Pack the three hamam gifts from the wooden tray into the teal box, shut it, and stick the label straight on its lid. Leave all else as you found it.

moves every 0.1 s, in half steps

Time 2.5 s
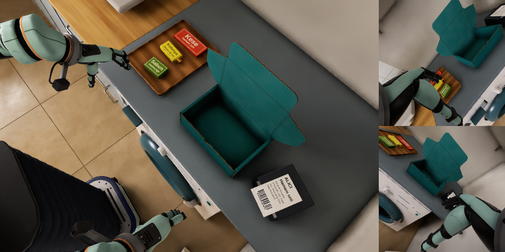C568 R484646250500600500583500555081t513490603i518589604m503590605e439657197 L450637340500600500417500445081t513510603i518411604m503411605e377632362

R497496500 L497496500
B503503496
B511512485
B522523471
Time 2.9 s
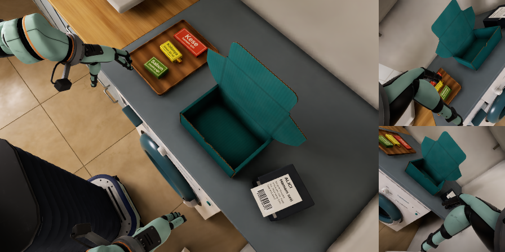C568 R484646249500600501585500553081t513490603i518589604m503590605e438657199 L453636340500600501415500447081t513510603i518411604m503411605e380632365

B531532459
B537537452
B538538451
B535535455
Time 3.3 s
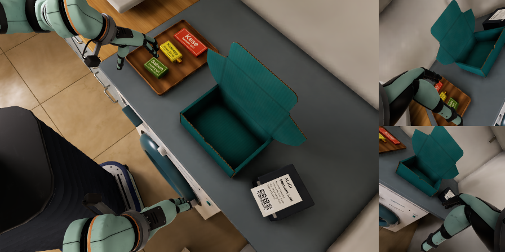C568 R487646259500600499592500540081t513490603i518589604m503590605e434657210 L469637353500600499408499460081t513510603i518411604m503411605e399632383

B528528463
B518518476
B507507490
hold
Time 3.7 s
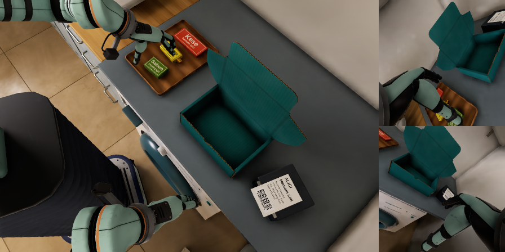C568 R489646259500600500594500534081t513490603i518589604m503590605e432657216 L477637354500600500406499466081t513510603i518411604m503411605e411632392

hold
hold
hold
hold
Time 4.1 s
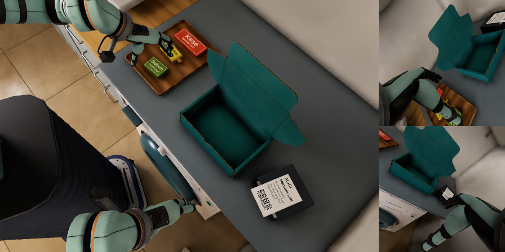C568 R488646258500600500594500535081t513490603i518589604m503590605e432657217 L476637353500600500406500465081t513510603i518411604m503411605e411632392

hold
hold
hold
R514492506501498499500t500503501i500497501m500497500 L493506507497496497500t500497501i500503501m500503500
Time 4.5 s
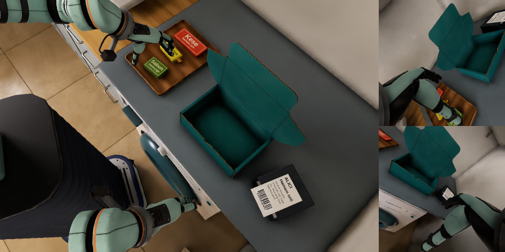C568 R489646258500600500594500535081t513490603i518589604m503590605e432657217 L476637354500600500406500465081t513510603i518411604m503411605e411632392

R536488522503496497500t500509501i500491501m500491500 L492520521493492495500t500495501m500502500
R555486534506492495500t500512501i500489501m500488500 L493534534492488494500t500481504i500512503m500507501
R570482542506490492500t500512500i500488500m500488500e540488539 L491540541489486494500t500495501i500504501m500503500
R580480547506490492500t500511500i500490500m500488500e549482542 L486546545488484492500t500503499i500499499m500501499
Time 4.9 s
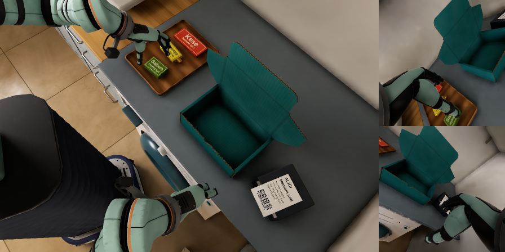C568 R500644265502600503592496540063t513501605i518577606m503578605e440655223 L475644359504600494409501458069t513499606i518419607m503416606e402637395

R584478548508490490500t500511500i500489500m500488500e549476537 L483550547486484491500t500508498m500499499
R584478548509488489500t500502500i500497500m500495500e549472534 L485552549486482488500m500499500
R582478547509488489500t500512499i500494499m500497499 L485554549486480488500i500498500
R585478547509488489500t500501500i500498500m500498500 L485558549485480489500
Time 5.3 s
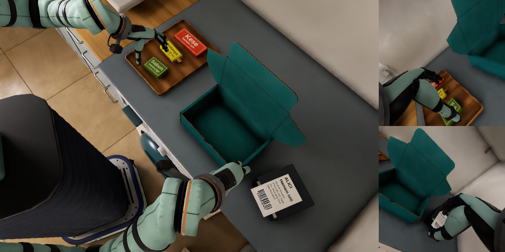C568 R522639277508599510587488548042t513513604i518567605m503568605e452648230 L472658371514598483417502444080t513506604i518414605m503415605e388643398

R587478546509490489500t500504500i500495500m500495500 L486558547485480489500
R587478549509490489500t501509499i500493500m500496500 L486556545486482491500
R585478547509488489500t502526493i500483496m500492498 L487552539486484491500
R578478542509490489500t500503500i500497500m500498500 L488548535489484491500
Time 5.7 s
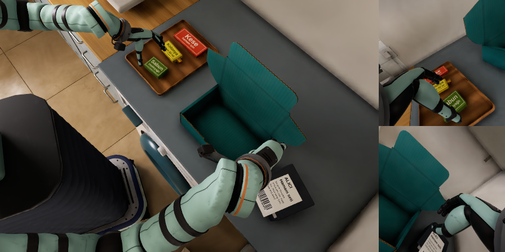C568 R541635288512598517582480554017t514528602i518555604m504561604e463638237 L470670380524594475425501433080t513507604i518414605m503415605e374647399

R570480536508492490500t499492502i500505501m500501501 L489542529490486492500
R554484527506494492500t499486503i500509502m500503501 L490534522492488494500
R536488519505496493500 L492524515493492495500
R519492510 L494510508497496497500
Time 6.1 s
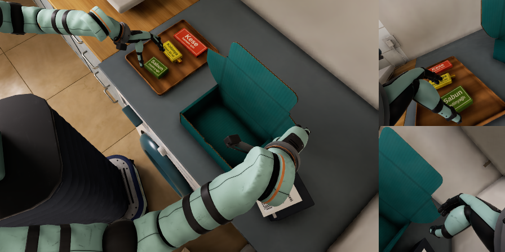C568 R552633294515597521578475557035t513516605i518563606m503564605e469629242 L469677385529591472431500428080t513507604i518414605m503415605e368649398

hold
hold
hold
hold
hold
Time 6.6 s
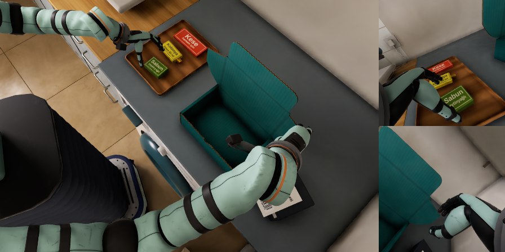C568 R553633294516596521578475557035t513515605i518563606m503564605e469628243 L469677385530591472431500428080t513507604i518414605m503415605e367650398

R496494498 L499494499
hold
R496496498
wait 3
R497496500 L499496499
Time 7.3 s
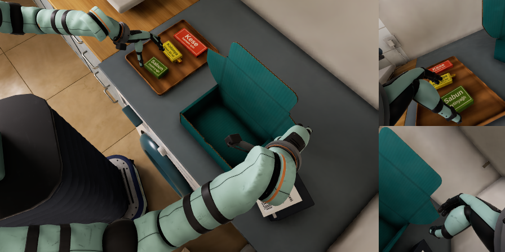C568 R552632294516596521578475557035t513515605i518563606m503564605e469629243 L469677385529591472431500428080t513507604i518414605m503415605e368650398

Re504504507 Le505504506
R499494499e507510507 Le507510507
Re510514505 L497496500e507520507
Re511516503 Le510522508
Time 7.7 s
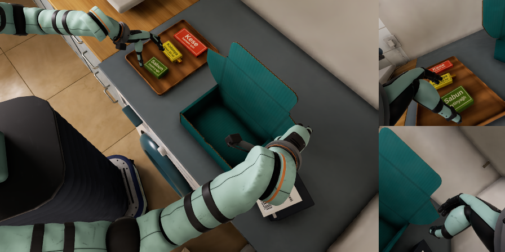C568 R552632294516596521578475557035t513515605i518563606m503564605e470631243 L469677385530591472431500428080t513507604i518414605m503415605e368652399

Re514518504 Le512526508
Re514520504 Le514530509
Re517522504 L499494499e515532511
R496494498e518522505 Le518532511
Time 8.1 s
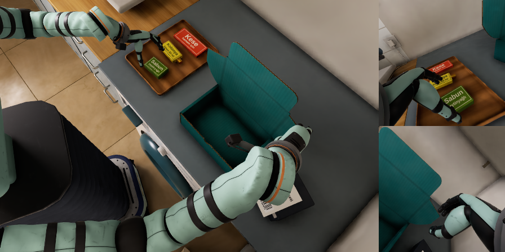C568 R552632294516596521578475557035t513515605i518563606m503564605e473636244 L469677385530591472431500428080t513507604i518414605m503415605e370658401

Re518522505 Le519532512
Re518522505 Le521532514
Re519522507 Le522532513
Re519520507 Le522532513
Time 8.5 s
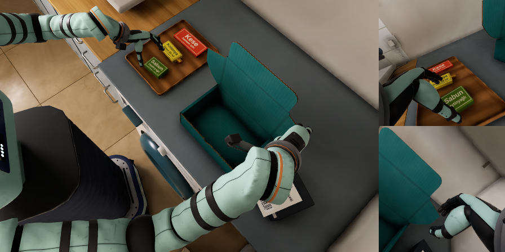C568 R552632294516596521578475557035t513515605i518563606m503564605e477641245 L469677385530591472431500428080t513507604i518414605m503415605e374665404

Re519518507 Le522530513
R497496500e517518507 L499496499e521526511
R499498499e515514505 L499498499e519520510
Re511510503 Le515516508
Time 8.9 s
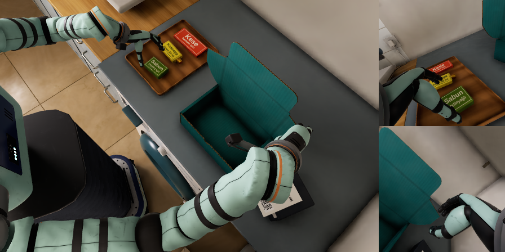C568 R552632294516596521578475557035t513515605i518563606m503564605e480645246 L469677385530591472431500428080t513507604i518414605m503415605e378671406

R496498498e508510503 Le512512505
R496498498e505506503
Re503504503 L499500499
hold
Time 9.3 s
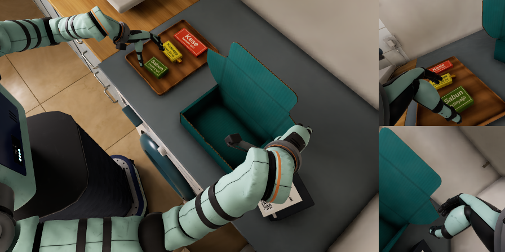C568 R552632294516596521578475557035t513515605i518563606m503564605e482647246 L469677385530591472431500428080t513507604i518414605m503415605e380673408

hold
L496512498500498500500t500499500m500501500
L495526497500496500500t500493500i500506500m500507500
L495536497500494500500t500487500i500511500m500512500
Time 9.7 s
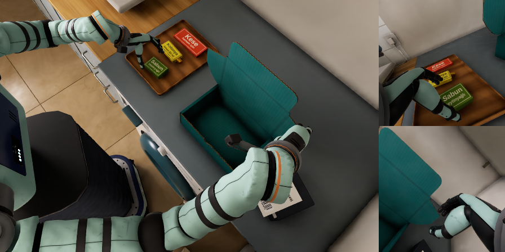C568 R552632294516596521578475557035t513515605i518563606m503564605e482647246 L468681385530591473432500426071t513502605i518418606m504419605e378675406

L496540498t500488500i500511500m500512500
L497534497t500489500i500510500m500512500
L497526497t500495500i500510500m500505500
L497512500t500494500i500503500m500499500
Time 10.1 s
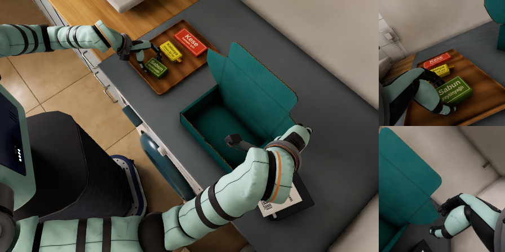C568 R552632294516596521578475557035t513515605i518563606m503564605e482647246 L468687385530591473433500426048t513491605i518430606m504430605e375678404

Lt500501500m500498500
Lt500485498i500508499m500506499
Lt502470493i499520497m500513498
Lt503459486i499527493m500516496
L499498499
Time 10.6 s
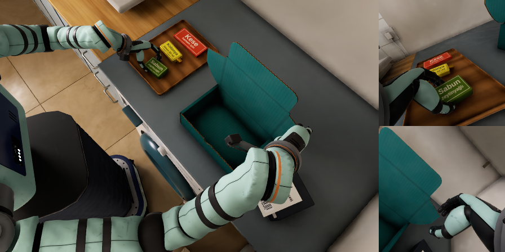C568 R552632294516596521578475557035t513515605i518563606m503564605e482647246 L468688385530591473433500426044t513488604i517432605m503431605e375678404

Lt504460485i500528492m500516496
Lt503464488i500525494m501515497
L499494499t502470492i500520496m501512498
L499476499t502478496i499515498m500509499
L500454497t501485498i499510499m500507499
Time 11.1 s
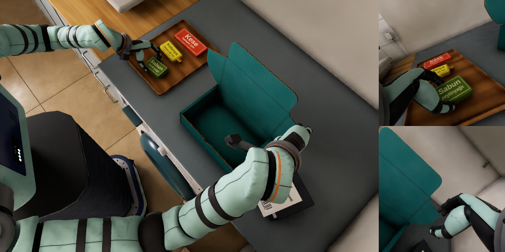C568 R552632294516596521578475557035t513515605i518563606m503564605e482647246 L468687385530591473433500426044t513488605i518432605m504431605e376677404

L508432490t501489498i499508499m500506499
L521418478500504500500t501491499i500506499m500504499
L542424460500508500500t501489499
R499498499 L558440442500512500500t501481497i500511499m500507499
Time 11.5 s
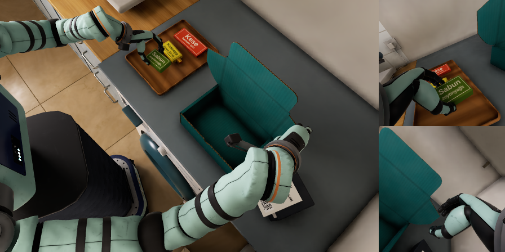C568 R552632294516596521578475557035t513515605i518563606m503564605e482647246 L473671380530591472431500427046t513490604i518432605m504432605e389672405

L567454431500514500500t502470493i499518497m500510498
L569464427500512500500t503463489i499523495m500513497
L569474424500508500500
L571482423499506499500t503466490i500522495
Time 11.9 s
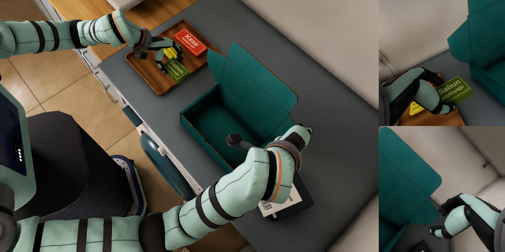C568 R553632294516596521578475557035t513515605i518563606m503564605e482647246 L489664365526592470425500434044t513489604i517432605m503432605e410667398

L569488422499504499500t503469492i500520496m500512498
L568492420t502474494i500517497m500510498
L568496420t501479496i500513498m500508499
L570498419t501484498i500510499m501507499
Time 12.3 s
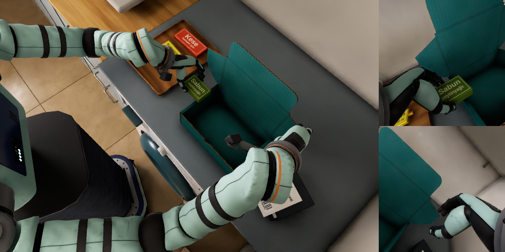C568 R552632294516596521578475557035t513515605i518563606m503564605e482647246 L505662347525592469424499435044t513489605i518432605m503432605e425661385

L568498420t501487498i500508499m501505499
L567498419t500488498i500507499e551448446
L567498419t501485498i499508499e552424459
L568496423t501478496i499513498m500508498e548422449
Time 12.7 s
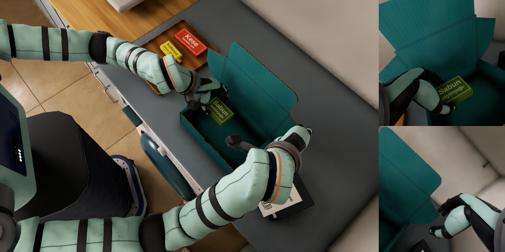C568 R553632294516596521578475557035t513515605i518563606m503564605e482647246 L521663329525592470424499435045t513490604i518432605m504432605e437649372

L563496430t502468492i499520496m500512497e538436431
L556496436t503466490i500522495m500513497
L542494451t503466491i500521496
L527496467t502468492i500520496m500512498
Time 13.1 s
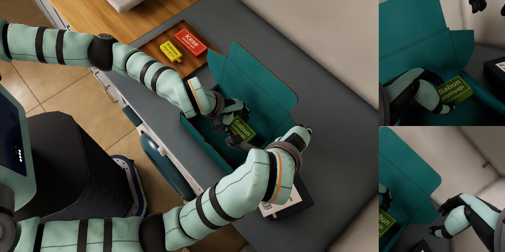C568 R553633294516596521578475557035t513515605i518563606m503564605e482647246 L533662315525592469424499435044t513489604i518433605m504432605e444637356

L512496486t502471493i499518497m500511498
L501498499t502475495i499515498m500509499
Lt501480497i499512499m500507499
L496498501t501484498i500510499m500506499
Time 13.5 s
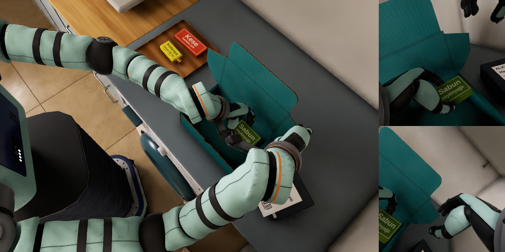C568 R552633294516596521578475557035t513515605i518563606m503564605e482647247 L536662313526592469424500435045t513489605i517432605m503432606e445635353

Lt501486498i500509499
hold
Lt501479496i500512498m500508498
L494496503t502471493i500518496m500510497
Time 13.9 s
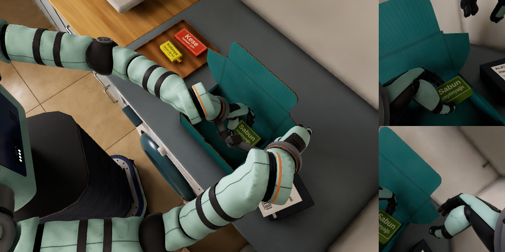C568 R553633294516596521578475557035t513515605i518563606m503564605e482647246 L536663313526592469424500435045t513490605i517433605m503432605e445635353

Lt502469492i500519496m500511497
hold
Lt502470493
Lt502472493i499517497m501510498
L496506501t501476495i499514498m501508498
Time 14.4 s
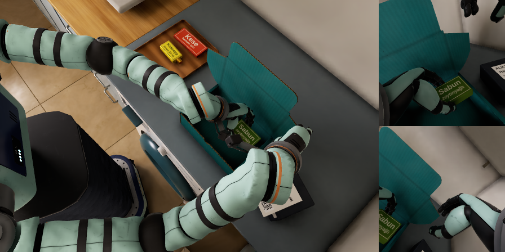C568 R553633294516596521578475557035t513515605i518563606m503564605e482647246 L535663313526591469424500435044t513489605i517433605m503433605e444636353

L494524503t501479496i500512498
L494544503t501481497i500511499m500507499
L496564501t500482497i500510499m500506499
L496574501t500483497
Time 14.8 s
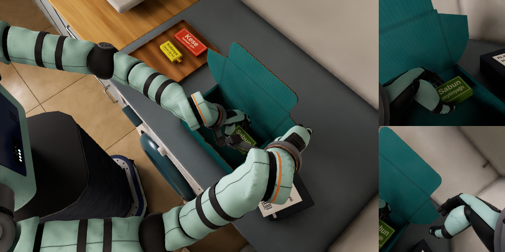C568 R553633294516596521578475557035t513515605i518563606m503564605e482647246 L535675313526592469424500435045t513489605i518432605m503432605e443640353

L494574503t501481497i500512499m500507499
L494560503t502475495i500515497m500510498e495516497
L494544503t502471493i499518496m500511497e500502500
L494526503t502470492i499519496e501498499
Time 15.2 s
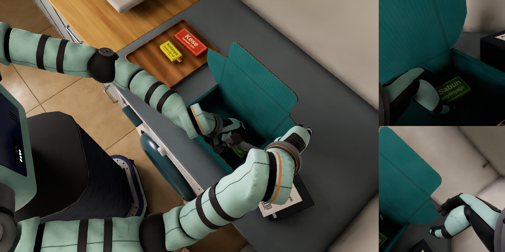C568 R553633294516596521578475557035t513515605i518563606m503564605e482647247 L535688313526592469424500435044t513489604i517433605m503432605e442645352

Lt502471493i499518497m500511498e500496497
L496498501500502500500t502472493i500517497m500510498
Lt502473494
L497498503t502476495i500515498m501509498
Lt501478496i500514498
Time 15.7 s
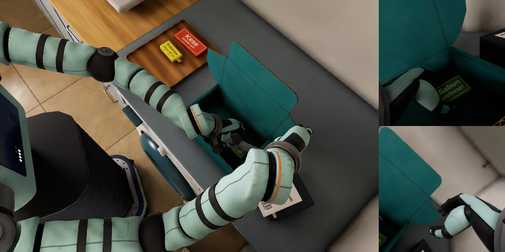C568 R552632294516596521578475557035t513515605i518563606m503564605e482647247 L535688313526591469424500435044t513489605i518433605m503432605e442644353

Lt500489499i500507500m500504500
L496496501t499500500i499500500m499500500
L496494501t500501500i500499500m499499500
Lt500501500i500499500m500498500
L496486501t500501500i500498500m500498500
L496476501t500502500i500497500m500497500
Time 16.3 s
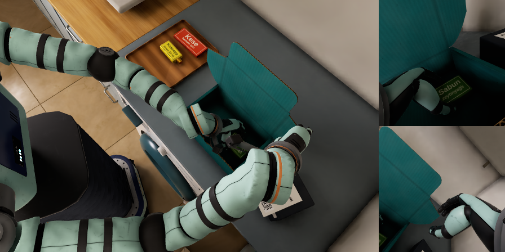C568 R553633294516596521578475557035t513515605i518563606m503564605e482647246 L535687313526592469424500435049t513492605i518430606m503430605e442644353

L496456501t500508500i500492500m500492500
L496434501t500512500i500488500m500488500
L494418505
L488406511
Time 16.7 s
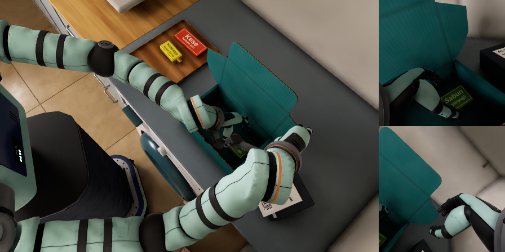C568 R553633294516596521578475557035t513515605i518563606m503564605e482647246 L535675314526591469424500435071t513503605i518419606m503419606e443640355

L472418528503500503500
L450450555507502505500e491500567
L435478572508502506500e481518584
L431494578507502507500e473526584
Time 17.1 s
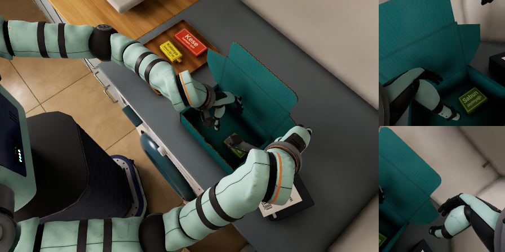C568 R552632294516596521578475557035t513515605i518563606m503564605e482647246 L526663324524593473423501436074t513504605i518417606m503417605e442640369

L429500580507502507500e467526580
L431498578508502509500
L429500577508502509500
L429500577508502509500
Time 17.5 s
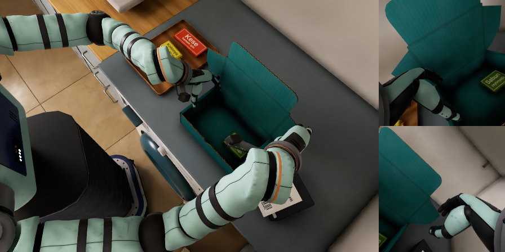C568 R552633294516596521578475557035t513515605i518563606m503564605e482647246 L511663341519595477422501437074t513504605i518417606m503417605e433645387

L431500578508502509500
L432500580508502509500
L435504583508502509500
L440510586507502507500
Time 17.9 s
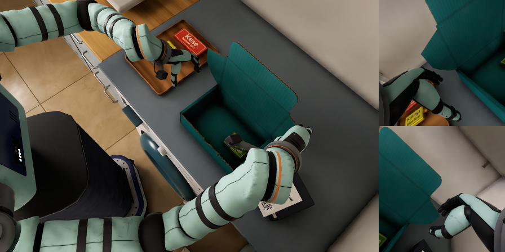C568 R552632294516596521578475557035t513515605i518563606m503564605e482647246 L496664359514597483421501439074t513504605i518417606m503417605e421647402

L448518589505502506500
L457522593505500506500
L465528593504500504500
L477534594
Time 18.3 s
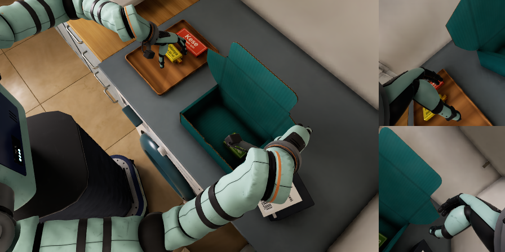C568 R552632294516596521578475557035t513515605i518563606m503564605e482647246 L487669379511598486421500439074t513504605i518417606m503417605e406648414

L484536590
L487534581
L489528566
L493520549
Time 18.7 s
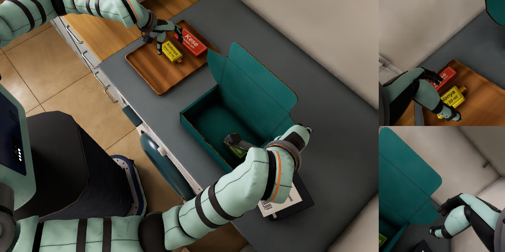C568 R552632294516596521578475557035t513515605i518563606m503564605e482647246 L484677397510598486420500439074t513504605i518417606m503417605e394650419

L496510531
L497502511
hold
hold
hold
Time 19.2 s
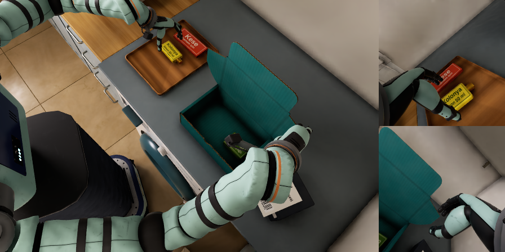C568 R552632294516596521578475557035t513515605i518563606m503564605e482647246 L484678401511598486421500439074t513504605i518417606m503417605e391650419

hold
L500496497
hold
hold
hold
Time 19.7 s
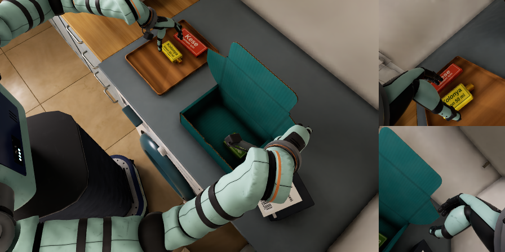C568 R552632294516596521578475557035t513515605i518563606m503564605e482647246 L484678401511598486421500439074t513504605i518417606m503417605e392650419

L497510497t500495500i500505500m500505500
L499524496t500489500i500510500m500511500
L499532496500498500500t499489500i500511500m500512500
L499536496t499490500i500510500m500512500
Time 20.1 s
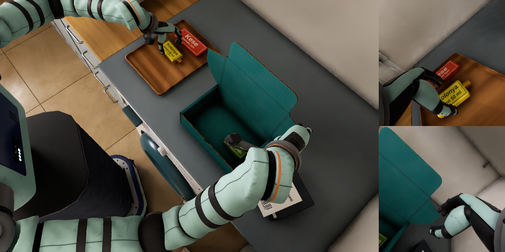C568 R552632294516596521578475557035t513515605i518563606m503564605e482647246 L484684400511598486421500439053t513494605i517428606m503428605e391653418

L497530497t500490500i500511500m500511500
L497522497t500491500i500506500m500505500
L497512497t500497500i500505500m500505500
Lt500495499i500505499m500503499
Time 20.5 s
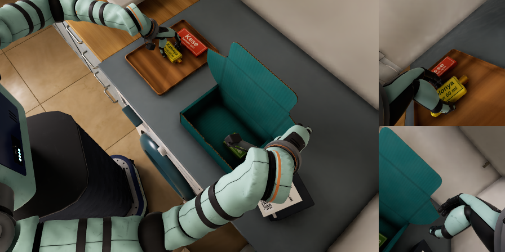C568 R552632294516596521578475557035t513515605i518563606m503564605e482647246 L484689400511598486421500439041t513488605i517435606m503435606e391656417

L497498497500498500500t501479495i500515496m501509497
Lt503464488i500524493m501513496
L499498499t504461486i499525492m501513496
Lt504460484i499527491m500516495
Lt504462486i499525492m500515496
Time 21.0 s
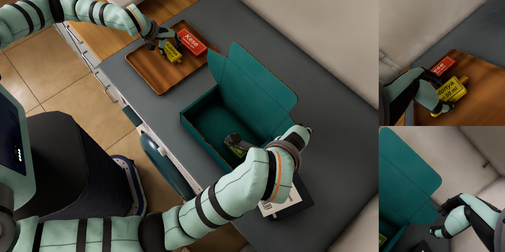C568 R552632294516596521578475557035t513515605i518563606m503564605e482647246 L484689400511598486422500438037t513487604i518437605m504436605e391656417

Lt503467489i499522494m500514497
Lt502473493i499518496m500511498
Lt502480496i499513498m500509498
L497488500t501488498i500509499m500506499
L497468500t501491499i500507499m500505499
L500444494t500493499i500505499m500504499
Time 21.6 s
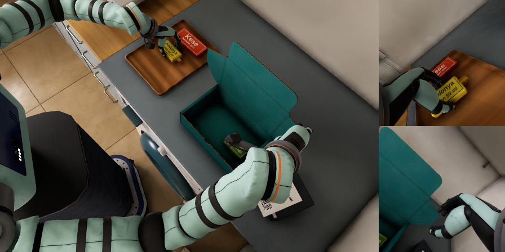C568 R552633294516596521578475557035t513515605i518563606m503564605e482647246 L484686400511598486422500438039t513488605i518436605m503436605e391654418

L501426483t500490499i499506499
L502422460t501483497i499510498m500506498
L503432435500498500500t502473494i499516497m500510498
L507448415t503466489i500521494m500512496
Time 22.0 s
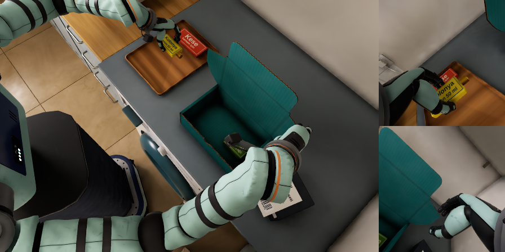C568 R552632294516596521578475557035t513515605i518563606m503564605e482647246 L485671392511598486422500437039t513488604i517437605m503437605e398648418

L511460407501498501500i500521494
L516468405501498501500t503468490m501512496
L524472404500498500500t502471492i499519495m501512497
L532478407t502475494i499516496m500510497
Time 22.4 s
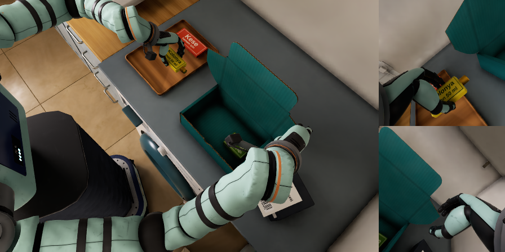C568 R552633294516596521578475557035t513515605i518563606m503564605e482647246 L489665371511599487423500436038t513487604i518437605m504437605e413645410

L542484412t501480496i499513497m500508498
L550488415t500485498i500510499m500507499
L557492419499498499500t500488499i500507499m500505499
L562494423t500490499i500506499
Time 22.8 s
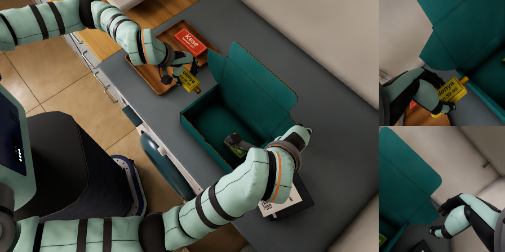C568 R552633294516596521578475557035t513515605i518563606m503564605e482647246 L500663353511599487424500435039t513489605i518437606m503437606e429642396

L565496426499500499500
L562496431t501484498i500508499m501506499
L556496436t501477495i500513497m501508498
L547496447t502473493i500516496m501510497
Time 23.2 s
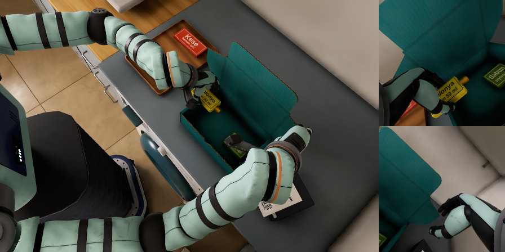C568 R553633294516596521578475557035t513515605i518563606m503564605e482647246 L514662337510599487424499435039t513488605i518437606m504437606e439638378

L533498462t502474494m500510497
L518498478t501476494i499515496
Lt501477495i499514497m500509497
Lt501479496i499513497m500508498
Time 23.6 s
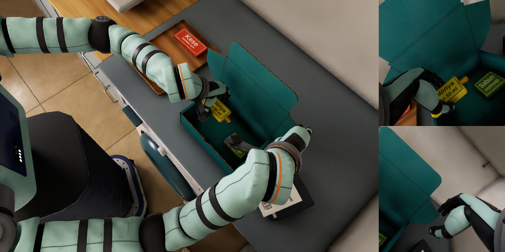C568 R553633294516596521578475557035t513515605i518563606m503564605e482647246 L520662331511599487424500435038t513488604i517437605m503437605e442636371

Lt501480497i500512498
Lt501481497i500511498m500507498
Lt501482497i500510498
hold
L497496503
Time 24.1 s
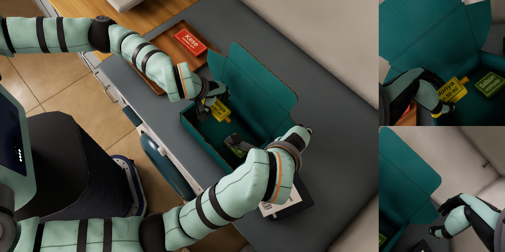C568 R553633294516596521578475557035t513515605i518563606m503564605e482647246 L520663331511598487424500435039t513488605i518437605m503437605e442636371

L496496504t501480496i500511498
Lt501479496i500512498m500508498
Lt501478496i500513497
Li499513497
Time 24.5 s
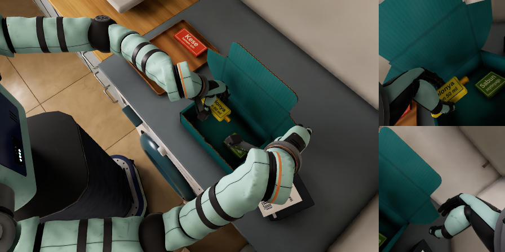C568 R553633294516596521578475557035t513515605i518563606m503564605e482647246 L520663332511598487424500435039t513488605i518437606m503437606e442636372

L497500500t501479496
L496516501
L496534501
L496556501
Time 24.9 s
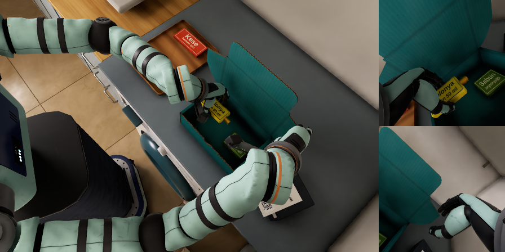C568 R552633294516596521578475557035t513515605i518563606m503564605e482647246 L520667332511598487424500435039t513488605i517437605m503437605e441638372

L496572501
L496576501
L496572501
L496556501
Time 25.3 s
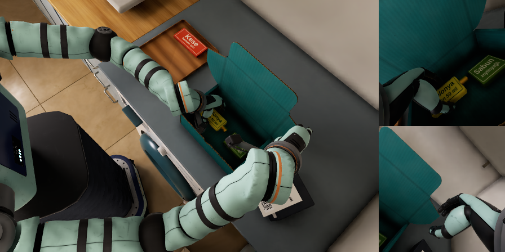C568 R553633294516596521578475557035t513515605i518563606m503564605e482647246 L519684332511599487424500435039t513488605i517437605m503437605e439646371

L496536501
L496516501
hold
hold
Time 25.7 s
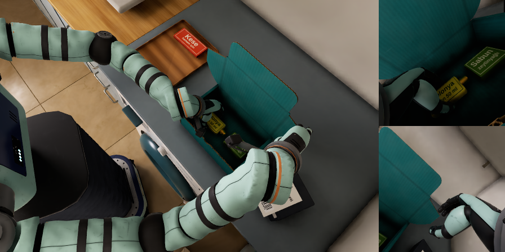C568 R552632294516596521578475557035t513515605i518563606m503564605e482647246 L519689332511598487424500435039t513488605i517437605m503437605e438649370

Lt501478495
Lt501483497i500510498m500506498
Lt500494500i500503500m500502500
L499496501t500501500i500499500m500499500
L499494501t500501500i500499500m500499500
L496492501t500501500i500498500m500498500
L496482501t500502500i500498500m500497500
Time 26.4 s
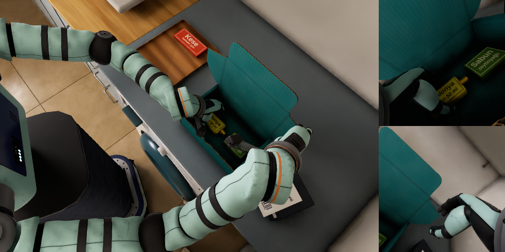C568 R553633294516596521578475557035t513515605i518563606m503564605e482647246 L519688332511598487424500435043t513491605i517435606m503435606e438649370

L497468500t500505500i500493500m500493500
L497444500t500509500i500489500m500489500
L496424501t500513500i500485500m500485500e512464505
L493410507t500515499i500484499m501484500
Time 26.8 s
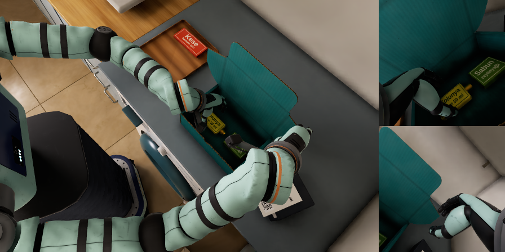C568 R552633294516596521578475557035t513515605i518563606m503564605e482647246 L519678332511598487424500435063t513500605i517424606m503424606e440644372

L484406515501500501500i500488499m501487500
L462432539503498503500t500505499
L443462562504498504500m500497499
L432484574505498506500
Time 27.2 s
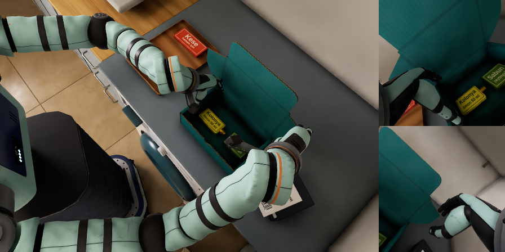C568 R553633294516596521578475557035t513515605i518563606m503564605e482647246 L512663339510599488424500435081t513510603i518412605m504411606e438641380

L429496580505496506500e461510576
L430502581505496506500
L433502581505498506500
L443506586505498506500
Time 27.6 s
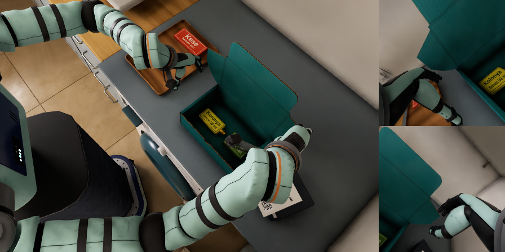C568 R552632294516596521578475557035t513515605i518563606m503564605e482647246 L498663357508599492426501433081t513510603i518412605m504411605e428643397

L455512594
L472518598503498506500
L488522600
L503524599501498501500
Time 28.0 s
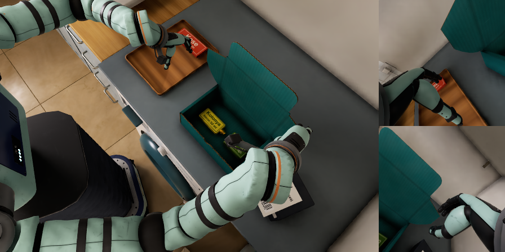C568 R552632294516596521578475557035t513515605i518563606m503564605e482647246 L491667378505600494426499432081t513510603i518412605m504411605e415645409

L515526597
L520528595
L522528593
L521526586
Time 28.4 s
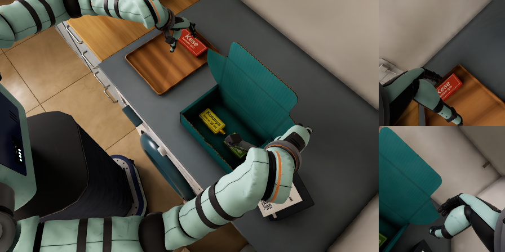C568 R552632294516596521578475557035t513515605i518563606m503564605e482647246 L496674399504600494427499432081t513510603i518412605m504411605e408647413

L519524577
L514518560
L509510540
L503504519
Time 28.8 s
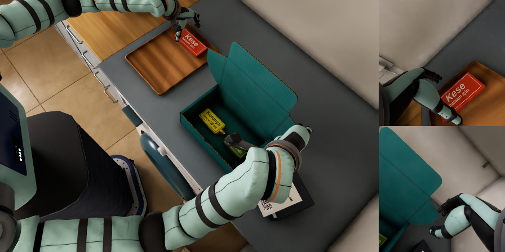C568 R552632294516596521578475557035t513515605i518563606m503564605e482647246 L499679413504600494427499432081t513510603i518412605m504411605e407647414

hold
hold
hold
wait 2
L500496497
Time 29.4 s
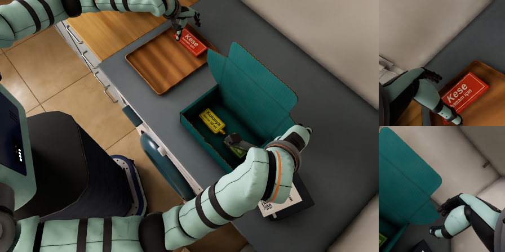C568 R552632294516596521578475557035t513515605i518563606m503564605e482647246 L500679414505600495427500432081t513510603i518412605m504411605e407647414

hold
L499496496
hold
hold
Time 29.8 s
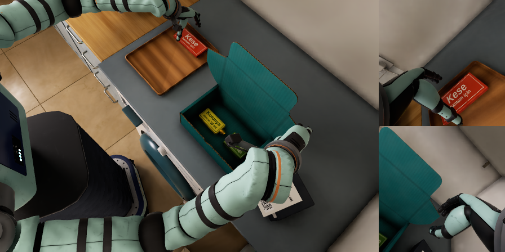C568 R552632294516596521578475557035t513515605i518563606m503564605e482647246 L500679414505600495427500432081t513510603i518412605m504411605e407647414

L497510497t500498501i500504501m500504501
L497524494501502501500t500493501i500509501m500509500
L497532494t500488501i500512500m500512500
L499534496i500511500m500511500
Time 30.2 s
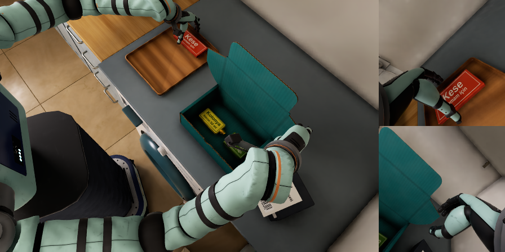C568 R552632294516596521578475557035t513515605i518563606m503564605e482647246 L500684413504600495426500433072t513505604i517421606m504419605e407649413

L497530497t500491500i500510499m500512500
L497522497t500495499i500504500m500505500
L497510497t500497498i500499500m500505500
Lt500498500i500505500
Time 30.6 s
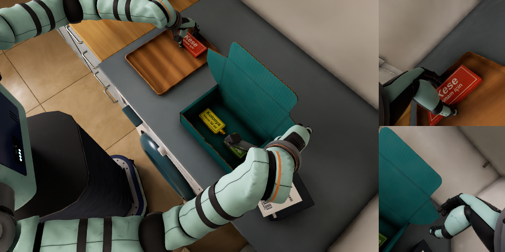C568 R552632294516596521578475557035t513515605i518563606m503564605e482647246 L500689413504600495426500433055t513496605i517428605m504429605e407651412

Lt501482500i500516499m500508499
Lt502466495i500526495m500513497
Lt503460492i500526494m500513497
Lt503459488i499528492m500515496
hold
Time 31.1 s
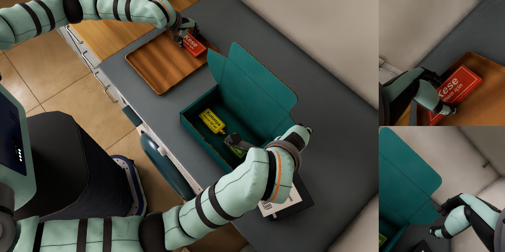C568 R552632294516596521578475557035t513515605i518563606m503564605e482647246 L500689413504600495426500433049t513493605i518432605m503432605e406651412

Lt503459489
L499494499t503461490i500527493
L499474499t502466493i500524495m501513498
L497452497t502473495i500519496m501510498
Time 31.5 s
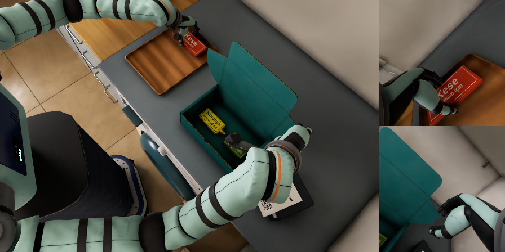C568 R552633294516596521578475557035t513515605i518563606m503564605e482647246 L500686413504600495426500433049t513494605i518433605m504432605e407651412

L494430484t501482498i499513498m500507499
L489418467500502500500t501488499i499509499m500505499
L482428438
L475450412500502500500t501480499i500512499m500506499
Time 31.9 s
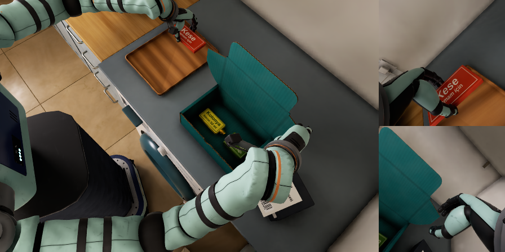C568 R552632294516596521578475557035t513515605i518563606m503564605e482647246 L497671403505600495425500433051t513496605i517433605m504432605e408646413

L473464401t501473497i500516497m500508498
L472472397500502500500t502470496i500518497m500509498
L476474392t502468495i499520496m500510498
L482474393499502501500
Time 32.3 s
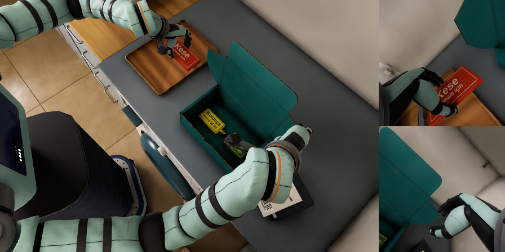C568 R552632294516596521578475557035t513515605i518563606m503564605e482647246 L492666380505600496425501434049t513494605i517433605m503432605e413645410

L496478394
L511482393500502503500i500520496
L531486397
L545488403
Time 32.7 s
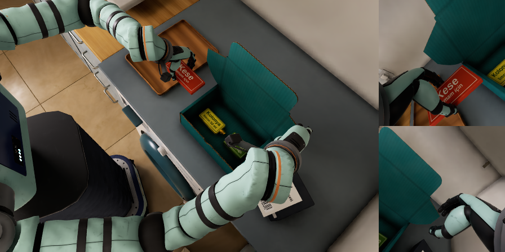C568 R552632294516596521578475557035t513515605i518563606m503564605e482647247 L497663358504600496424500435049t513494605i517433605m503432605e426641399

L557492411
L565496417
L568496417
L568496420
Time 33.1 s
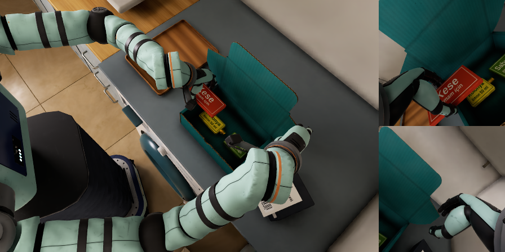C568 R553633294516596521578475557035t513515605i518563606m503564605e482647246 L512662340503600496424499435049t513494605i518433605m503432605e439637380

L565496426
L556496434499502496500t501470495
L542496448
L529496466
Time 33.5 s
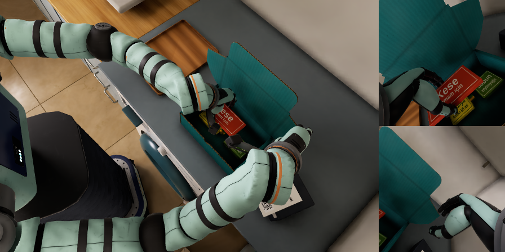C568 R553633294516596521578475557035t513515605i518563606m503564605e482647246 L524662326503600495424499435049t513494605i518433605m503432605e445631361

L514498485
hold
hold
hold
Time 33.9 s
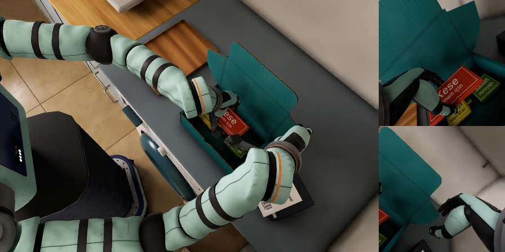C568 R552633294516596521578475557035t513515605i518563606m503564605e482647247 L525662325504600495424500435049t513494605i518433605m503432605e446630357

hold
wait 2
L496496504
hold
hold
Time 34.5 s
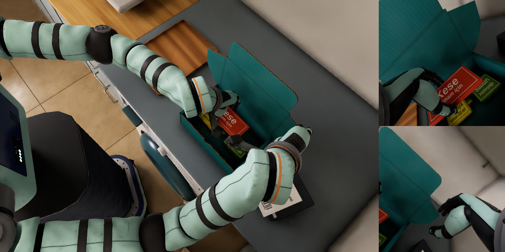C568 R553633294516596521578475557035t513515605i518563606m503564605e482647246 L525662325504600495424500436049t513494605i518433605m503432605e445630358

hold
L496512501
L496530501
L496548501
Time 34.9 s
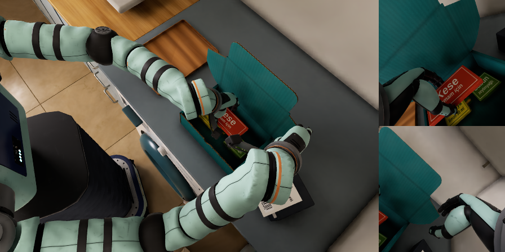C568 R552633294516596521578475557035t513515605i518563606m503564605e482647246 L525666325504600495424500436049t512494605i518433605m503432605e445632358

L496560501
L496562501
L496558501
L496544501
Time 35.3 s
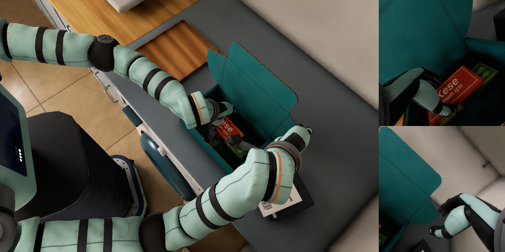C568 R553633294516596521578475557035t513515605i518563606m503564605e482647247 L525680325504600495424500435049t512494605i518433605m503432605e444639357

L496530501
L496514501
L496502501
hold
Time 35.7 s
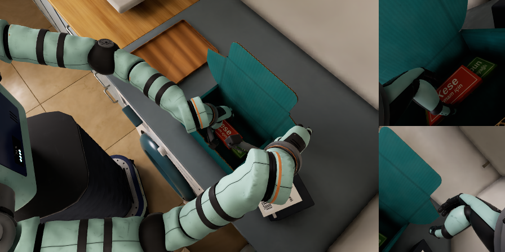C568 R552633294516596521578475557035t513515605i518563606m503564605e482647246 L525685325504600495424500436049t512494605i518433605m503432605e443641356

hold
R501496501 L496494501t501485499i500510499m500505499
R507496502500500503500 Lt500501500i500501500m500501500
R510494502498500504500 L496492501i500499500m500499500
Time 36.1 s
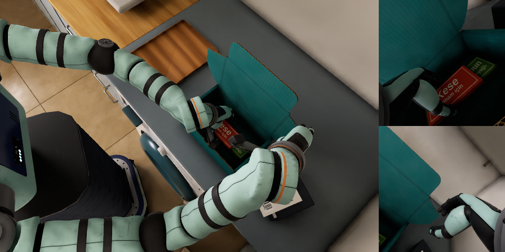C568 R554633294514597521579476557035t513515605i518563606m503564605e482646247 L525684325504600495424500436052t512497605i518432606m503432605e443641356

R508494500 L496490501t500501500i500498500m500498500
R508494500500500503500 L496482501i500498500m500497500
R508494500498500504500 L496472501t500501500i500497500m500497500
R507494502 L494450500t500505500i500492500m500492500e507474502
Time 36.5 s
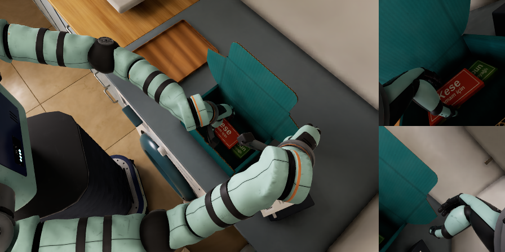C568 R557632294511597520579479557035t513515605i518563606m503564605e483642248 L525680325504600495424500435057t512498605i518429606m503428605e444639357

R508496503499502501500 L493428498t500504500e507464505
R511496506499502501500 L490412498500500497500t500501500e508462506
R512496508 L489402499500500494500t500498500m500499500
R514498509499500501500 L486398502502502487500
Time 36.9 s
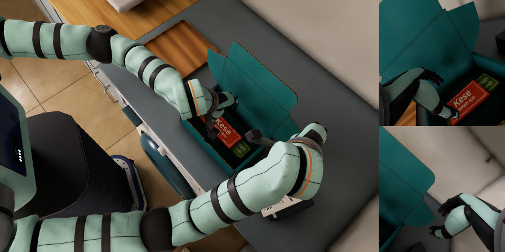C568 R560632295510598519580480557035t513515605i518563606m503564605e484639249 L523660325508600495423503436065t512500605i518423606m503422605e445632359

R512498511500500503500 L484398503502502482500
R512500511 L484400506501502477500
R512498511500502500500 L484400506501502475500
R512498511499502501500 L483400508503502476500e499466525
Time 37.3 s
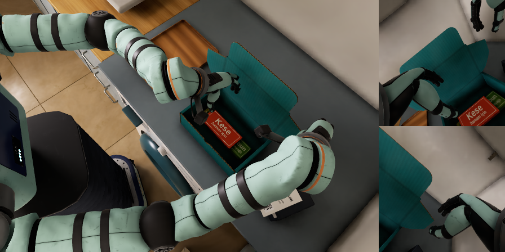C568 R563633297509598519580482557035t513515605i518563606m503564605e485634251 L522642325523597496424516437064t512499605i518422606m503423605e445626365

R512498511 L484398506503504476500e499460523
R508500509 L485400508501504475500
R504498507500500500500 L491402514501502475500
R502498509 L511416528503502479500
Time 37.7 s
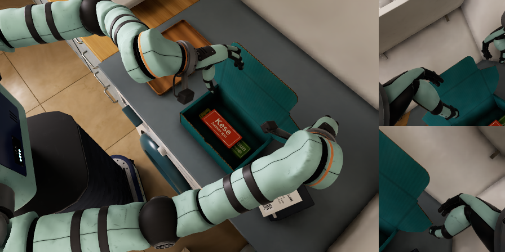C568 R566633299508598519581483557035t513515605i518563606m503564605e485630253 L520617328543590497427533439064t512499605i518422606m503423605e445618370

R502498509 L532432541501502483500
R502498509 L547460552501500489500
R504500507 L552486552500500494500
R504500507 L543498542
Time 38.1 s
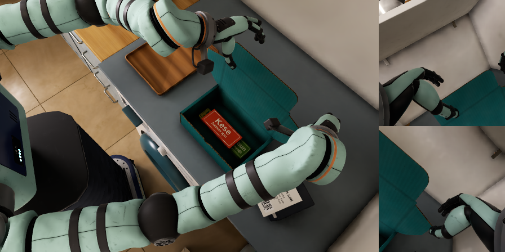C568 R568634300508598518581483557035t513515605i518563606m503564605e486628255 L531611338548587497429537440064t512499605i518422606m503423605e444613373

R501498507 L528500528
L512500516
R496496501
hold
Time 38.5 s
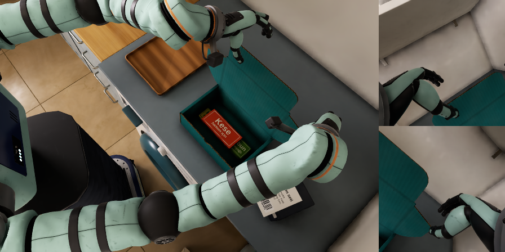C568 R569634301508598519581483557035t513515605i518563606m503564605e486627255 L534611341549587497429538440064t512499605i518422606m503423605e444612373

hold
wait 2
R493496501
hold
R493496501
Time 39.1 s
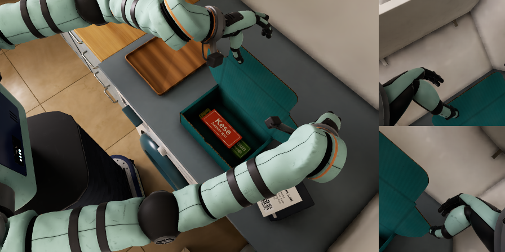C568 R568634301508598519581483557035t513515605i518563606m503564605e486627255 L534611341549587497429538440064t512499605i518422606m503423605e444612373

hold
hold
L497508500t500498500i500502500m500503500
R496496501 L497522500t500496500i500504500m500505500
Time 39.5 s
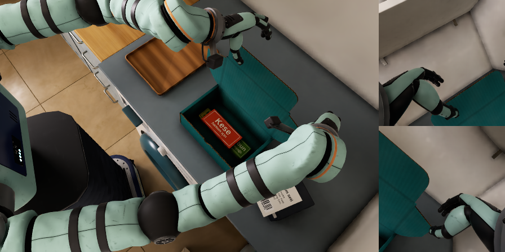C568 R568634301508598519581483557035t513515605i518563606m503564605e486627255 L534613341549587497429538440062t513498605i518423606m503424605e444613373

L496530498t500496500i500504500m500505500
L496532498t500496500i500504500m500505500e498516507
L497528500500502500500t500496500i500504500m500505500
L497520500t500496500i500504500m500505500
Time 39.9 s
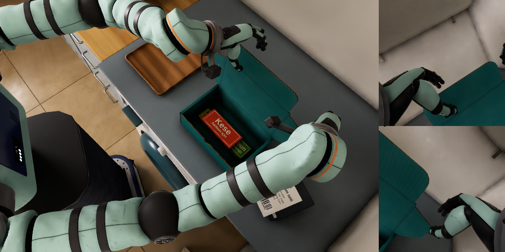C568 R568634301508598519581483557035t513515605i518563606m503564605e486627255 L535620341549587497429538441052t513494605i518429606m503430605e443616375

L494510500t500496500i500504500m500505500
Lt500496500i500505500m500505500
Lt500496500i500505500m500505500
Lt500496500i500505500m500505500
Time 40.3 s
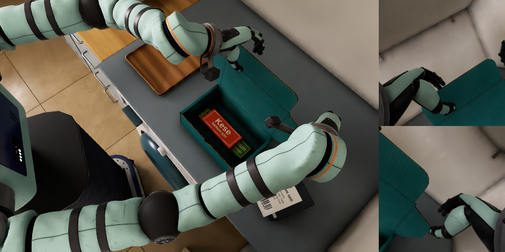C568 R568634301508598519581483557035t513515605i518563606m503564605e486627255 L534621340549587497429538441041t513489605i518434606m503437605e443618375

Lt500496500i500505500m500505500
Lt500496500i500505500m500505500
Lt500496500i500506500m500505500
Lt500495500i500506500m500505500
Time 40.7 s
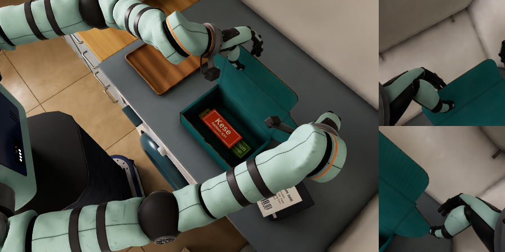C568 R568634301508598519581483557035t513515605i518563606m503564605e486627255 L534621340549587497429538441030t513485605i518441606m503443605e443618375

Lt500495500i500506500m500505500
Lt500495500i500506500m500505500
Lt500495500i500506500m500505500
Lt500494500i500506500m500505500
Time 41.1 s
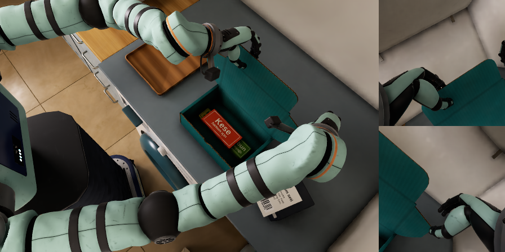C568 R568634301508598519581483557035t513515605i518563606m503564605e486627255 L534621340549587497429538441018t513479605i518448606m503449605e443618375

Lt500494500i500506500m500505500
Lt500494500i500506500m500505500
Lt500494500i500507500m500506500
Lt500494500i500506500m500506500
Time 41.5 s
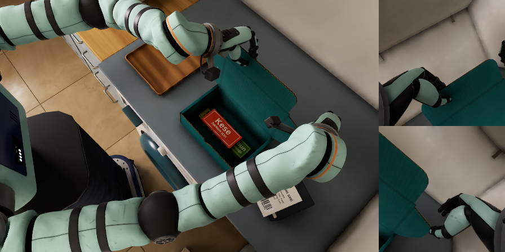C568 R568634301508598519581483557035t513515605i518563606m503564605e486627255 L534621340549587497429538441004t513472605i518455606m503455606e443618375

Lt500494500
Lt500498499i500504499m500501499
Lt502482493i499513495m500505497
L499498501t504468483i498522489m501509494
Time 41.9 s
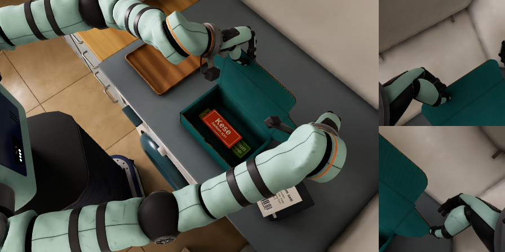C568 R568634301508598519581483557035t513515605i518563606m503564605e486627255 L534621340549587497429537441000t513470605i519458605m503459604e443618375

Lt506461475i496526484m501511492
L496496501t505462476m501510493
L490496498500500497500t505462476i496526484m500512493
L488498495502500493500t505463477
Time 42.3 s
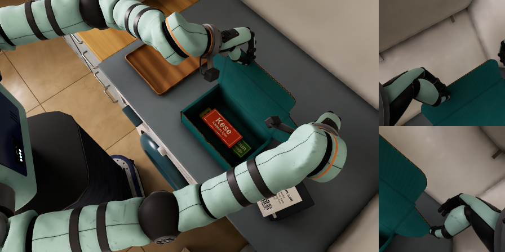C568 R568634301508598519581483557035t513515605i518563606m503564605e486627255 L534621340550587497429538441000t513468604i518459605m503459604e443618375

L485500492505498493500
L481500488506498492500
L479504486508500490500
L478508485511500488500
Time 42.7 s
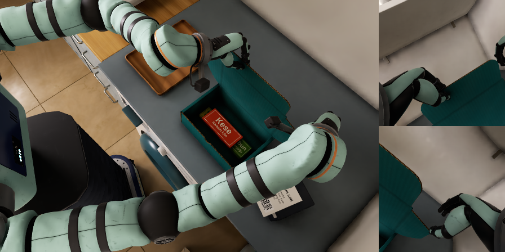C568 R568634301508598519581483557035t513515605i518563606m503564605e486627255 L530622337555583501432546442000t513468604i518459605m504459604e443620376

L477514483517500482500
L477520483518500478500
L482522489517500480500
L489524494517500482500e495514507
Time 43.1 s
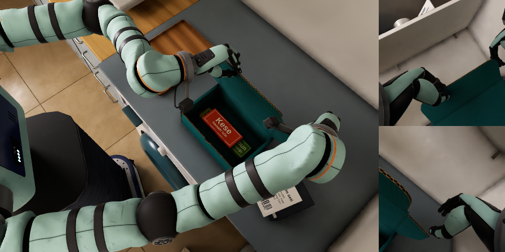C568 R568634301508598519581483557035t513515605i518563606m503564605e486627255 L526623333568573511441563449000t513468604i518458605m504459605e442625377

L493526495515500484500
L496528498514500485500
L497530500514500485500
L497530500515500484500
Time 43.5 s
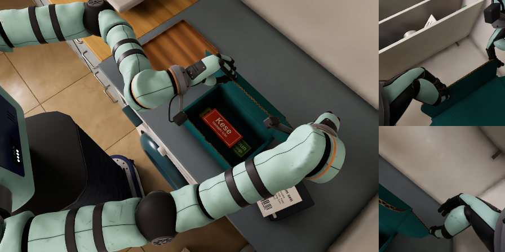C568 R568634301508598519581483557035t513515605i518563606m503564605e485627255 L524627332576562519450575457000t513467604i518459605m504458605e441628378

L496528498515500484500
L495524497514500485500
L493524498514500485500
L496524498515500484500e500510500
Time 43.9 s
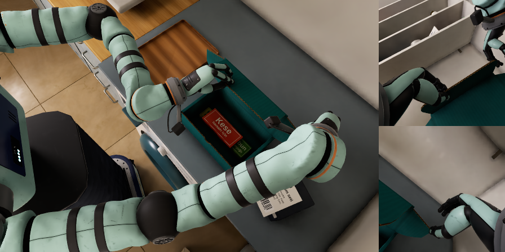C568 R568634301508598519581483557035t513515605i518563606m503564605e485627255 L523630331584549525460585466000t513468604i518459605m504458605e441632378

L497526500515500484500e499508501
L499526501514500485500e499512496
L500524503512500486500e499512496
L500524503512500486500e499512496
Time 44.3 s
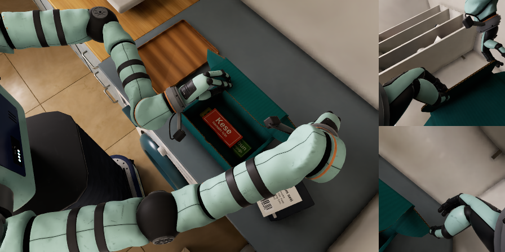C568 R568634301508598519581483557035t513515605i518563606m503564605e486627255 L523634331589534530472593476000t512468604i518459605m504457605e441634377

L500526503512500486500e499514496
L500528503512500486500e499514493
L503532506514500482500
L507534507517500480500t507463476i496525485m501516491
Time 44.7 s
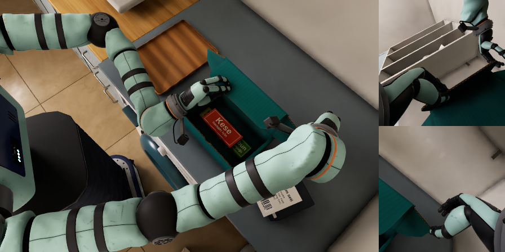C568 R568634301508598519581483557035t513515605i518563606m503564605e486627255 L523638331593516534487598488000t512468604i518459605m504456605e441637376

L507532507515500484500
L504526507509502492500
L504518507504502499500
L503512506
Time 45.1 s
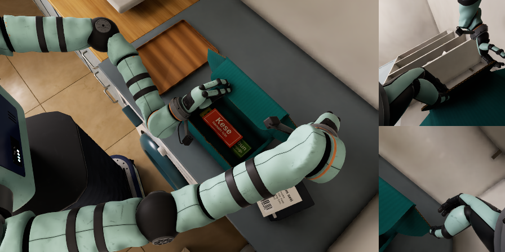C568 R568634301508598519581483557035t513515605i518563606m503564605e486627255 L524640331594505534496600496000t512468604i518459605m503455605e440639374

hold
hold
L501504504491500511500t505472486i497519491m501513494
L500496503486500518500t501491497i499506498m500504498
L498488504482500525500t500501500i500499500m501500500
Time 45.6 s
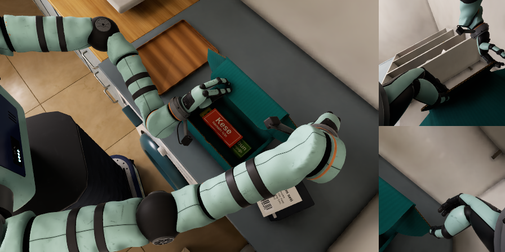C568 R568634301508598519581483557035t513515605i518563606m503564605e486627255 L524639331594510534492599492000t511469604i518459605m502455606e440639375

L497480503477500529500i500498501m501499500e501480513
L494472500476500530500t501501500i500498501m500498500e502476509
L493464498476500530500t501501499i500497500m500497499e501480510
L492462497474500528500t501505500i500490501m500493500e503484503
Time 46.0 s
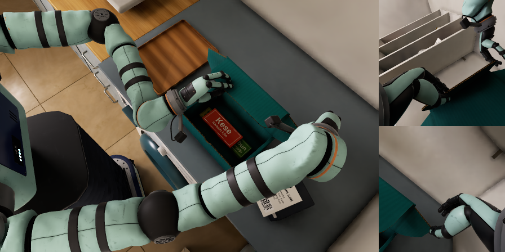C568 R568634301508598519581483557035t513515605i518563606m503564605e486627255 L523635331589535530471593476004t512471604i518456606m503453605e440635377

L488462492476500527500t500510500i500487498m501489500e504486499
L473460482477500529500t500512500i500479497m500487500e505496490
L459464475476500527500t500508500i499486498e504510483
L460476498475500523500i500494500e496516498
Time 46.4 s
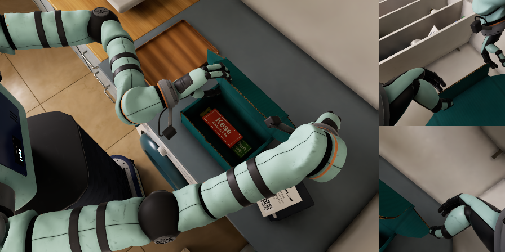C568 R568634301508598519581483557035t513515605i518563606m503564605e486627255 L518628327579558521453579460032t512482604i518436604m503439605e441634376

L469488528472502520500i500502501m500499500e487520522
L475498550469502517500e481522539
L480502561468502515500e476520545
L481504563468502515500e472518547
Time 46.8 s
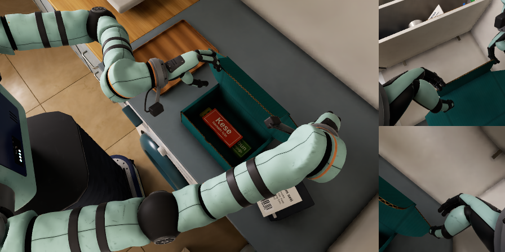C568 R568634301508598519581483557035t513515605i518563606m503564605e486627255 L512628335570571504442560445033t512483604i518438605m503438605e437639383

L480504561469502517500e471516545
L480504561469502517500e471514545
L481504560469502517500e469512544
L483506561468502518500e468510539
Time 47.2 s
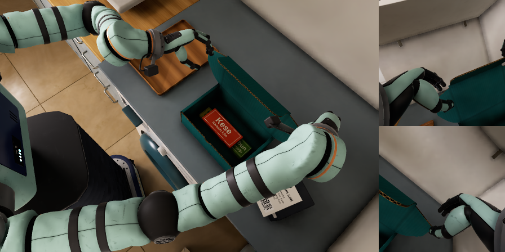C568 R568634301508598519581483557035t513515605i518563606m503564605e486627255 L508630348561578485435538434032t512483604i518438605m503438605e430643393

L487506563469500517500e467508538
L508510563477500513500
L529514560484502509500
L534514544491500505500
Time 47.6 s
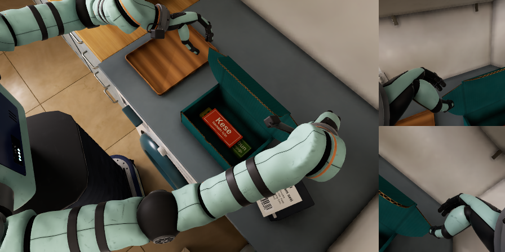C568 R568634302508598519581483557035t513515605i518563606m503564605e485627255 L510633361552580469431518430032t512483604i518438605m503438605e424644400

L530508527
L516502512
hold
hold
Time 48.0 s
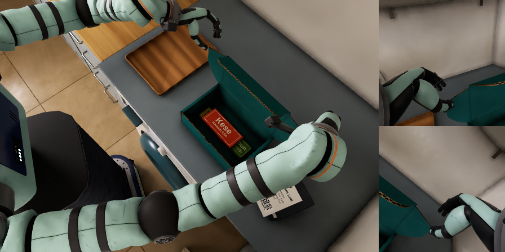C568 R568634302508598518581483557035t513515605i518563606m503564605e485627255 L514634365551580469431517429032t512483604i518438605m503438605e424643400

hold
hold
hold
L499498499
L499496496
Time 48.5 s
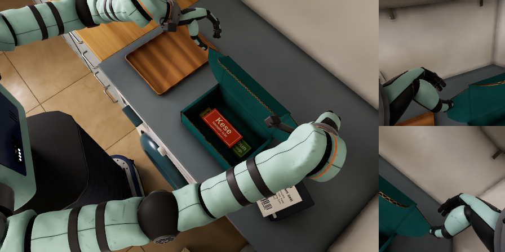C568 R568634302508598518581483557035t513515605i518563606m503564605e485627255 L514634365552580469431517429032t512483604i518438605m503438605e424644400

L497496497
hold
hold
R493508504t500505500i500496500m500497500 L503508495t501497500i500502500m500503500
R488520508t500507500i500494500m500495500 L508522490499500499500t501495500i500504500m500505500
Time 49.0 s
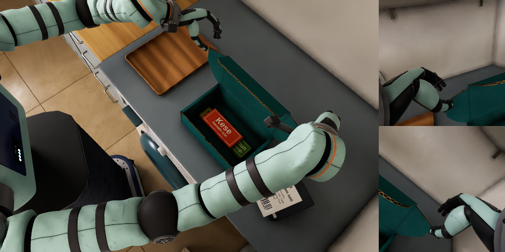C568 R568635302508598519581483557034t513516605i518562606m503563605e485628255 L515635365552580469431517429031t512483604i518439605m503439605e425644400

R487528512499500499500i500494500 L511530488499498499500m500505500
R485532513t500506500i500494500m500495500 L511532485t500496500i500504500m500505500
R487526512t500505500i500494500m500495500 L508528488499498499500t500496500i500504500m500505500
R488518508t500504500i500494500m500495500 L506520492t500496500i500504500m500505500
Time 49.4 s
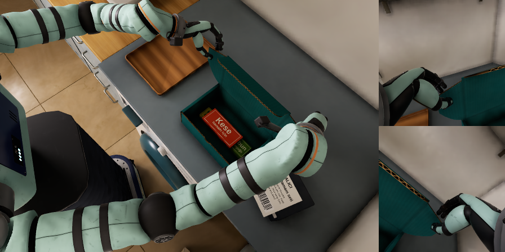C568 R566642305509598518581483557019t513524605i518555606m504557605e484635255 L517642362553579469432517428020t513478604i518444605m503445605e425648397

R491510502t500505500i500494500m500495500 L502508496t500496500i500504500m500505500
Rt500505500i500493500m500495500 Lt500496500i500504500m500505500
Rt500505500i500493500m500495500 Lt500496500i500504500m500505500
Rt500505500i500493500m500495500 Lt500496500i500504500m500505500
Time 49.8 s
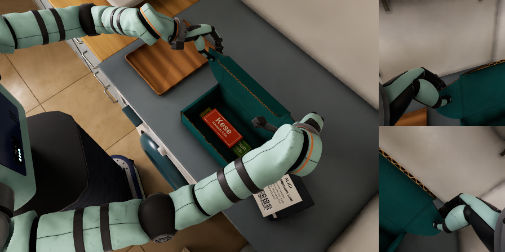C568 R565644305508598518581483557008t513529605i518548606m504551605e484636255 L518644361553579469433517428011t513473604i518448605m503451605e425649397

R497496500t500505500i500495499m500495500 Lt500496500i500504500m500505500
R496496498t500506500m500495500 L497498497500498500500t500496500i500504500m500506500
R492496494504510502500t500501500m500495500 L493498495499494499500t500496500i500505500m500500499
R488498489510518505500t500509497i499494498m500498499 L490498492497490497500t499495500i500505500m500499499
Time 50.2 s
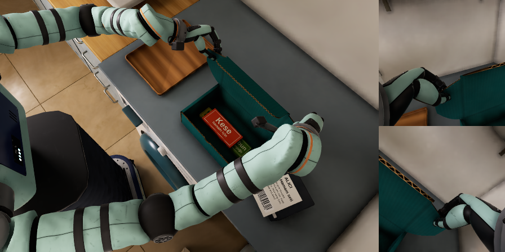C568 R565643305508598519582483554001t513532606i518544606m503546606e484637255 L518644361554579470434517427002t513469605i518453605m503455606e425649396

R485500489511520506500t503524489i498484493m500494496 L489498491497486497500t499500500i500505500
R486500491510518508500t505536478i497476486m501489493 L488498489496482496500t501486494i499508496m501508497
R488498492508518506500t506538475i497473483m501487492 L488500489496480496500t504473485i498517490m501514494
R488498492510518505500m500486492 L488500489496480496500t506463476i498522485m501517491
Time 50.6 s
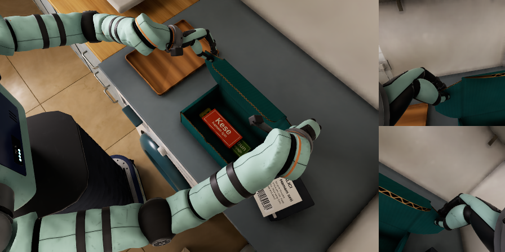C568 R563644303507597525590483540000t512535604i518543605m505546605e482643254 L516644359560576474444516418000t513466604i518457605m504455605e426652392

R485500492511518506500 L489500488496480496500t506465477
R485500492512520505500t508536476 L488500487495478494500t506466478e510512475
R485500492512522505500 L487500485495476494500
R483502493511522506500 L488502487495476494500
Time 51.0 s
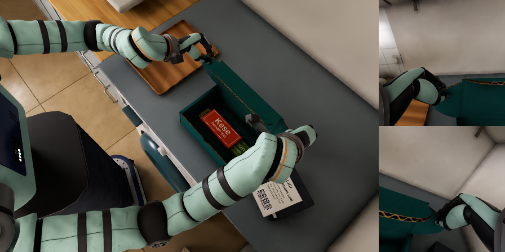C568 R561644302508595532595483527000t511535604i518542605m505546605e481648253 L514644358566573481457515411000t511465603i517457604m504455606e428656386

R483502493512522505500 L489502485495478494500
R482502495512520505500 L491502484497478494500e508524449
R482502498512520505500 L492502483497476494500e507528440
R482502498512522505500t510536477m500484491 L493504480495476494500t509467478i499521487m501518489e506524441
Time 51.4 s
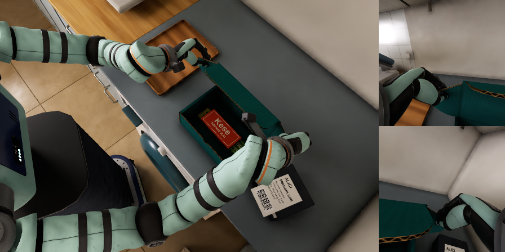C568 R558645300511591539599485507000t510536604i518542605m505547605e478654253 L512645355572569493476514404000t510465603i517457604m504454606e429662376

R484502501514520504500 L494502481495478494500
R484502503514520504500 L498502483496478493500
R484500503513520502500 L501502483496478493500
R486502505515520502500 L501502483496478493500
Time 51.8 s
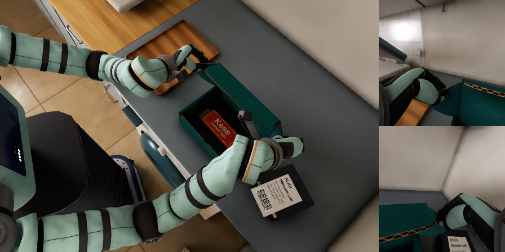C568 R555645299516587546599487489000t511535604i518543605m502546604e475658254 L511645352575566503494512401000t511465603i517457604m503455605e430664365

R481502506520518501500t510536476i497473483m502486493 L501502480496480493500
R477502507521516500500 L501502477496482493500
R477502510521512497500 L504502478497486494500t508467479m502516492
R479502513521508497500i497471482m501489494 L507500481497490494500e510488478
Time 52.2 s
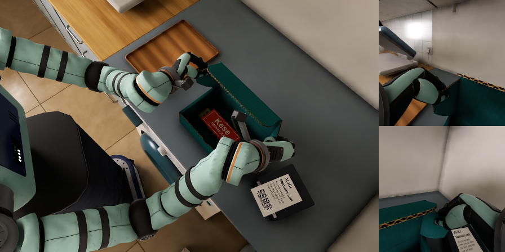C568 R552645300523580556596489475000t514535604i518544606m504543603e471665256 L511646348577562513508510401000t514466604i517456604m503458604e431665356

R481500515519504497500 L507500483499494496500t506466478i499523486m501513493
R484500515513500496500m501492496e489516488 L506500486500498497500
R488498511509498498500e498508486
Rt504537476i497469481m501494498 L502498493499502499500
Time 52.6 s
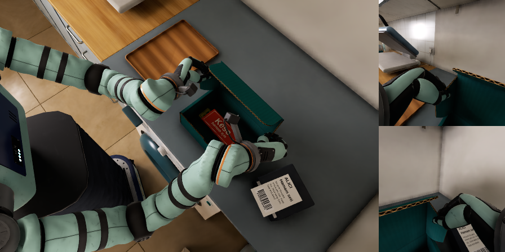C568 R549646301526573563595490471000t518535604i518545606m505541603e468668255 L512646346578561516512510401000t517466604i517456604m504458604e432663354

hold
hold
Rt501537476m499494497
Rt500535478i497472483m499495497 Lt501467480i499521488m500511494
R491498508506498497500t499528485i498476488m499497499 L500498492499502496500t500474486i499516492m500508496
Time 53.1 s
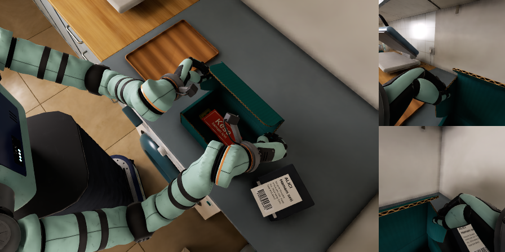C568 R549646301527573563595490471000t517535604i518545606m504541603e468668254 L513646346578561516513510401000t517466604i517456604m504458604e432663353

R485500511512498495500t498524488i498479490m500499500 L502500487t499478490i499513494m500507497
R481504509515496492500t497520491i498481491m500501501 L499502484500502494500t498481492i500512495m500506498
R478506506516496491500t496517493i499481492m500501501 L497506481502502493500t497483493i499511495m499506497
R476510500515496489500t495515494i498482493m500501501e476530470 L493510480503504492500t497485494i498510496m500505498
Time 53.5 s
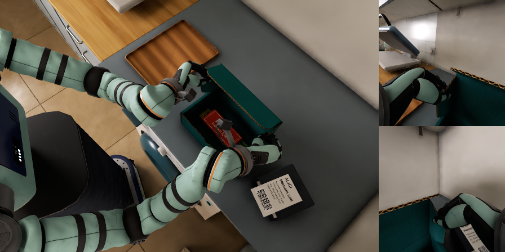C568 R547647301531566569595488470000t517535604i518548607m503543604e464673253 L512647344580558518514510402000t517466604i519453606m503458605e432664352

R475514496515496487500t494514494i499482493e471534462 L486516478506504492500t496487494i498510496m500504498
R474520491514496485500t493511495i498482493m500498498e462538461 L480520478506504492500t496488495m501503498
R471524491514496482500i493484494e457538455 L480526478506504492500
R469530493514494479500t490513495m500499499e452540452 L480530481508504490500t496489496i500511496
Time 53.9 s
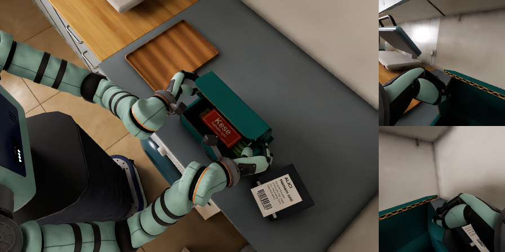C568 R543651298538555575593481467000t519533605i522547607m503542603e456681244 L508651340583552521515515402000t516466604i517451606m503456606e427670350

R471534491515494478500 L480534481509504489500t496490496
R475538490515496478500t493512495 L481538482509504489500
R479540492514496479500 L484540482508504490500
R482540495514496482500t495511496 L488540487508504490500
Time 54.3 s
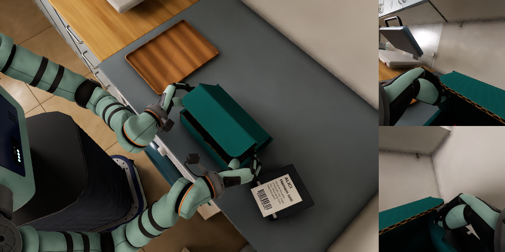C568 R538658294544539581589470466000t515534605i517548607m503543603e444689237 L503658336587543523516521403000t514467604i518452606m504457605e420677349

R485540495514498482500 L491540490506502492500i500510497
R487540498514498482500 L493538493506502492500e466526483
R490536501512496484500 L496536493507504493500m500503499e468522483
R491530502508498488500 L496528493506504495500e477516489
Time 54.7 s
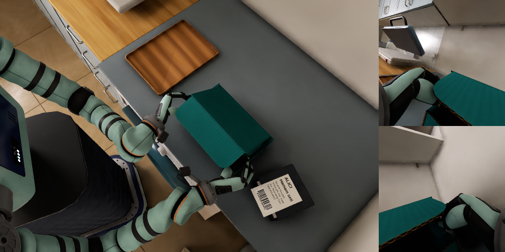C568 R536666292548524584585463462000t514533605i517548607m503543604e435693234 L501666334590535526517525405001t514468604i519452606m504457605e413682345

R493524504506498492500 L499522496503502497500e485510492
R495514507 L500512497501502499500e493504495
hold
hold
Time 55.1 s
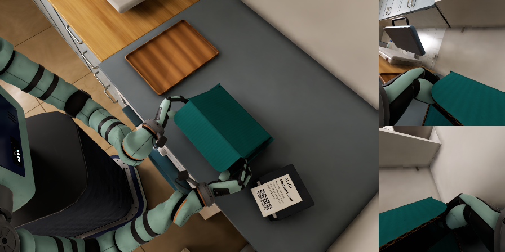C568 R535669292549520585584461461000t513533605i517548607m503543604e432694234 L501669334591532526518526405001t514468604i519451606m503457605e411684344

L501500499
Rt497509497i500488496 Lt498492497i499508497m500502499
R497500505t499503499i500496499 Lt499497499i499503499m500501500
Rt500499500i500501500m500501500 L500498497t500501500i500499500m500499500
R495498507t500499500i499501500m500502500 Lt500501500i500499500m500498500
R494494503t499498500i499501500m500503500 L497496497t500502500i500498500m500498500
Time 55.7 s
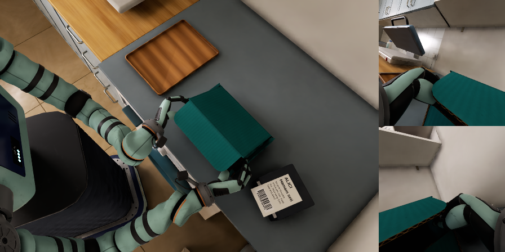C568 R535669292548520585584462461004t514531605i517551608m503544604e432694233 L501669334591533526518526405004t514469605i519449607m503455606e411684344

R489490491t500497500i499501499m500503500 L488490495t500503500i500498500m500497500
R485484481497500500500t500495499i500504498m500506500 L475486493t500506500i500496499m500493500e495504507
R479474473493502498500t500491499i500509497m500512501 L466480493501506504500t499511500i499492499m500485500e495506521
R473470473485502498500t499487499i501513498m500516501 L467476500501512507500t499515500i499488499m500485500e497506535
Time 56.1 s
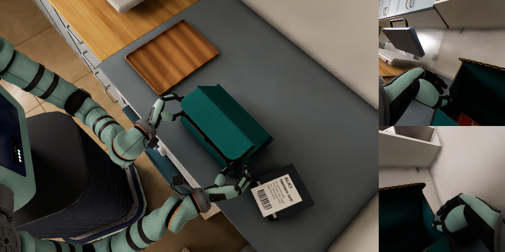C568 R531665287549523584583459462018t513525604i517557605m503553604e431694230 L496666332591535523513527405021t513477605i518442606m503445606e409685346

R475470482476504497500t499483500i501514500m500518502 L480482510502520511500t499517500i499486500m500484500e503502554
R479472492469508498500t499482500i501515500m500519501 L495488518505528514500t500518500i500485500m500483500e503498567
R482474498466510498500t500485500i500512500m500514500 L500492524503530516500t500519500i500484500m500482500e501496569
R482474498465508497500t500491500 L500492524503530516500t500519499i500483499m500481499
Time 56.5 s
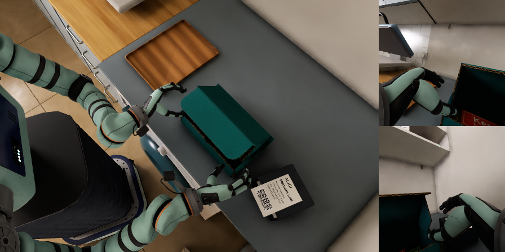C568 R527660285554541573581450468056t512505605i518574605m503574605e431694228 L494664335590544505491529405064t513499605i518423606m503423606e410685359

R480472496463508498500i500503500 L500490524506532516500t500515498i500485498m500484499
R479472495463508498500 L499488523506532516500
R480474496465508497500 L499490523503532516500
R482474498465508497500 L499490523503530516500
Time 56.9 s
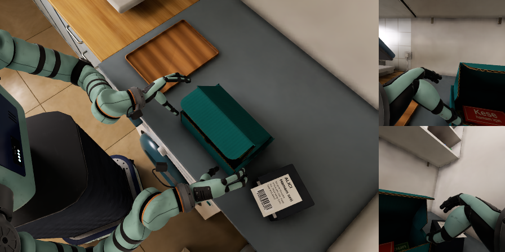C568 R524656283559558556578441478060t512503605i518576605m503576605e434692228 L495663339582555486465530411081t513510603i518411604m503411605e409683373

R482474498463508498500e530490503 L500490524505530517500e502474565
R482474498463508498500e531488504 L502490523505532517500e502468568
R482474498465510497500e529490511 L502490523505532517500e499466565
R480474499465510497500 L502488523503532516500e498462564
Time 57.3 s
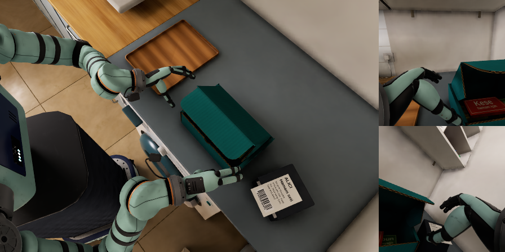C568 R520651282564569534575435490060t512503605i518576605m503576605e441690229 L495662344569566470441527424081t513511603i518411604m503410605e408676387

R480474499463508498500 L500490521503532516500e497458562
R477468504465506500500 L500490521505530517500e498454558
R472450525473500506500 L503490521505530517500e497450554
R469432549481492512500e560464594 L503490521505532517500
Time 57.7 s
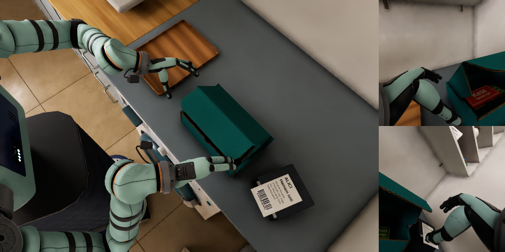C568 R515643285563576517576436504060t512503605i518576605m503576605e448687238 L495660348551575458422521441081t513511603i518411604m503410605e408667400

R468426563491486514500e570448593 L506494522502532517500
R471426569499484517500e568436587 L514498522500532518500
R473428572503482519500e559428587 L536508522498530518500
R478432574503478519500e550426579 L557520521492528518500
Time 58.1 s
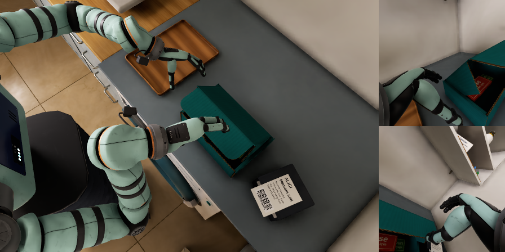C568 R509628301550583523583446515060t512503605i518576605m503576605e462674258 L501662352530580448408509461081t513511603i518411604m503410605e409656407

R488452570500474521500e541434555 L574530522486526518500
R499472565497472521500e537444523 L581536521485524516500
R510494559496470520500e538454485 L571536514488518514500
R517510552496468520500e533468473 L555534504491514511500
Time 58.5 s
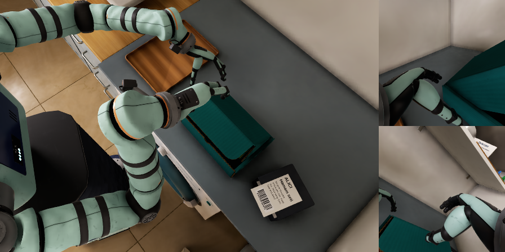C568 R509624316531590529585460535060t512503605i518576605m503576605e471661264 L516670356510576436403494477081t513511603i518411604m503410605e418652402

R520516549498468518500e522476483 L530534489494508505500
R522520548496468517500 L510534478499502501500
R519518545496470517500 L500530476
R516516542498474515500 L498526477
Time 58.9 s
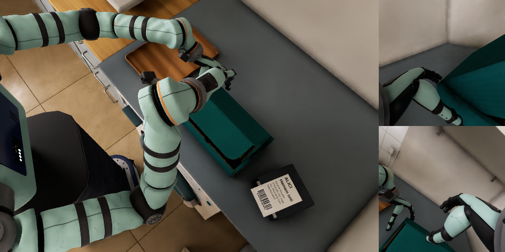C568 R513628327511595530579473555060t512503605i518576605m503576605e474656264 L519677352507575435402492480081t513511603i518411604m503410605e422654397

R514514533498480510500 L498516486
R510510520498486507500
R505504509500492503500
hold
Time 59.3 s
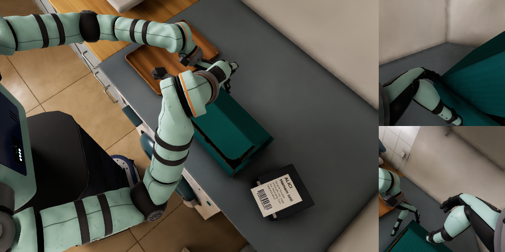C568 R515630331504595530575477562060t512503605i518576605m503576605e475653265 L519678351508575435402492480081t513511603i518411604m503410605e422655396

hold
hold
hold
hold
R502498496
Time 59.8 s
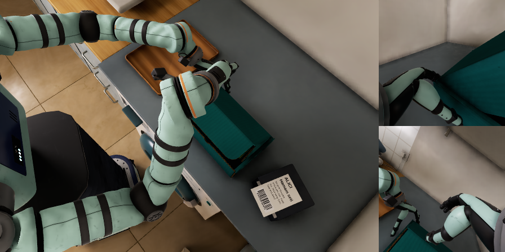C568 R515630331505595530575477562060t512503605i518576605m503576605e475653265 L519678351508575435402492480081t513511603i518411604m503410605e422655396

hold
hold
hold
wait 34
R488510489 L493496495
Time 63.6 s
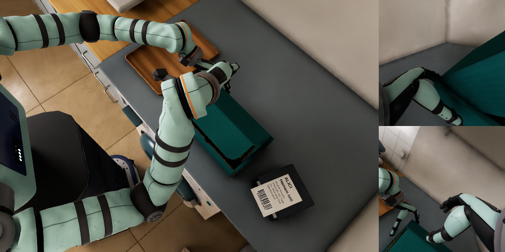C568 R515631331505595530575477562060t512503605i518576605m503576605e475653265 L519678351508575435402492480081t513511603i518411604m503410605e422655396

R475526482500500503500 L489496491
R471534477
R471536477 L495496497500502500500
R480538483
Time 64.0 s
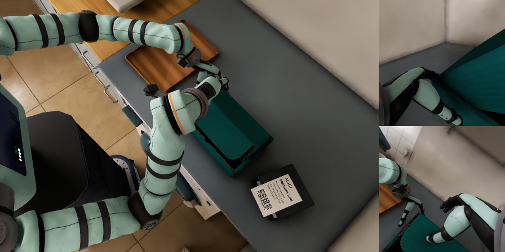C568 R510638327504595530575477562060t512503605i518576605m503576605e472661261 L518678350507575435402492480081t513511603i518411604m503410605e421655396

R490540492e487528477
R497540500e493520471
R500542500e491520475
R503542500
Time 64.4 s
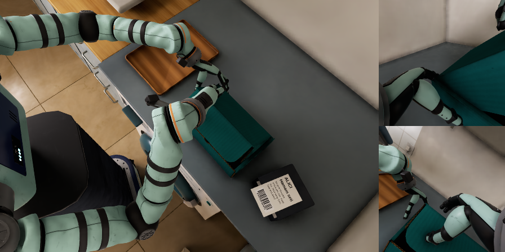C568 R510647326504595530575478562060t513503605i518576605m503576605e469667255 L518678350507575435402492480081t513511603i518411604m503410605e421655396

R504540504501500499500
R504534504504500496500
R503528503506500492500
R503524503509500489500t500503500
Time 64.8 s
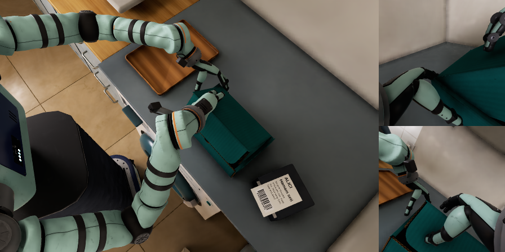C568 R511656327507594533574473561063t513500604i518576605m503576605e465672253 L518678350507575435402492480081t513511603i518410604m503410605e421655396

R503524503509500489500 L499498499
R501526501509500489500t499504500
R501526501508500490500t499505500 Li500502501
R499526499506500492500
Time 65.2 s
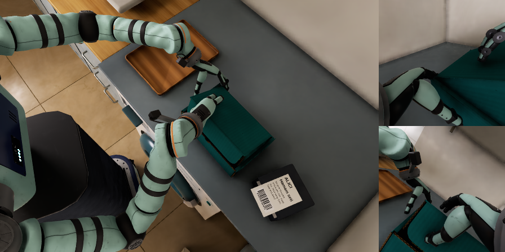C568 R512662328513591538572464560062t513501604i518576605m503576605e461678250 L518678350507575435402492480081t513511603i518409603m503410605e421655396

R493522495t499505500
R490516492494500505500t499505500 Li500504501
R489510491485500516500t499505501
R490510492483500520500 Li500504501
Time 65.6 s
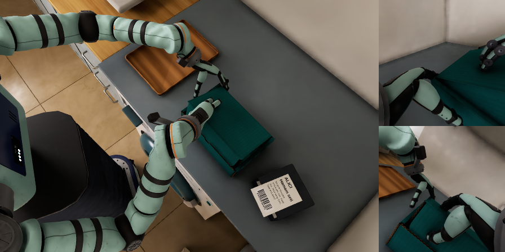C568 R510665326510593535573470561061t513504604i518577605m504580604e460678249 L518678350507575435402492480081t513511603i518410604m503410605e421655396

R490512492482500522500t500501500m500495501
R492510494482500522500t500498500m500494501
R495508497483500520500t500497500
R497508497485500519500m500494500 Li499500500
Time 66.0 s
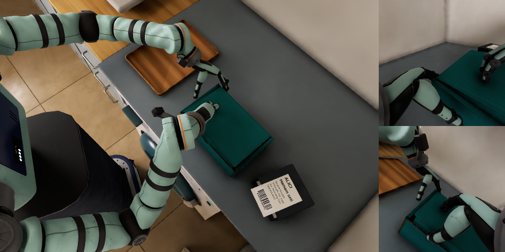C568 R508668325493598521577492564060t512504605i518576605m504577605e463675252 L518678350507575435402492480081t513511603i518413604m503410605e421655396

R497508497486500518500m500495500 Li500499500
R499506499494500508500 Li500498500
R497504500503500497500
R496504498506502492500
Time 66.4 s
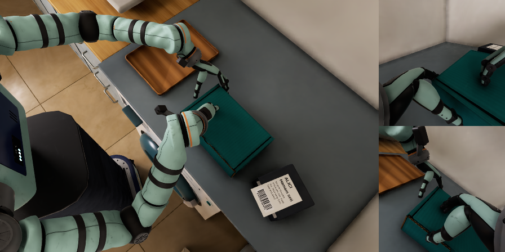C568 R508670325490598519577496564059t512503605i518576605m504574605e464673253 L518678350507575435402492480081t513511603i518411604m503410605e421655396

R495502497506500492500m499499501
hold
R499500499m500499500
hold
Rm500500501
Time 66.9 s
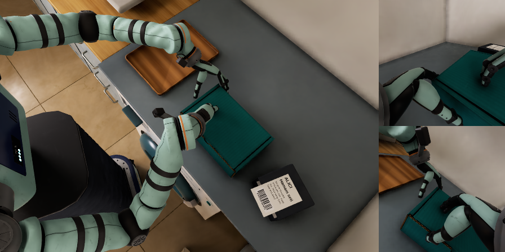C568 R508670325492598521577493564059t512503605i518576605m503574605e463675252 L518678350507575435402492480081t513511603i518411604m503410605e421655396

R499496499t500502500i500496500m500496500 L499494501t500492501i500503501m500503500
R499480499t500508500i500491500m500491500 L494484511t500487501i500508501m500509500
R499458496500502500500t500511500i500487500m500488499e511484515 L489472521t500484501i500512501m500513500
R501438489500504494500t500511500i500488500m500488500 L487464528t500487500i500502500m500513500
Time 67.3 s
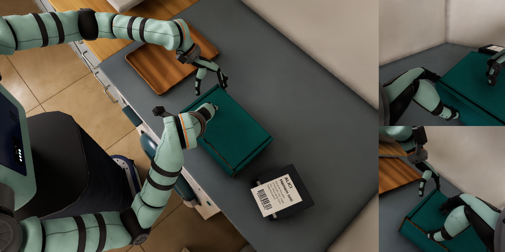C568 R508666324492598521577493563045t512509605i518568605m503566605e464673253 L517676353507575435402492480068t513499604i517419607m503419605e420654398

R507430478499506490500t500510500i500488500m500490500 L486462529500500500500t500487500i500494498m500512500
R517450456498510483500t500510500i500495500m500495500 L487460525t500487500m500512500
R525474438499516474500t500503500i500495500m500497500 L489454518t500486500m500512500
R528488429497518470500t500504500 L492450510t500488500m500512500
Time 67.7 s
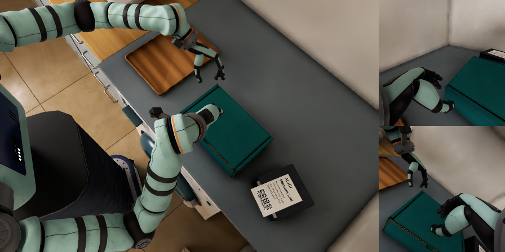C568 R512656316507598520580483557025t512520605i518557605m504557605e467671249 L514667358507575435402492480047t513483604i518414605m503434605e419650403

R527492428496518471500t501504499i500496500m500497500 L496450501m500512500
R528494429496518471500t501514496i499491497m500494498 L501454489500498500500t501494498i500511501m500502499
R528496432497518470500t500502500i500501500m500499500 L506462476503496500500t500501500i500504501m500501500
R528498432497518470500i500503501m500502501 L510474464503494500500t500500501i500507500m500503500
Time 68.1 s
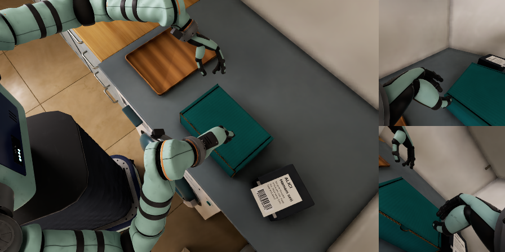C568 R520655300531594515582466546011t513528603i517551604m504553604e464675237 L515658356508576435403492478032t513475604i517420606m503442605e421645403

R528500432496518471500m500503501 L514486455503492500500t499501501i500509500m500504501
R528504432496518471500 L515494454503492500500i500510499
R526508433497518470500 L515494454503492500500t500499500i500510500
R526512433497518470500t500499500 L514496458503492500500i500511500
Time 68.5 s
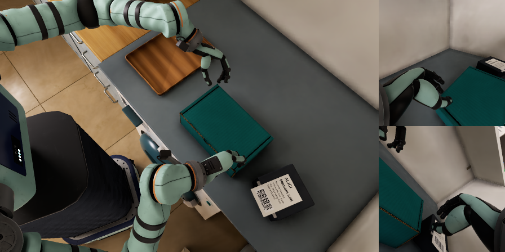C568 R527656285552585507578449536019t512524605i518556606m503556605e458678223 L519657347511577438404492473026t513476605i517430605m503445606e426643398

R526516436497518470500 L510496467503494500500i500512500
R524518443497518473500 L504498480i500512500
R520518450497516476500 Lt501488496i500506498m500504498
R515516463498512480500 Lt503475490i500512496m500509496
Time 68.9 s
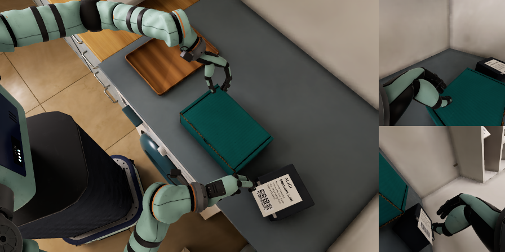C568 R533660272568573498571435528020t512523605i518556606m503556605e449680214 L521657342513578439405492470016t513473604i517444605m503446605e429642395

R510512475499508487500 L497496503t500502500i500502500m500499500
R505504488499504493500 Lt499511503
Lm500495502
R497498500
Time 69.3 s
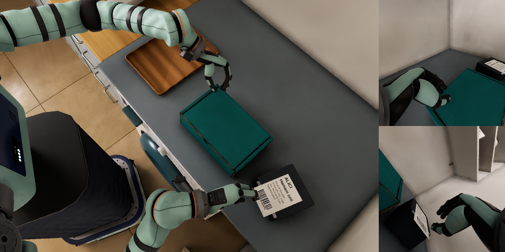C568 R535662268573569495567431526020t512523605i518556606m503556605e447681212 L521657342513578439405492470014t513473604i517446605m503446605e429642395

hold
hold
hold
R497496503
L497496503
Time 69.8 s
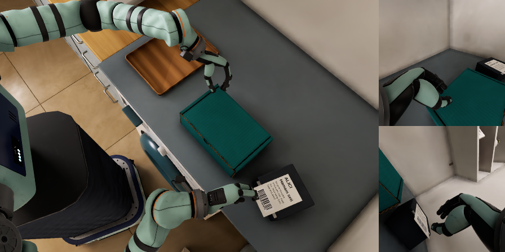C568 R535662268573569495567431526020t512523605i518556606m503556605e447681212 L521657342513578439405492470017t513475604i517446605m503446605e429642395

hold
hold
hold
Re499506511
Re487524536
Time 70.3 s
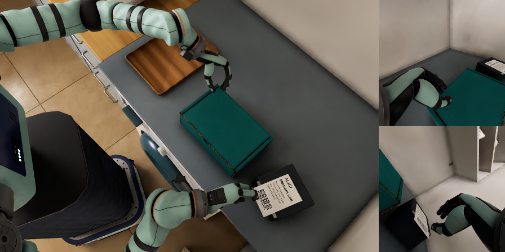C568 R535662268573569495567431526020t512523605i518556606m503556605e446682212 L521656342513578439405492470017t513475604i517446605m503446605e429642395

Re477536558
Re474536567
Re475532571
Re482522554
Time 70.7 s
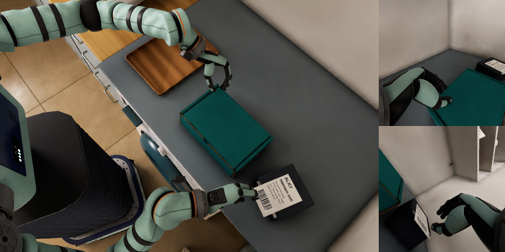C568 R535662268572569495567431526020t512523605i518556606m503556605e441690226 L521656343513578439405492470017t513475604i517446605m503446605e429642395

R497496500
hold
hold
R501512499503502495500
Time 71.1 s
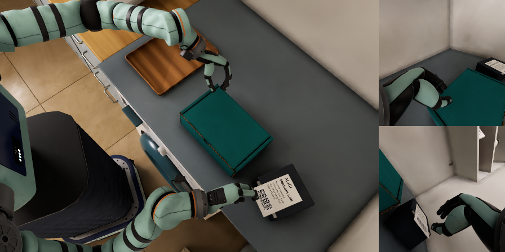C568 R535662268573569495567431526020t512523605i518556606m503556605e439691228 L521656342513578439405492470017t513475604i517446605m503446605e429642395

R509530498506500486500
R513544496507500481500
R514548495508500479500
R521536497505500485500
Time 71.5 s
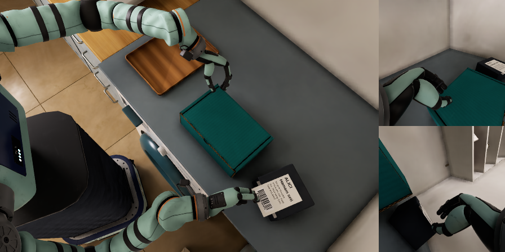C568 R538670268580559498558422522020t512523605i518556606m503556605e432693228 L521656342513578439405492470017t513475604i517446605m503446605e429642395

R528520499502500490500
R533506500 L497498500
R530500500
R517498498
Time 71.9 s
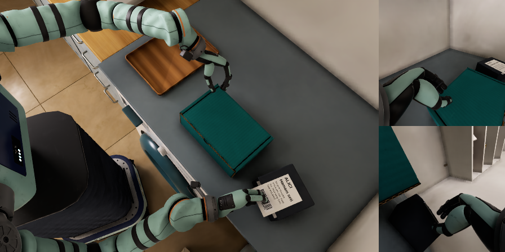C568 R545674268583556499555419521020t512523605i518556606m503556605e435693230 L521657342513578439405492470017t513475604i517446605m503446605e429642395

hold
hold
hold
Rt500503500i500496500m500497500
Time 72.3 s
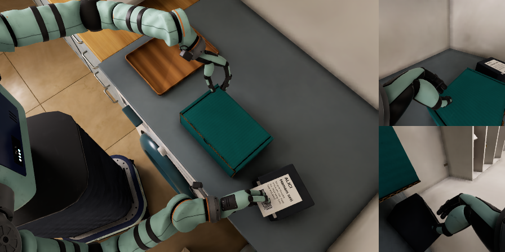C568 R546674267583556499555419521020t512523605i518556606m503556605e435693230 L521657342513578439405492470017t513475604i517446605m503446605e429642396

Rt500505500i500494500m500495500
Rt500505500i500493500m500495500
Rt500505500i500493500m500494500
Rt500505500i500493500m500494500
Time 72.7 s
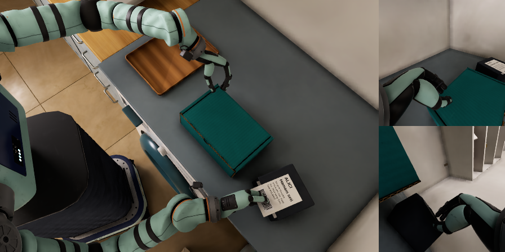C568 R546674267583556499555419521008t513528605i518549606m504550606e435693230 L521657342513578439405492470017t513475604i517446605m503446605e429642396

Rt500505500i500493499m500494500
Rt500505500i500497499m500494500
Rt500504500i500497499m500497500
Rt501506498i499493498m500499499
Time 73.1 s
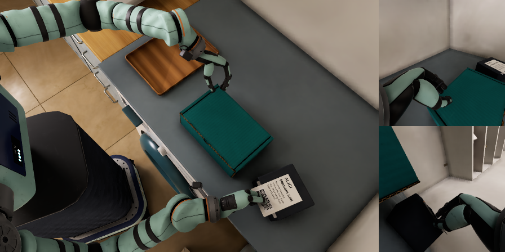C568 R546674267583556499555419521003t512530605i518546606m503544606e435693230 L521656342513578439405492470017t513475604i517446605m503446605e429642395

Rt501510496i499490497m500499498
R500496500t502512495i499489496m500497497
R501486501500498500500
R503474503t501509497
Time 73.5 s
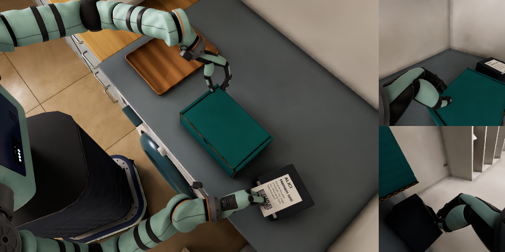C568 R546672267583556499555419521000t513534604i518545606m503543604e436692230 L521657342513578439405492470017t513475604i517446605m503446605e429642395

R503466503i499490496
R500458503
R497444503t501506498i500493498m500498500
R497434503t501505498i500495498m500499500
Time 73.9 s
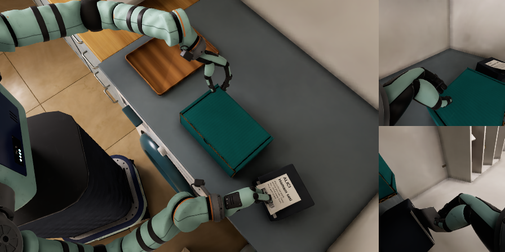C568 R547664268583556499555419521000t512534604i517542605m503544604e441690229 L521657342513578439405492470017t513475604i517446605m503446605e429642396

R495430510500498500500e540478496
R493430519500496500500e540478502
R486442542500494500500e533484519
R481460563500490500500
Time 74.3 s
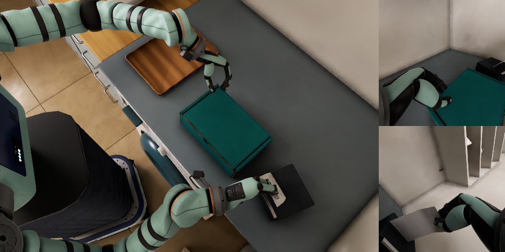C568 R546650273583556502554419523000t512534604i518542605m503544605e448686230 L521657342513578439405492470017t513475604i517446605m503446605e429642395

R475478577500486500500
R470490583500486500500
R470494583501486499500
R473496584501484499500
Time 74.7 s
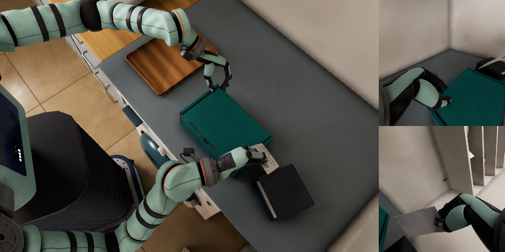C568 R540648291582556510552419528000t512534604i518542605m503544605e450686239 L521657342513578439405492470017t513475604i517446605m503446605e429642396

R473498584500484500500
R472498582500484500500m501498498e508494533
R472496582500486500500t501507498i499494498m501497498e519486518
R473496578500486500500t501508498e520484517
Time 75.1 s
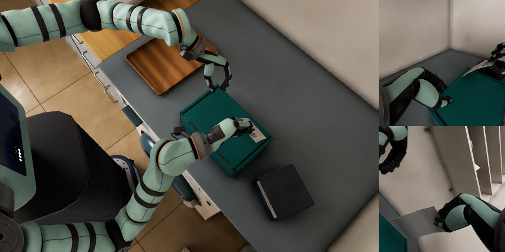C568 R535648307581556518548419533000t512534604i518542605m504544604e451685246 L521657343513578439405492470017t513475604i517446605m503446605e429642396

R477496567500486500500m500497499e518486517
R479498557500488500500t501508497i500493497e522484510
R485496543500492500500e519486507
R490498531500494500500e511490509
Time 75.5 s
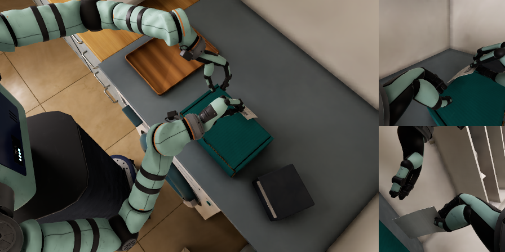C568 R531648323579556525545419538000t512534604i518542605m504544605e455682249 L521657343513578439405492470017t513475604i517446605m503446605e429642396

R492496515t501507498i499495498
R496496504t501505499i499496499m500498499
hold
Ri500495498
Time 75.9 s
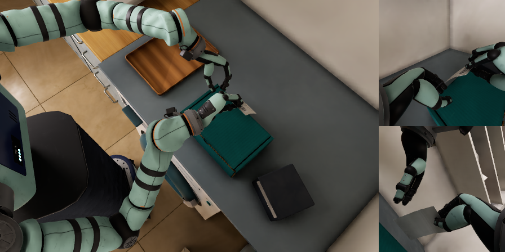C568 R530648325579556526545419538000t512534604i517543606m504544605e455682249 L521657343513578439405492470017t513475604i517446605m503446605e429642396

Rt501505498
hold
hold
R497498497
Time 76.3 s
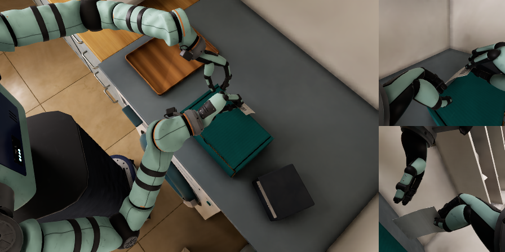C568 R530648325579556526545419538000t512533604i518542605m504544605e455682249 L521657343513578439405492470017t513475604i517446605m503446605e429642396

hold
hold
hold
R484504488 L497496500
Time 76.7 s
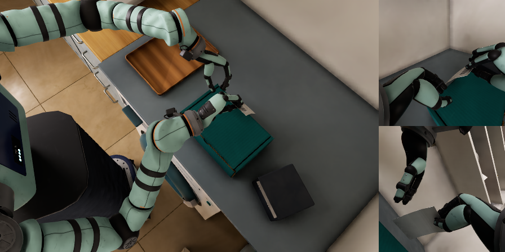C568 R530648325579556526545419538000t512533604i518542605m504544605e455682249 L521657343513578439405492470017t513475604i517446605m503446605e429642396

R469516474 L497496500501498499500
R461528468
R461538468t501507498i499495498 L496496498
R470540476t501508498i499494498m500497499 L496498501
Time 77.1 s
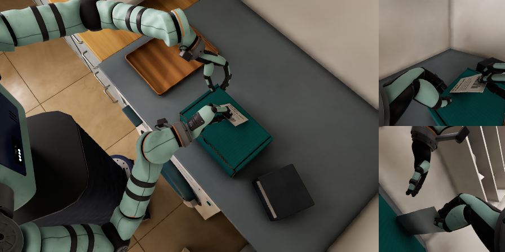C568 R523654319579556526545419538000t512533604i518542605m504544605e447688243 L520656343514578440405493469017t513475604i517446605m503446605e429642396

R480540483t501509497
R486536488t501507498 L499498501501498499500
R489530491t501505498i499495498m500498499 L497496500
R492516494
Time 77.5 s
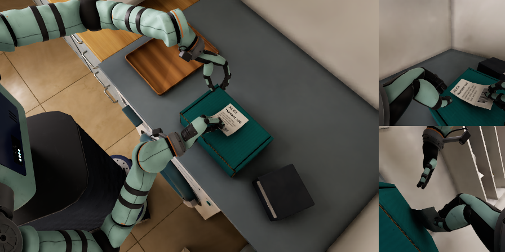C568 R519663316579556526545419538000t512533604i518542605m503544605e441691239 L520657343515579440405494468017t513475604i517446605m503446605e428642396

hold
hold
hold
hold
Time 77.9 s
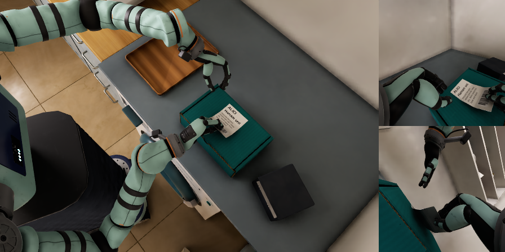C568 R519664316579556526545419538000t512533604i517542605m503544605e440691238 L520657343515579440405494468017t513475604i517446605m503446605e428642396

hold
L497496497
hold
hold
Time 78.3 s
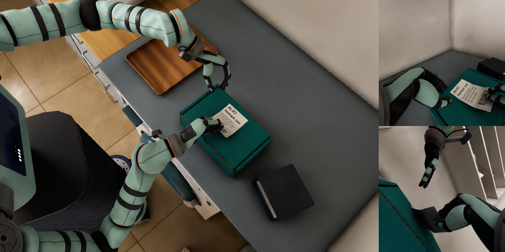C568 R519663316579556526545419538000t512533604i517542605m503544605e440691238 L520656343515579440405494468017t513475604i517446605m503446605e428642396

hold
R499500499 L511506485
R499506499500502500500 L523514469
R500508500500504500500 L534520454
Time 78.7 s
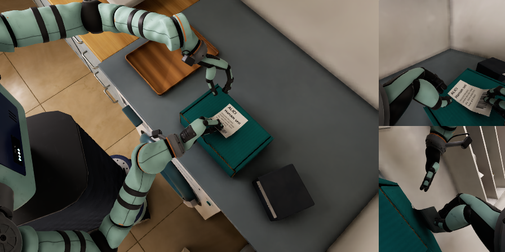C568 R519664316579556526545419538000t512533604i517542605m503544605e439692239 L523658340514579440405493469017t513475604i517446605m503446605e431642392

R500506500500504500500e497502505 L540524445
R501508499500504500500e498502504 L538524450
R501508499500504500500e495502507 L529524460
Re497502505 L518524475
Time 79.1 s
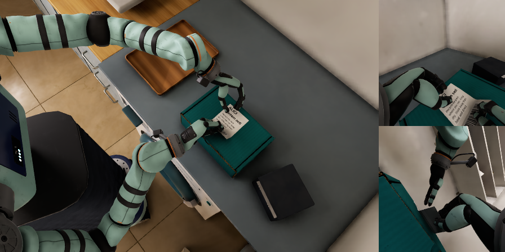C568 R520666315579556524546419537000t512533604i517542605m503544605e438692240 L530664330514579440405493469017t513476604i517446605m503446605e437643381

L509524486
L503524492
R497496500 L500520494
L500512497
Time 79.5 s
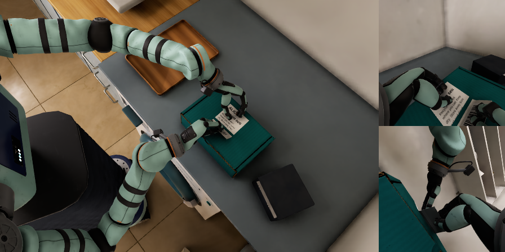C568 R520667316580556523546419536000t512533604i517542605m503544605e438692240 L533669327515579440405494468016t513476604i517446605m504447604e438644378

hold
Rt501507498m500497499 Lm500497502
Rt501508497m500496498 Lm499497503
Rt501507498m500497499 Lm499496503
R499496501495500507500t500502499i500499499m500499499 Lm499496504
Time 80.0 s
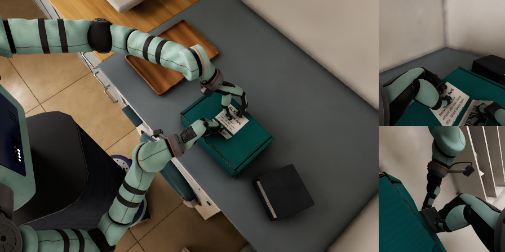C568 R520667316579557523547420537000t512533604i517542605m503544605e438692240 L533669327515579440405494468016t513476604i517446605m504448603e438644377

R500494500489500512500t500499500i500501500m500501500 Lm499495504
R500492500486502518500t500499500i500502500m500502500
R500492500482502522500t500498500i500502500m500503500e530484519 Lm499494504
R499492501479500524500t500498500i500503500m500503500e540478515 Lm499493504
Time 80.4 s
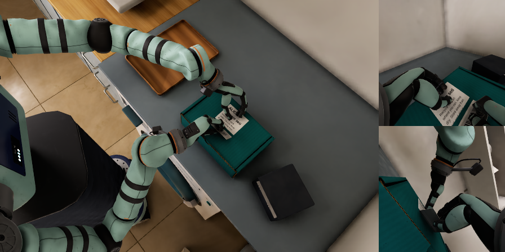C568 R520667316570570515558432545002t512530604i517543605m503546605e443690243 L533669327515579440405495468016t513476604i517446605m504448604e438644377

R499494499479500524500t500495500i500508500m500507500e543476515
R493494495480500523500t500492499i500511500m500508500 Lm499492504
R489492494482500522500t500491499e526484517
R479492486491500514500t499492499e513492502 Lm499490504
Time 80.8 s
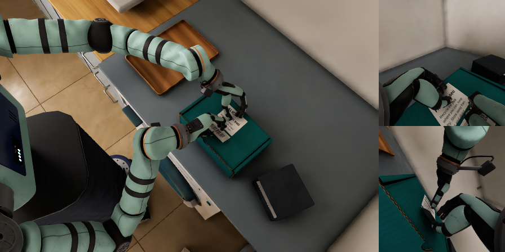C568 R518667315558581505567449554018t515523604i517554605m503554605e450686246 L533669327515579440405494468015t513476604i517446605m504451604e438644377

R471492477 Lm498488505
R469492469t497495500i501500500 L496506501m498486505
R476494470503502500500t498500501 Lm498484506
R504496472513506499500t500504501 Lm498485505
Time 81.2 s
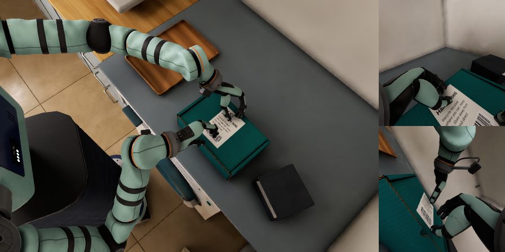C568 R513666308558581506568448552023t512519604i518554605m503555605e447688243 L533669326515579440405494468016t513476604i517446605m503449604e438645377

R533496473523508498500t500505500 Lm499485505
R547496471529510496500t500504500 Lm499485505
R550496472530510495500 Lm499484505
R544498474529510496500t500501500 Lm498483505
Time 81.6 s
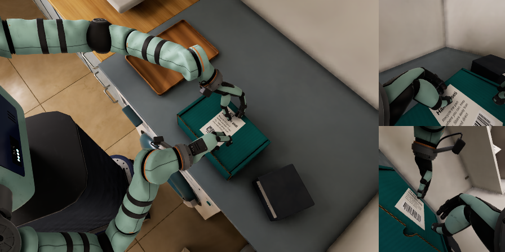C568 R523665303561577519569437535018t512523604i518554605m503555605e446688237 L533669327515579440405494468016t513476604i517446605m504449604e438645377

R537500478523508496500 Lm498482505
R528508486514506498500
R520518495507504499500 Lm498481505
R514522501
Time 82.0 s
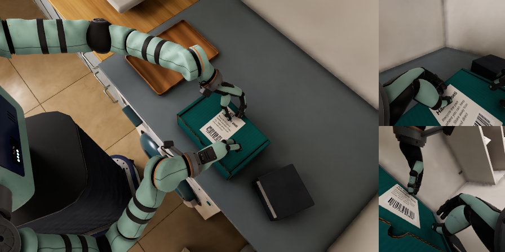C568 R528668300563574524570433525018t512524604i518554605m503555605e444689236 L533669327515579440405494468016t513476604i517446605m503449605e438645377

R511522501 Lm499480505
R506512500e503498489
R503506500t500498501e503498492 Lm499479504
R504504502t500496501
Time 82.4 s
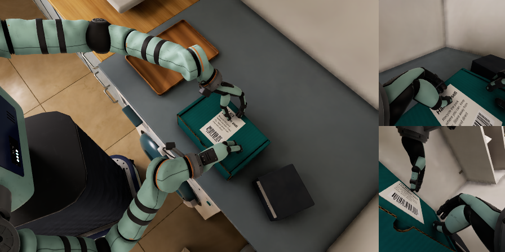C568 R529670300563574524570433525014t513528603i518554605m503555605e444689234 L533669327515579440405494468018t513476604i517446605m504443606e438645377

Rt500494502 Lm498482504
L501508501m498484504
Rt500492502 L503500503m498485504
Rt500491502 L500490497m498486504
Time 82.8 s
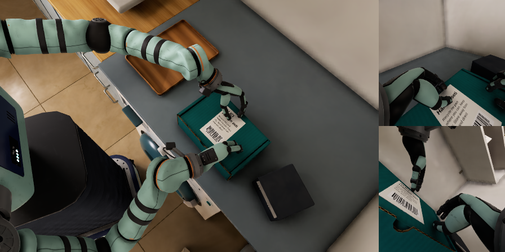C568 R529670300563574524570433525013t513528603i518554605m503555605e444689234 L533668327515579440405494468021t513476604i517446605m503437608e438644378

Rt499491502 L481488479m498490502
Rt499490502 L458488457m499496501
Rt499489502 L448490439m500504499
Rt499488502 L446494431m501512497
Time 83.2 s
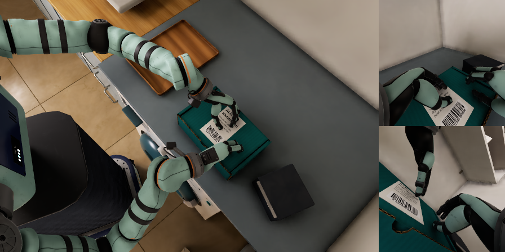C568 R530670300563574524570433525014t513528604i518554605m503555605e444689234 L524667316515579440405494468024t513476604i517446605m502433609e437646379

Rt499487502 L443500436m501514497
Rt499486502 L446506449m501510497
Rt499485502 L462516470m501506498
L484518488
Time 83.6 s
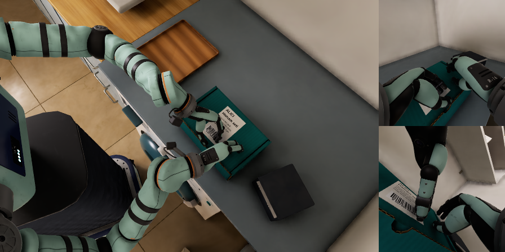C568 R530670300563574524570433525014t513528604i518554605m503555605e444689234 L515669307515579440405494468018t513476604i517446605m503445605e435651377

Rt499484502 L504512504
Rt499483502 L518504517
L530502527m500498501
Rt499482502 L539500535m500496502
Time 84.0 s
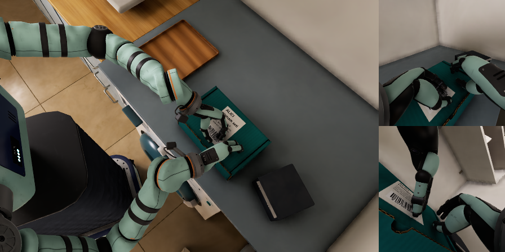C568 R530670300563574524570433525014t513527604i518554605m503555605e444689234 L519670311515579440405494469015t513476604i517446605m504450603e435651377

L543498539m499495503
Rt498481502 L546498542m499493503
Rt498480502 L545498541m499493503
L538498539m499492504
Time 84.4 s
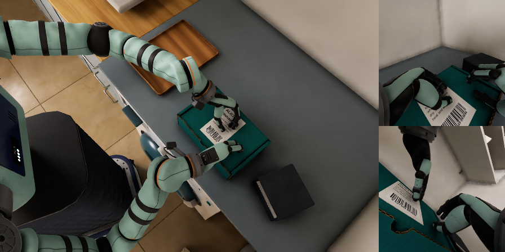C568 R530670300563574524569433525015t513527604i518554605m503555605e444689234 L529670319514579440405493469015t513476604i517446605m504450604e437647376

Rt498479502 L502488533m499491504
Rt498478502 L462478523m499491504
L433480501
Rt498477502 L422490476m501502499
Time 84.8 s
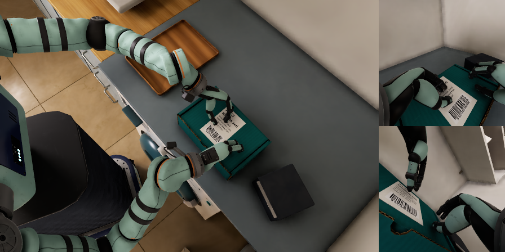C568 R530669301563574524569433525015t513526604i518554605m503555605e445689234 L520667321515579440405494468020t513476604i517446605m503441608e434648383

L429500459m501505498e483516518
Rt499477502 L441506456
Rt499476501 L463514468
Rt499476501 L485520486m500501499
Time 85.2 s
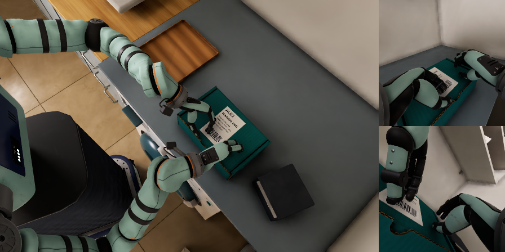C568 R530669300563574524569432525016t513526604i518554605m503555605e445689234 L510669314515579440405494468018t513476604i517446605m504445606e431652385

L503514503
L516504515
L530502527
L539500535m499496502
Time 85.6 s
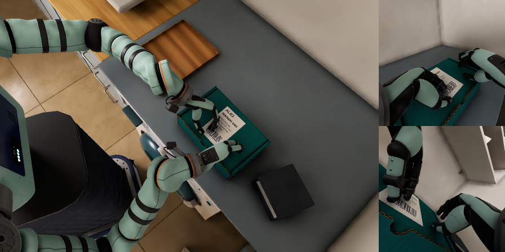C568 R530669300563574524569432525016t513526604i518554605m503555605e445689234 L514670317515579440405494468015t513476604i517446605m504450603e431652385

Rt499475501 L545498538
L546498539m499493503
L545500541m499493503
R499506499 L542498538m499492504
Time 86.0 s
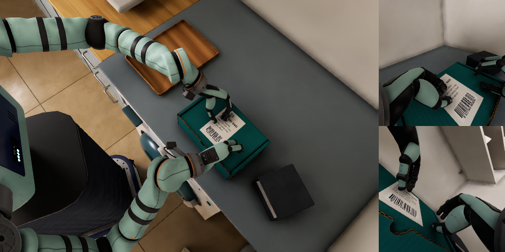C568 R530669300563574524569432525016t513525604i518554605m503555605e445689234 L524670326514579440405493469015t513476604i517446605m503450603e433649384

R499498501 L527492524m499491504
R499490501 L510484508m500490504
R497484500t499478501 L501476501
R496480498 L497474500m500499500
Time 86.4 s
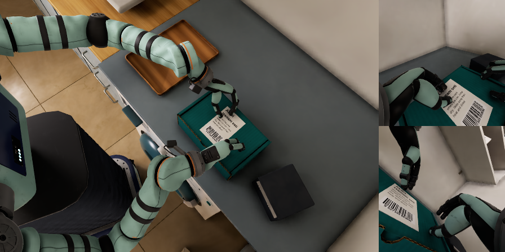C568 R530667300563574524570433525029t512512606i518554605m503555605e446688235 L526666328515579440405493468020t513476604i517446605m503440607e434646384

R496486498t499488500 L496480498500500500500m500504498
Rt499496500 Lm500505498
Rt500502500
Rt500506500
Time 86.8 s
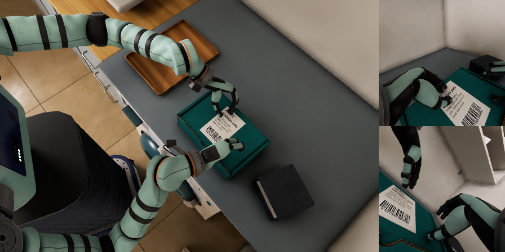C568 R530666300563574523570433525034t512508606i518554605m503555605e446688235 L526665327514579440405493468018t513476604i517446605m503445605e435645384

Rt500509500
Rt501513499
R497496500t501512498
R499488501499500501500t501501498i500508500m500508500 L494486505t500506500i500494500m500494500
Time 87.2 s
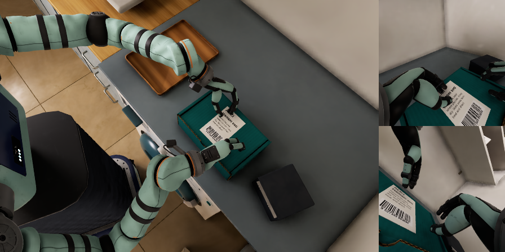C568 R530665300563574523570433526021t513521605i518555605m503555605e446688235 L526665328514579440405493468018t513476604i517445605m503445605e435645384

R500474503494500505500t500491499i500514500m500513500 L486464515t500512500i500488500m500488500
R501462507491500511500t500484500i500518500m500517500 L471454531t500516500i500484500m500484500
R501452510489500512500t500482500i500518500m500518500 L452458554t500518500i500482500m500483500
R499446511488500514500t500482500i500518500m500518500 L437462570t500519500i500482500m500482500
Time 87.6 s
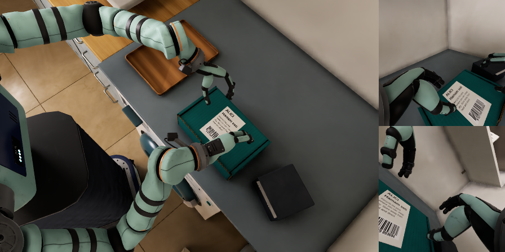C568 R531657301557580518575441530059t513504605i518576605m503575605e452684241 L519656336515579440405494468055t513494605i517426605m503426605e431643392

R499446511486500515500t500483499i500514500m500517500 L432464577t500519499i500483499m500482500
R499448511488500514500e541462546 L435466574i500488499m500487500
R498452510489500512500i500505499e536462543 L440468568
R498460507491500511500e529466536 L452474554
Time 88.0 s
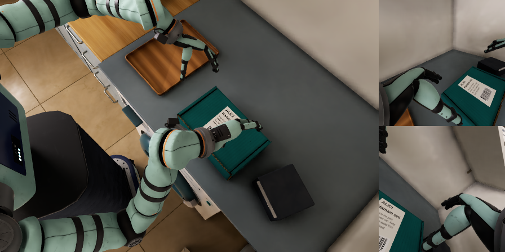C568 R530647304548587511580451535081t513490603i518588605m503589605e461677251 L506649352515579440406494468081t513510604i518411604m503411606e419641407

R500468506494500508500e526472523 L462480539t500501500
R500478503496500504500e519480510 L476488524
L490494509
hold
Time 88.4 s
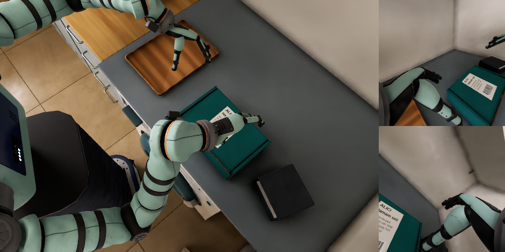C568 R530644305545589509581455536081t513490603i518589604m503589605e464673254 L502648356515579440405493468081t512510603i518411604m503411606e414639412

hold
R497496497
hold
hold
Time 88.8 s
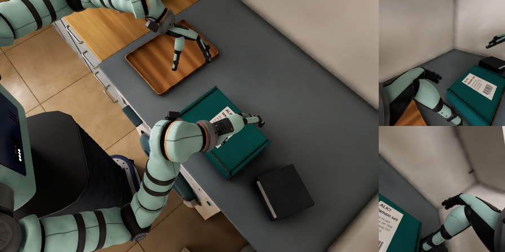C568 R530644305546589509581455536081t513490603i518589604m503589605e464673254 L502648356514579440405493468081t512510603i518411604m503411606e414639412

hold
hold
hold
hold
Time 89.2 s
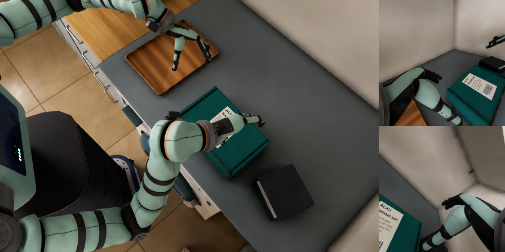C568 R530644305546589509581455536081t513490603i518589604m503589605e464673254 L502648356514579440405493468081t512510603i518411604m503411606e414639412

done
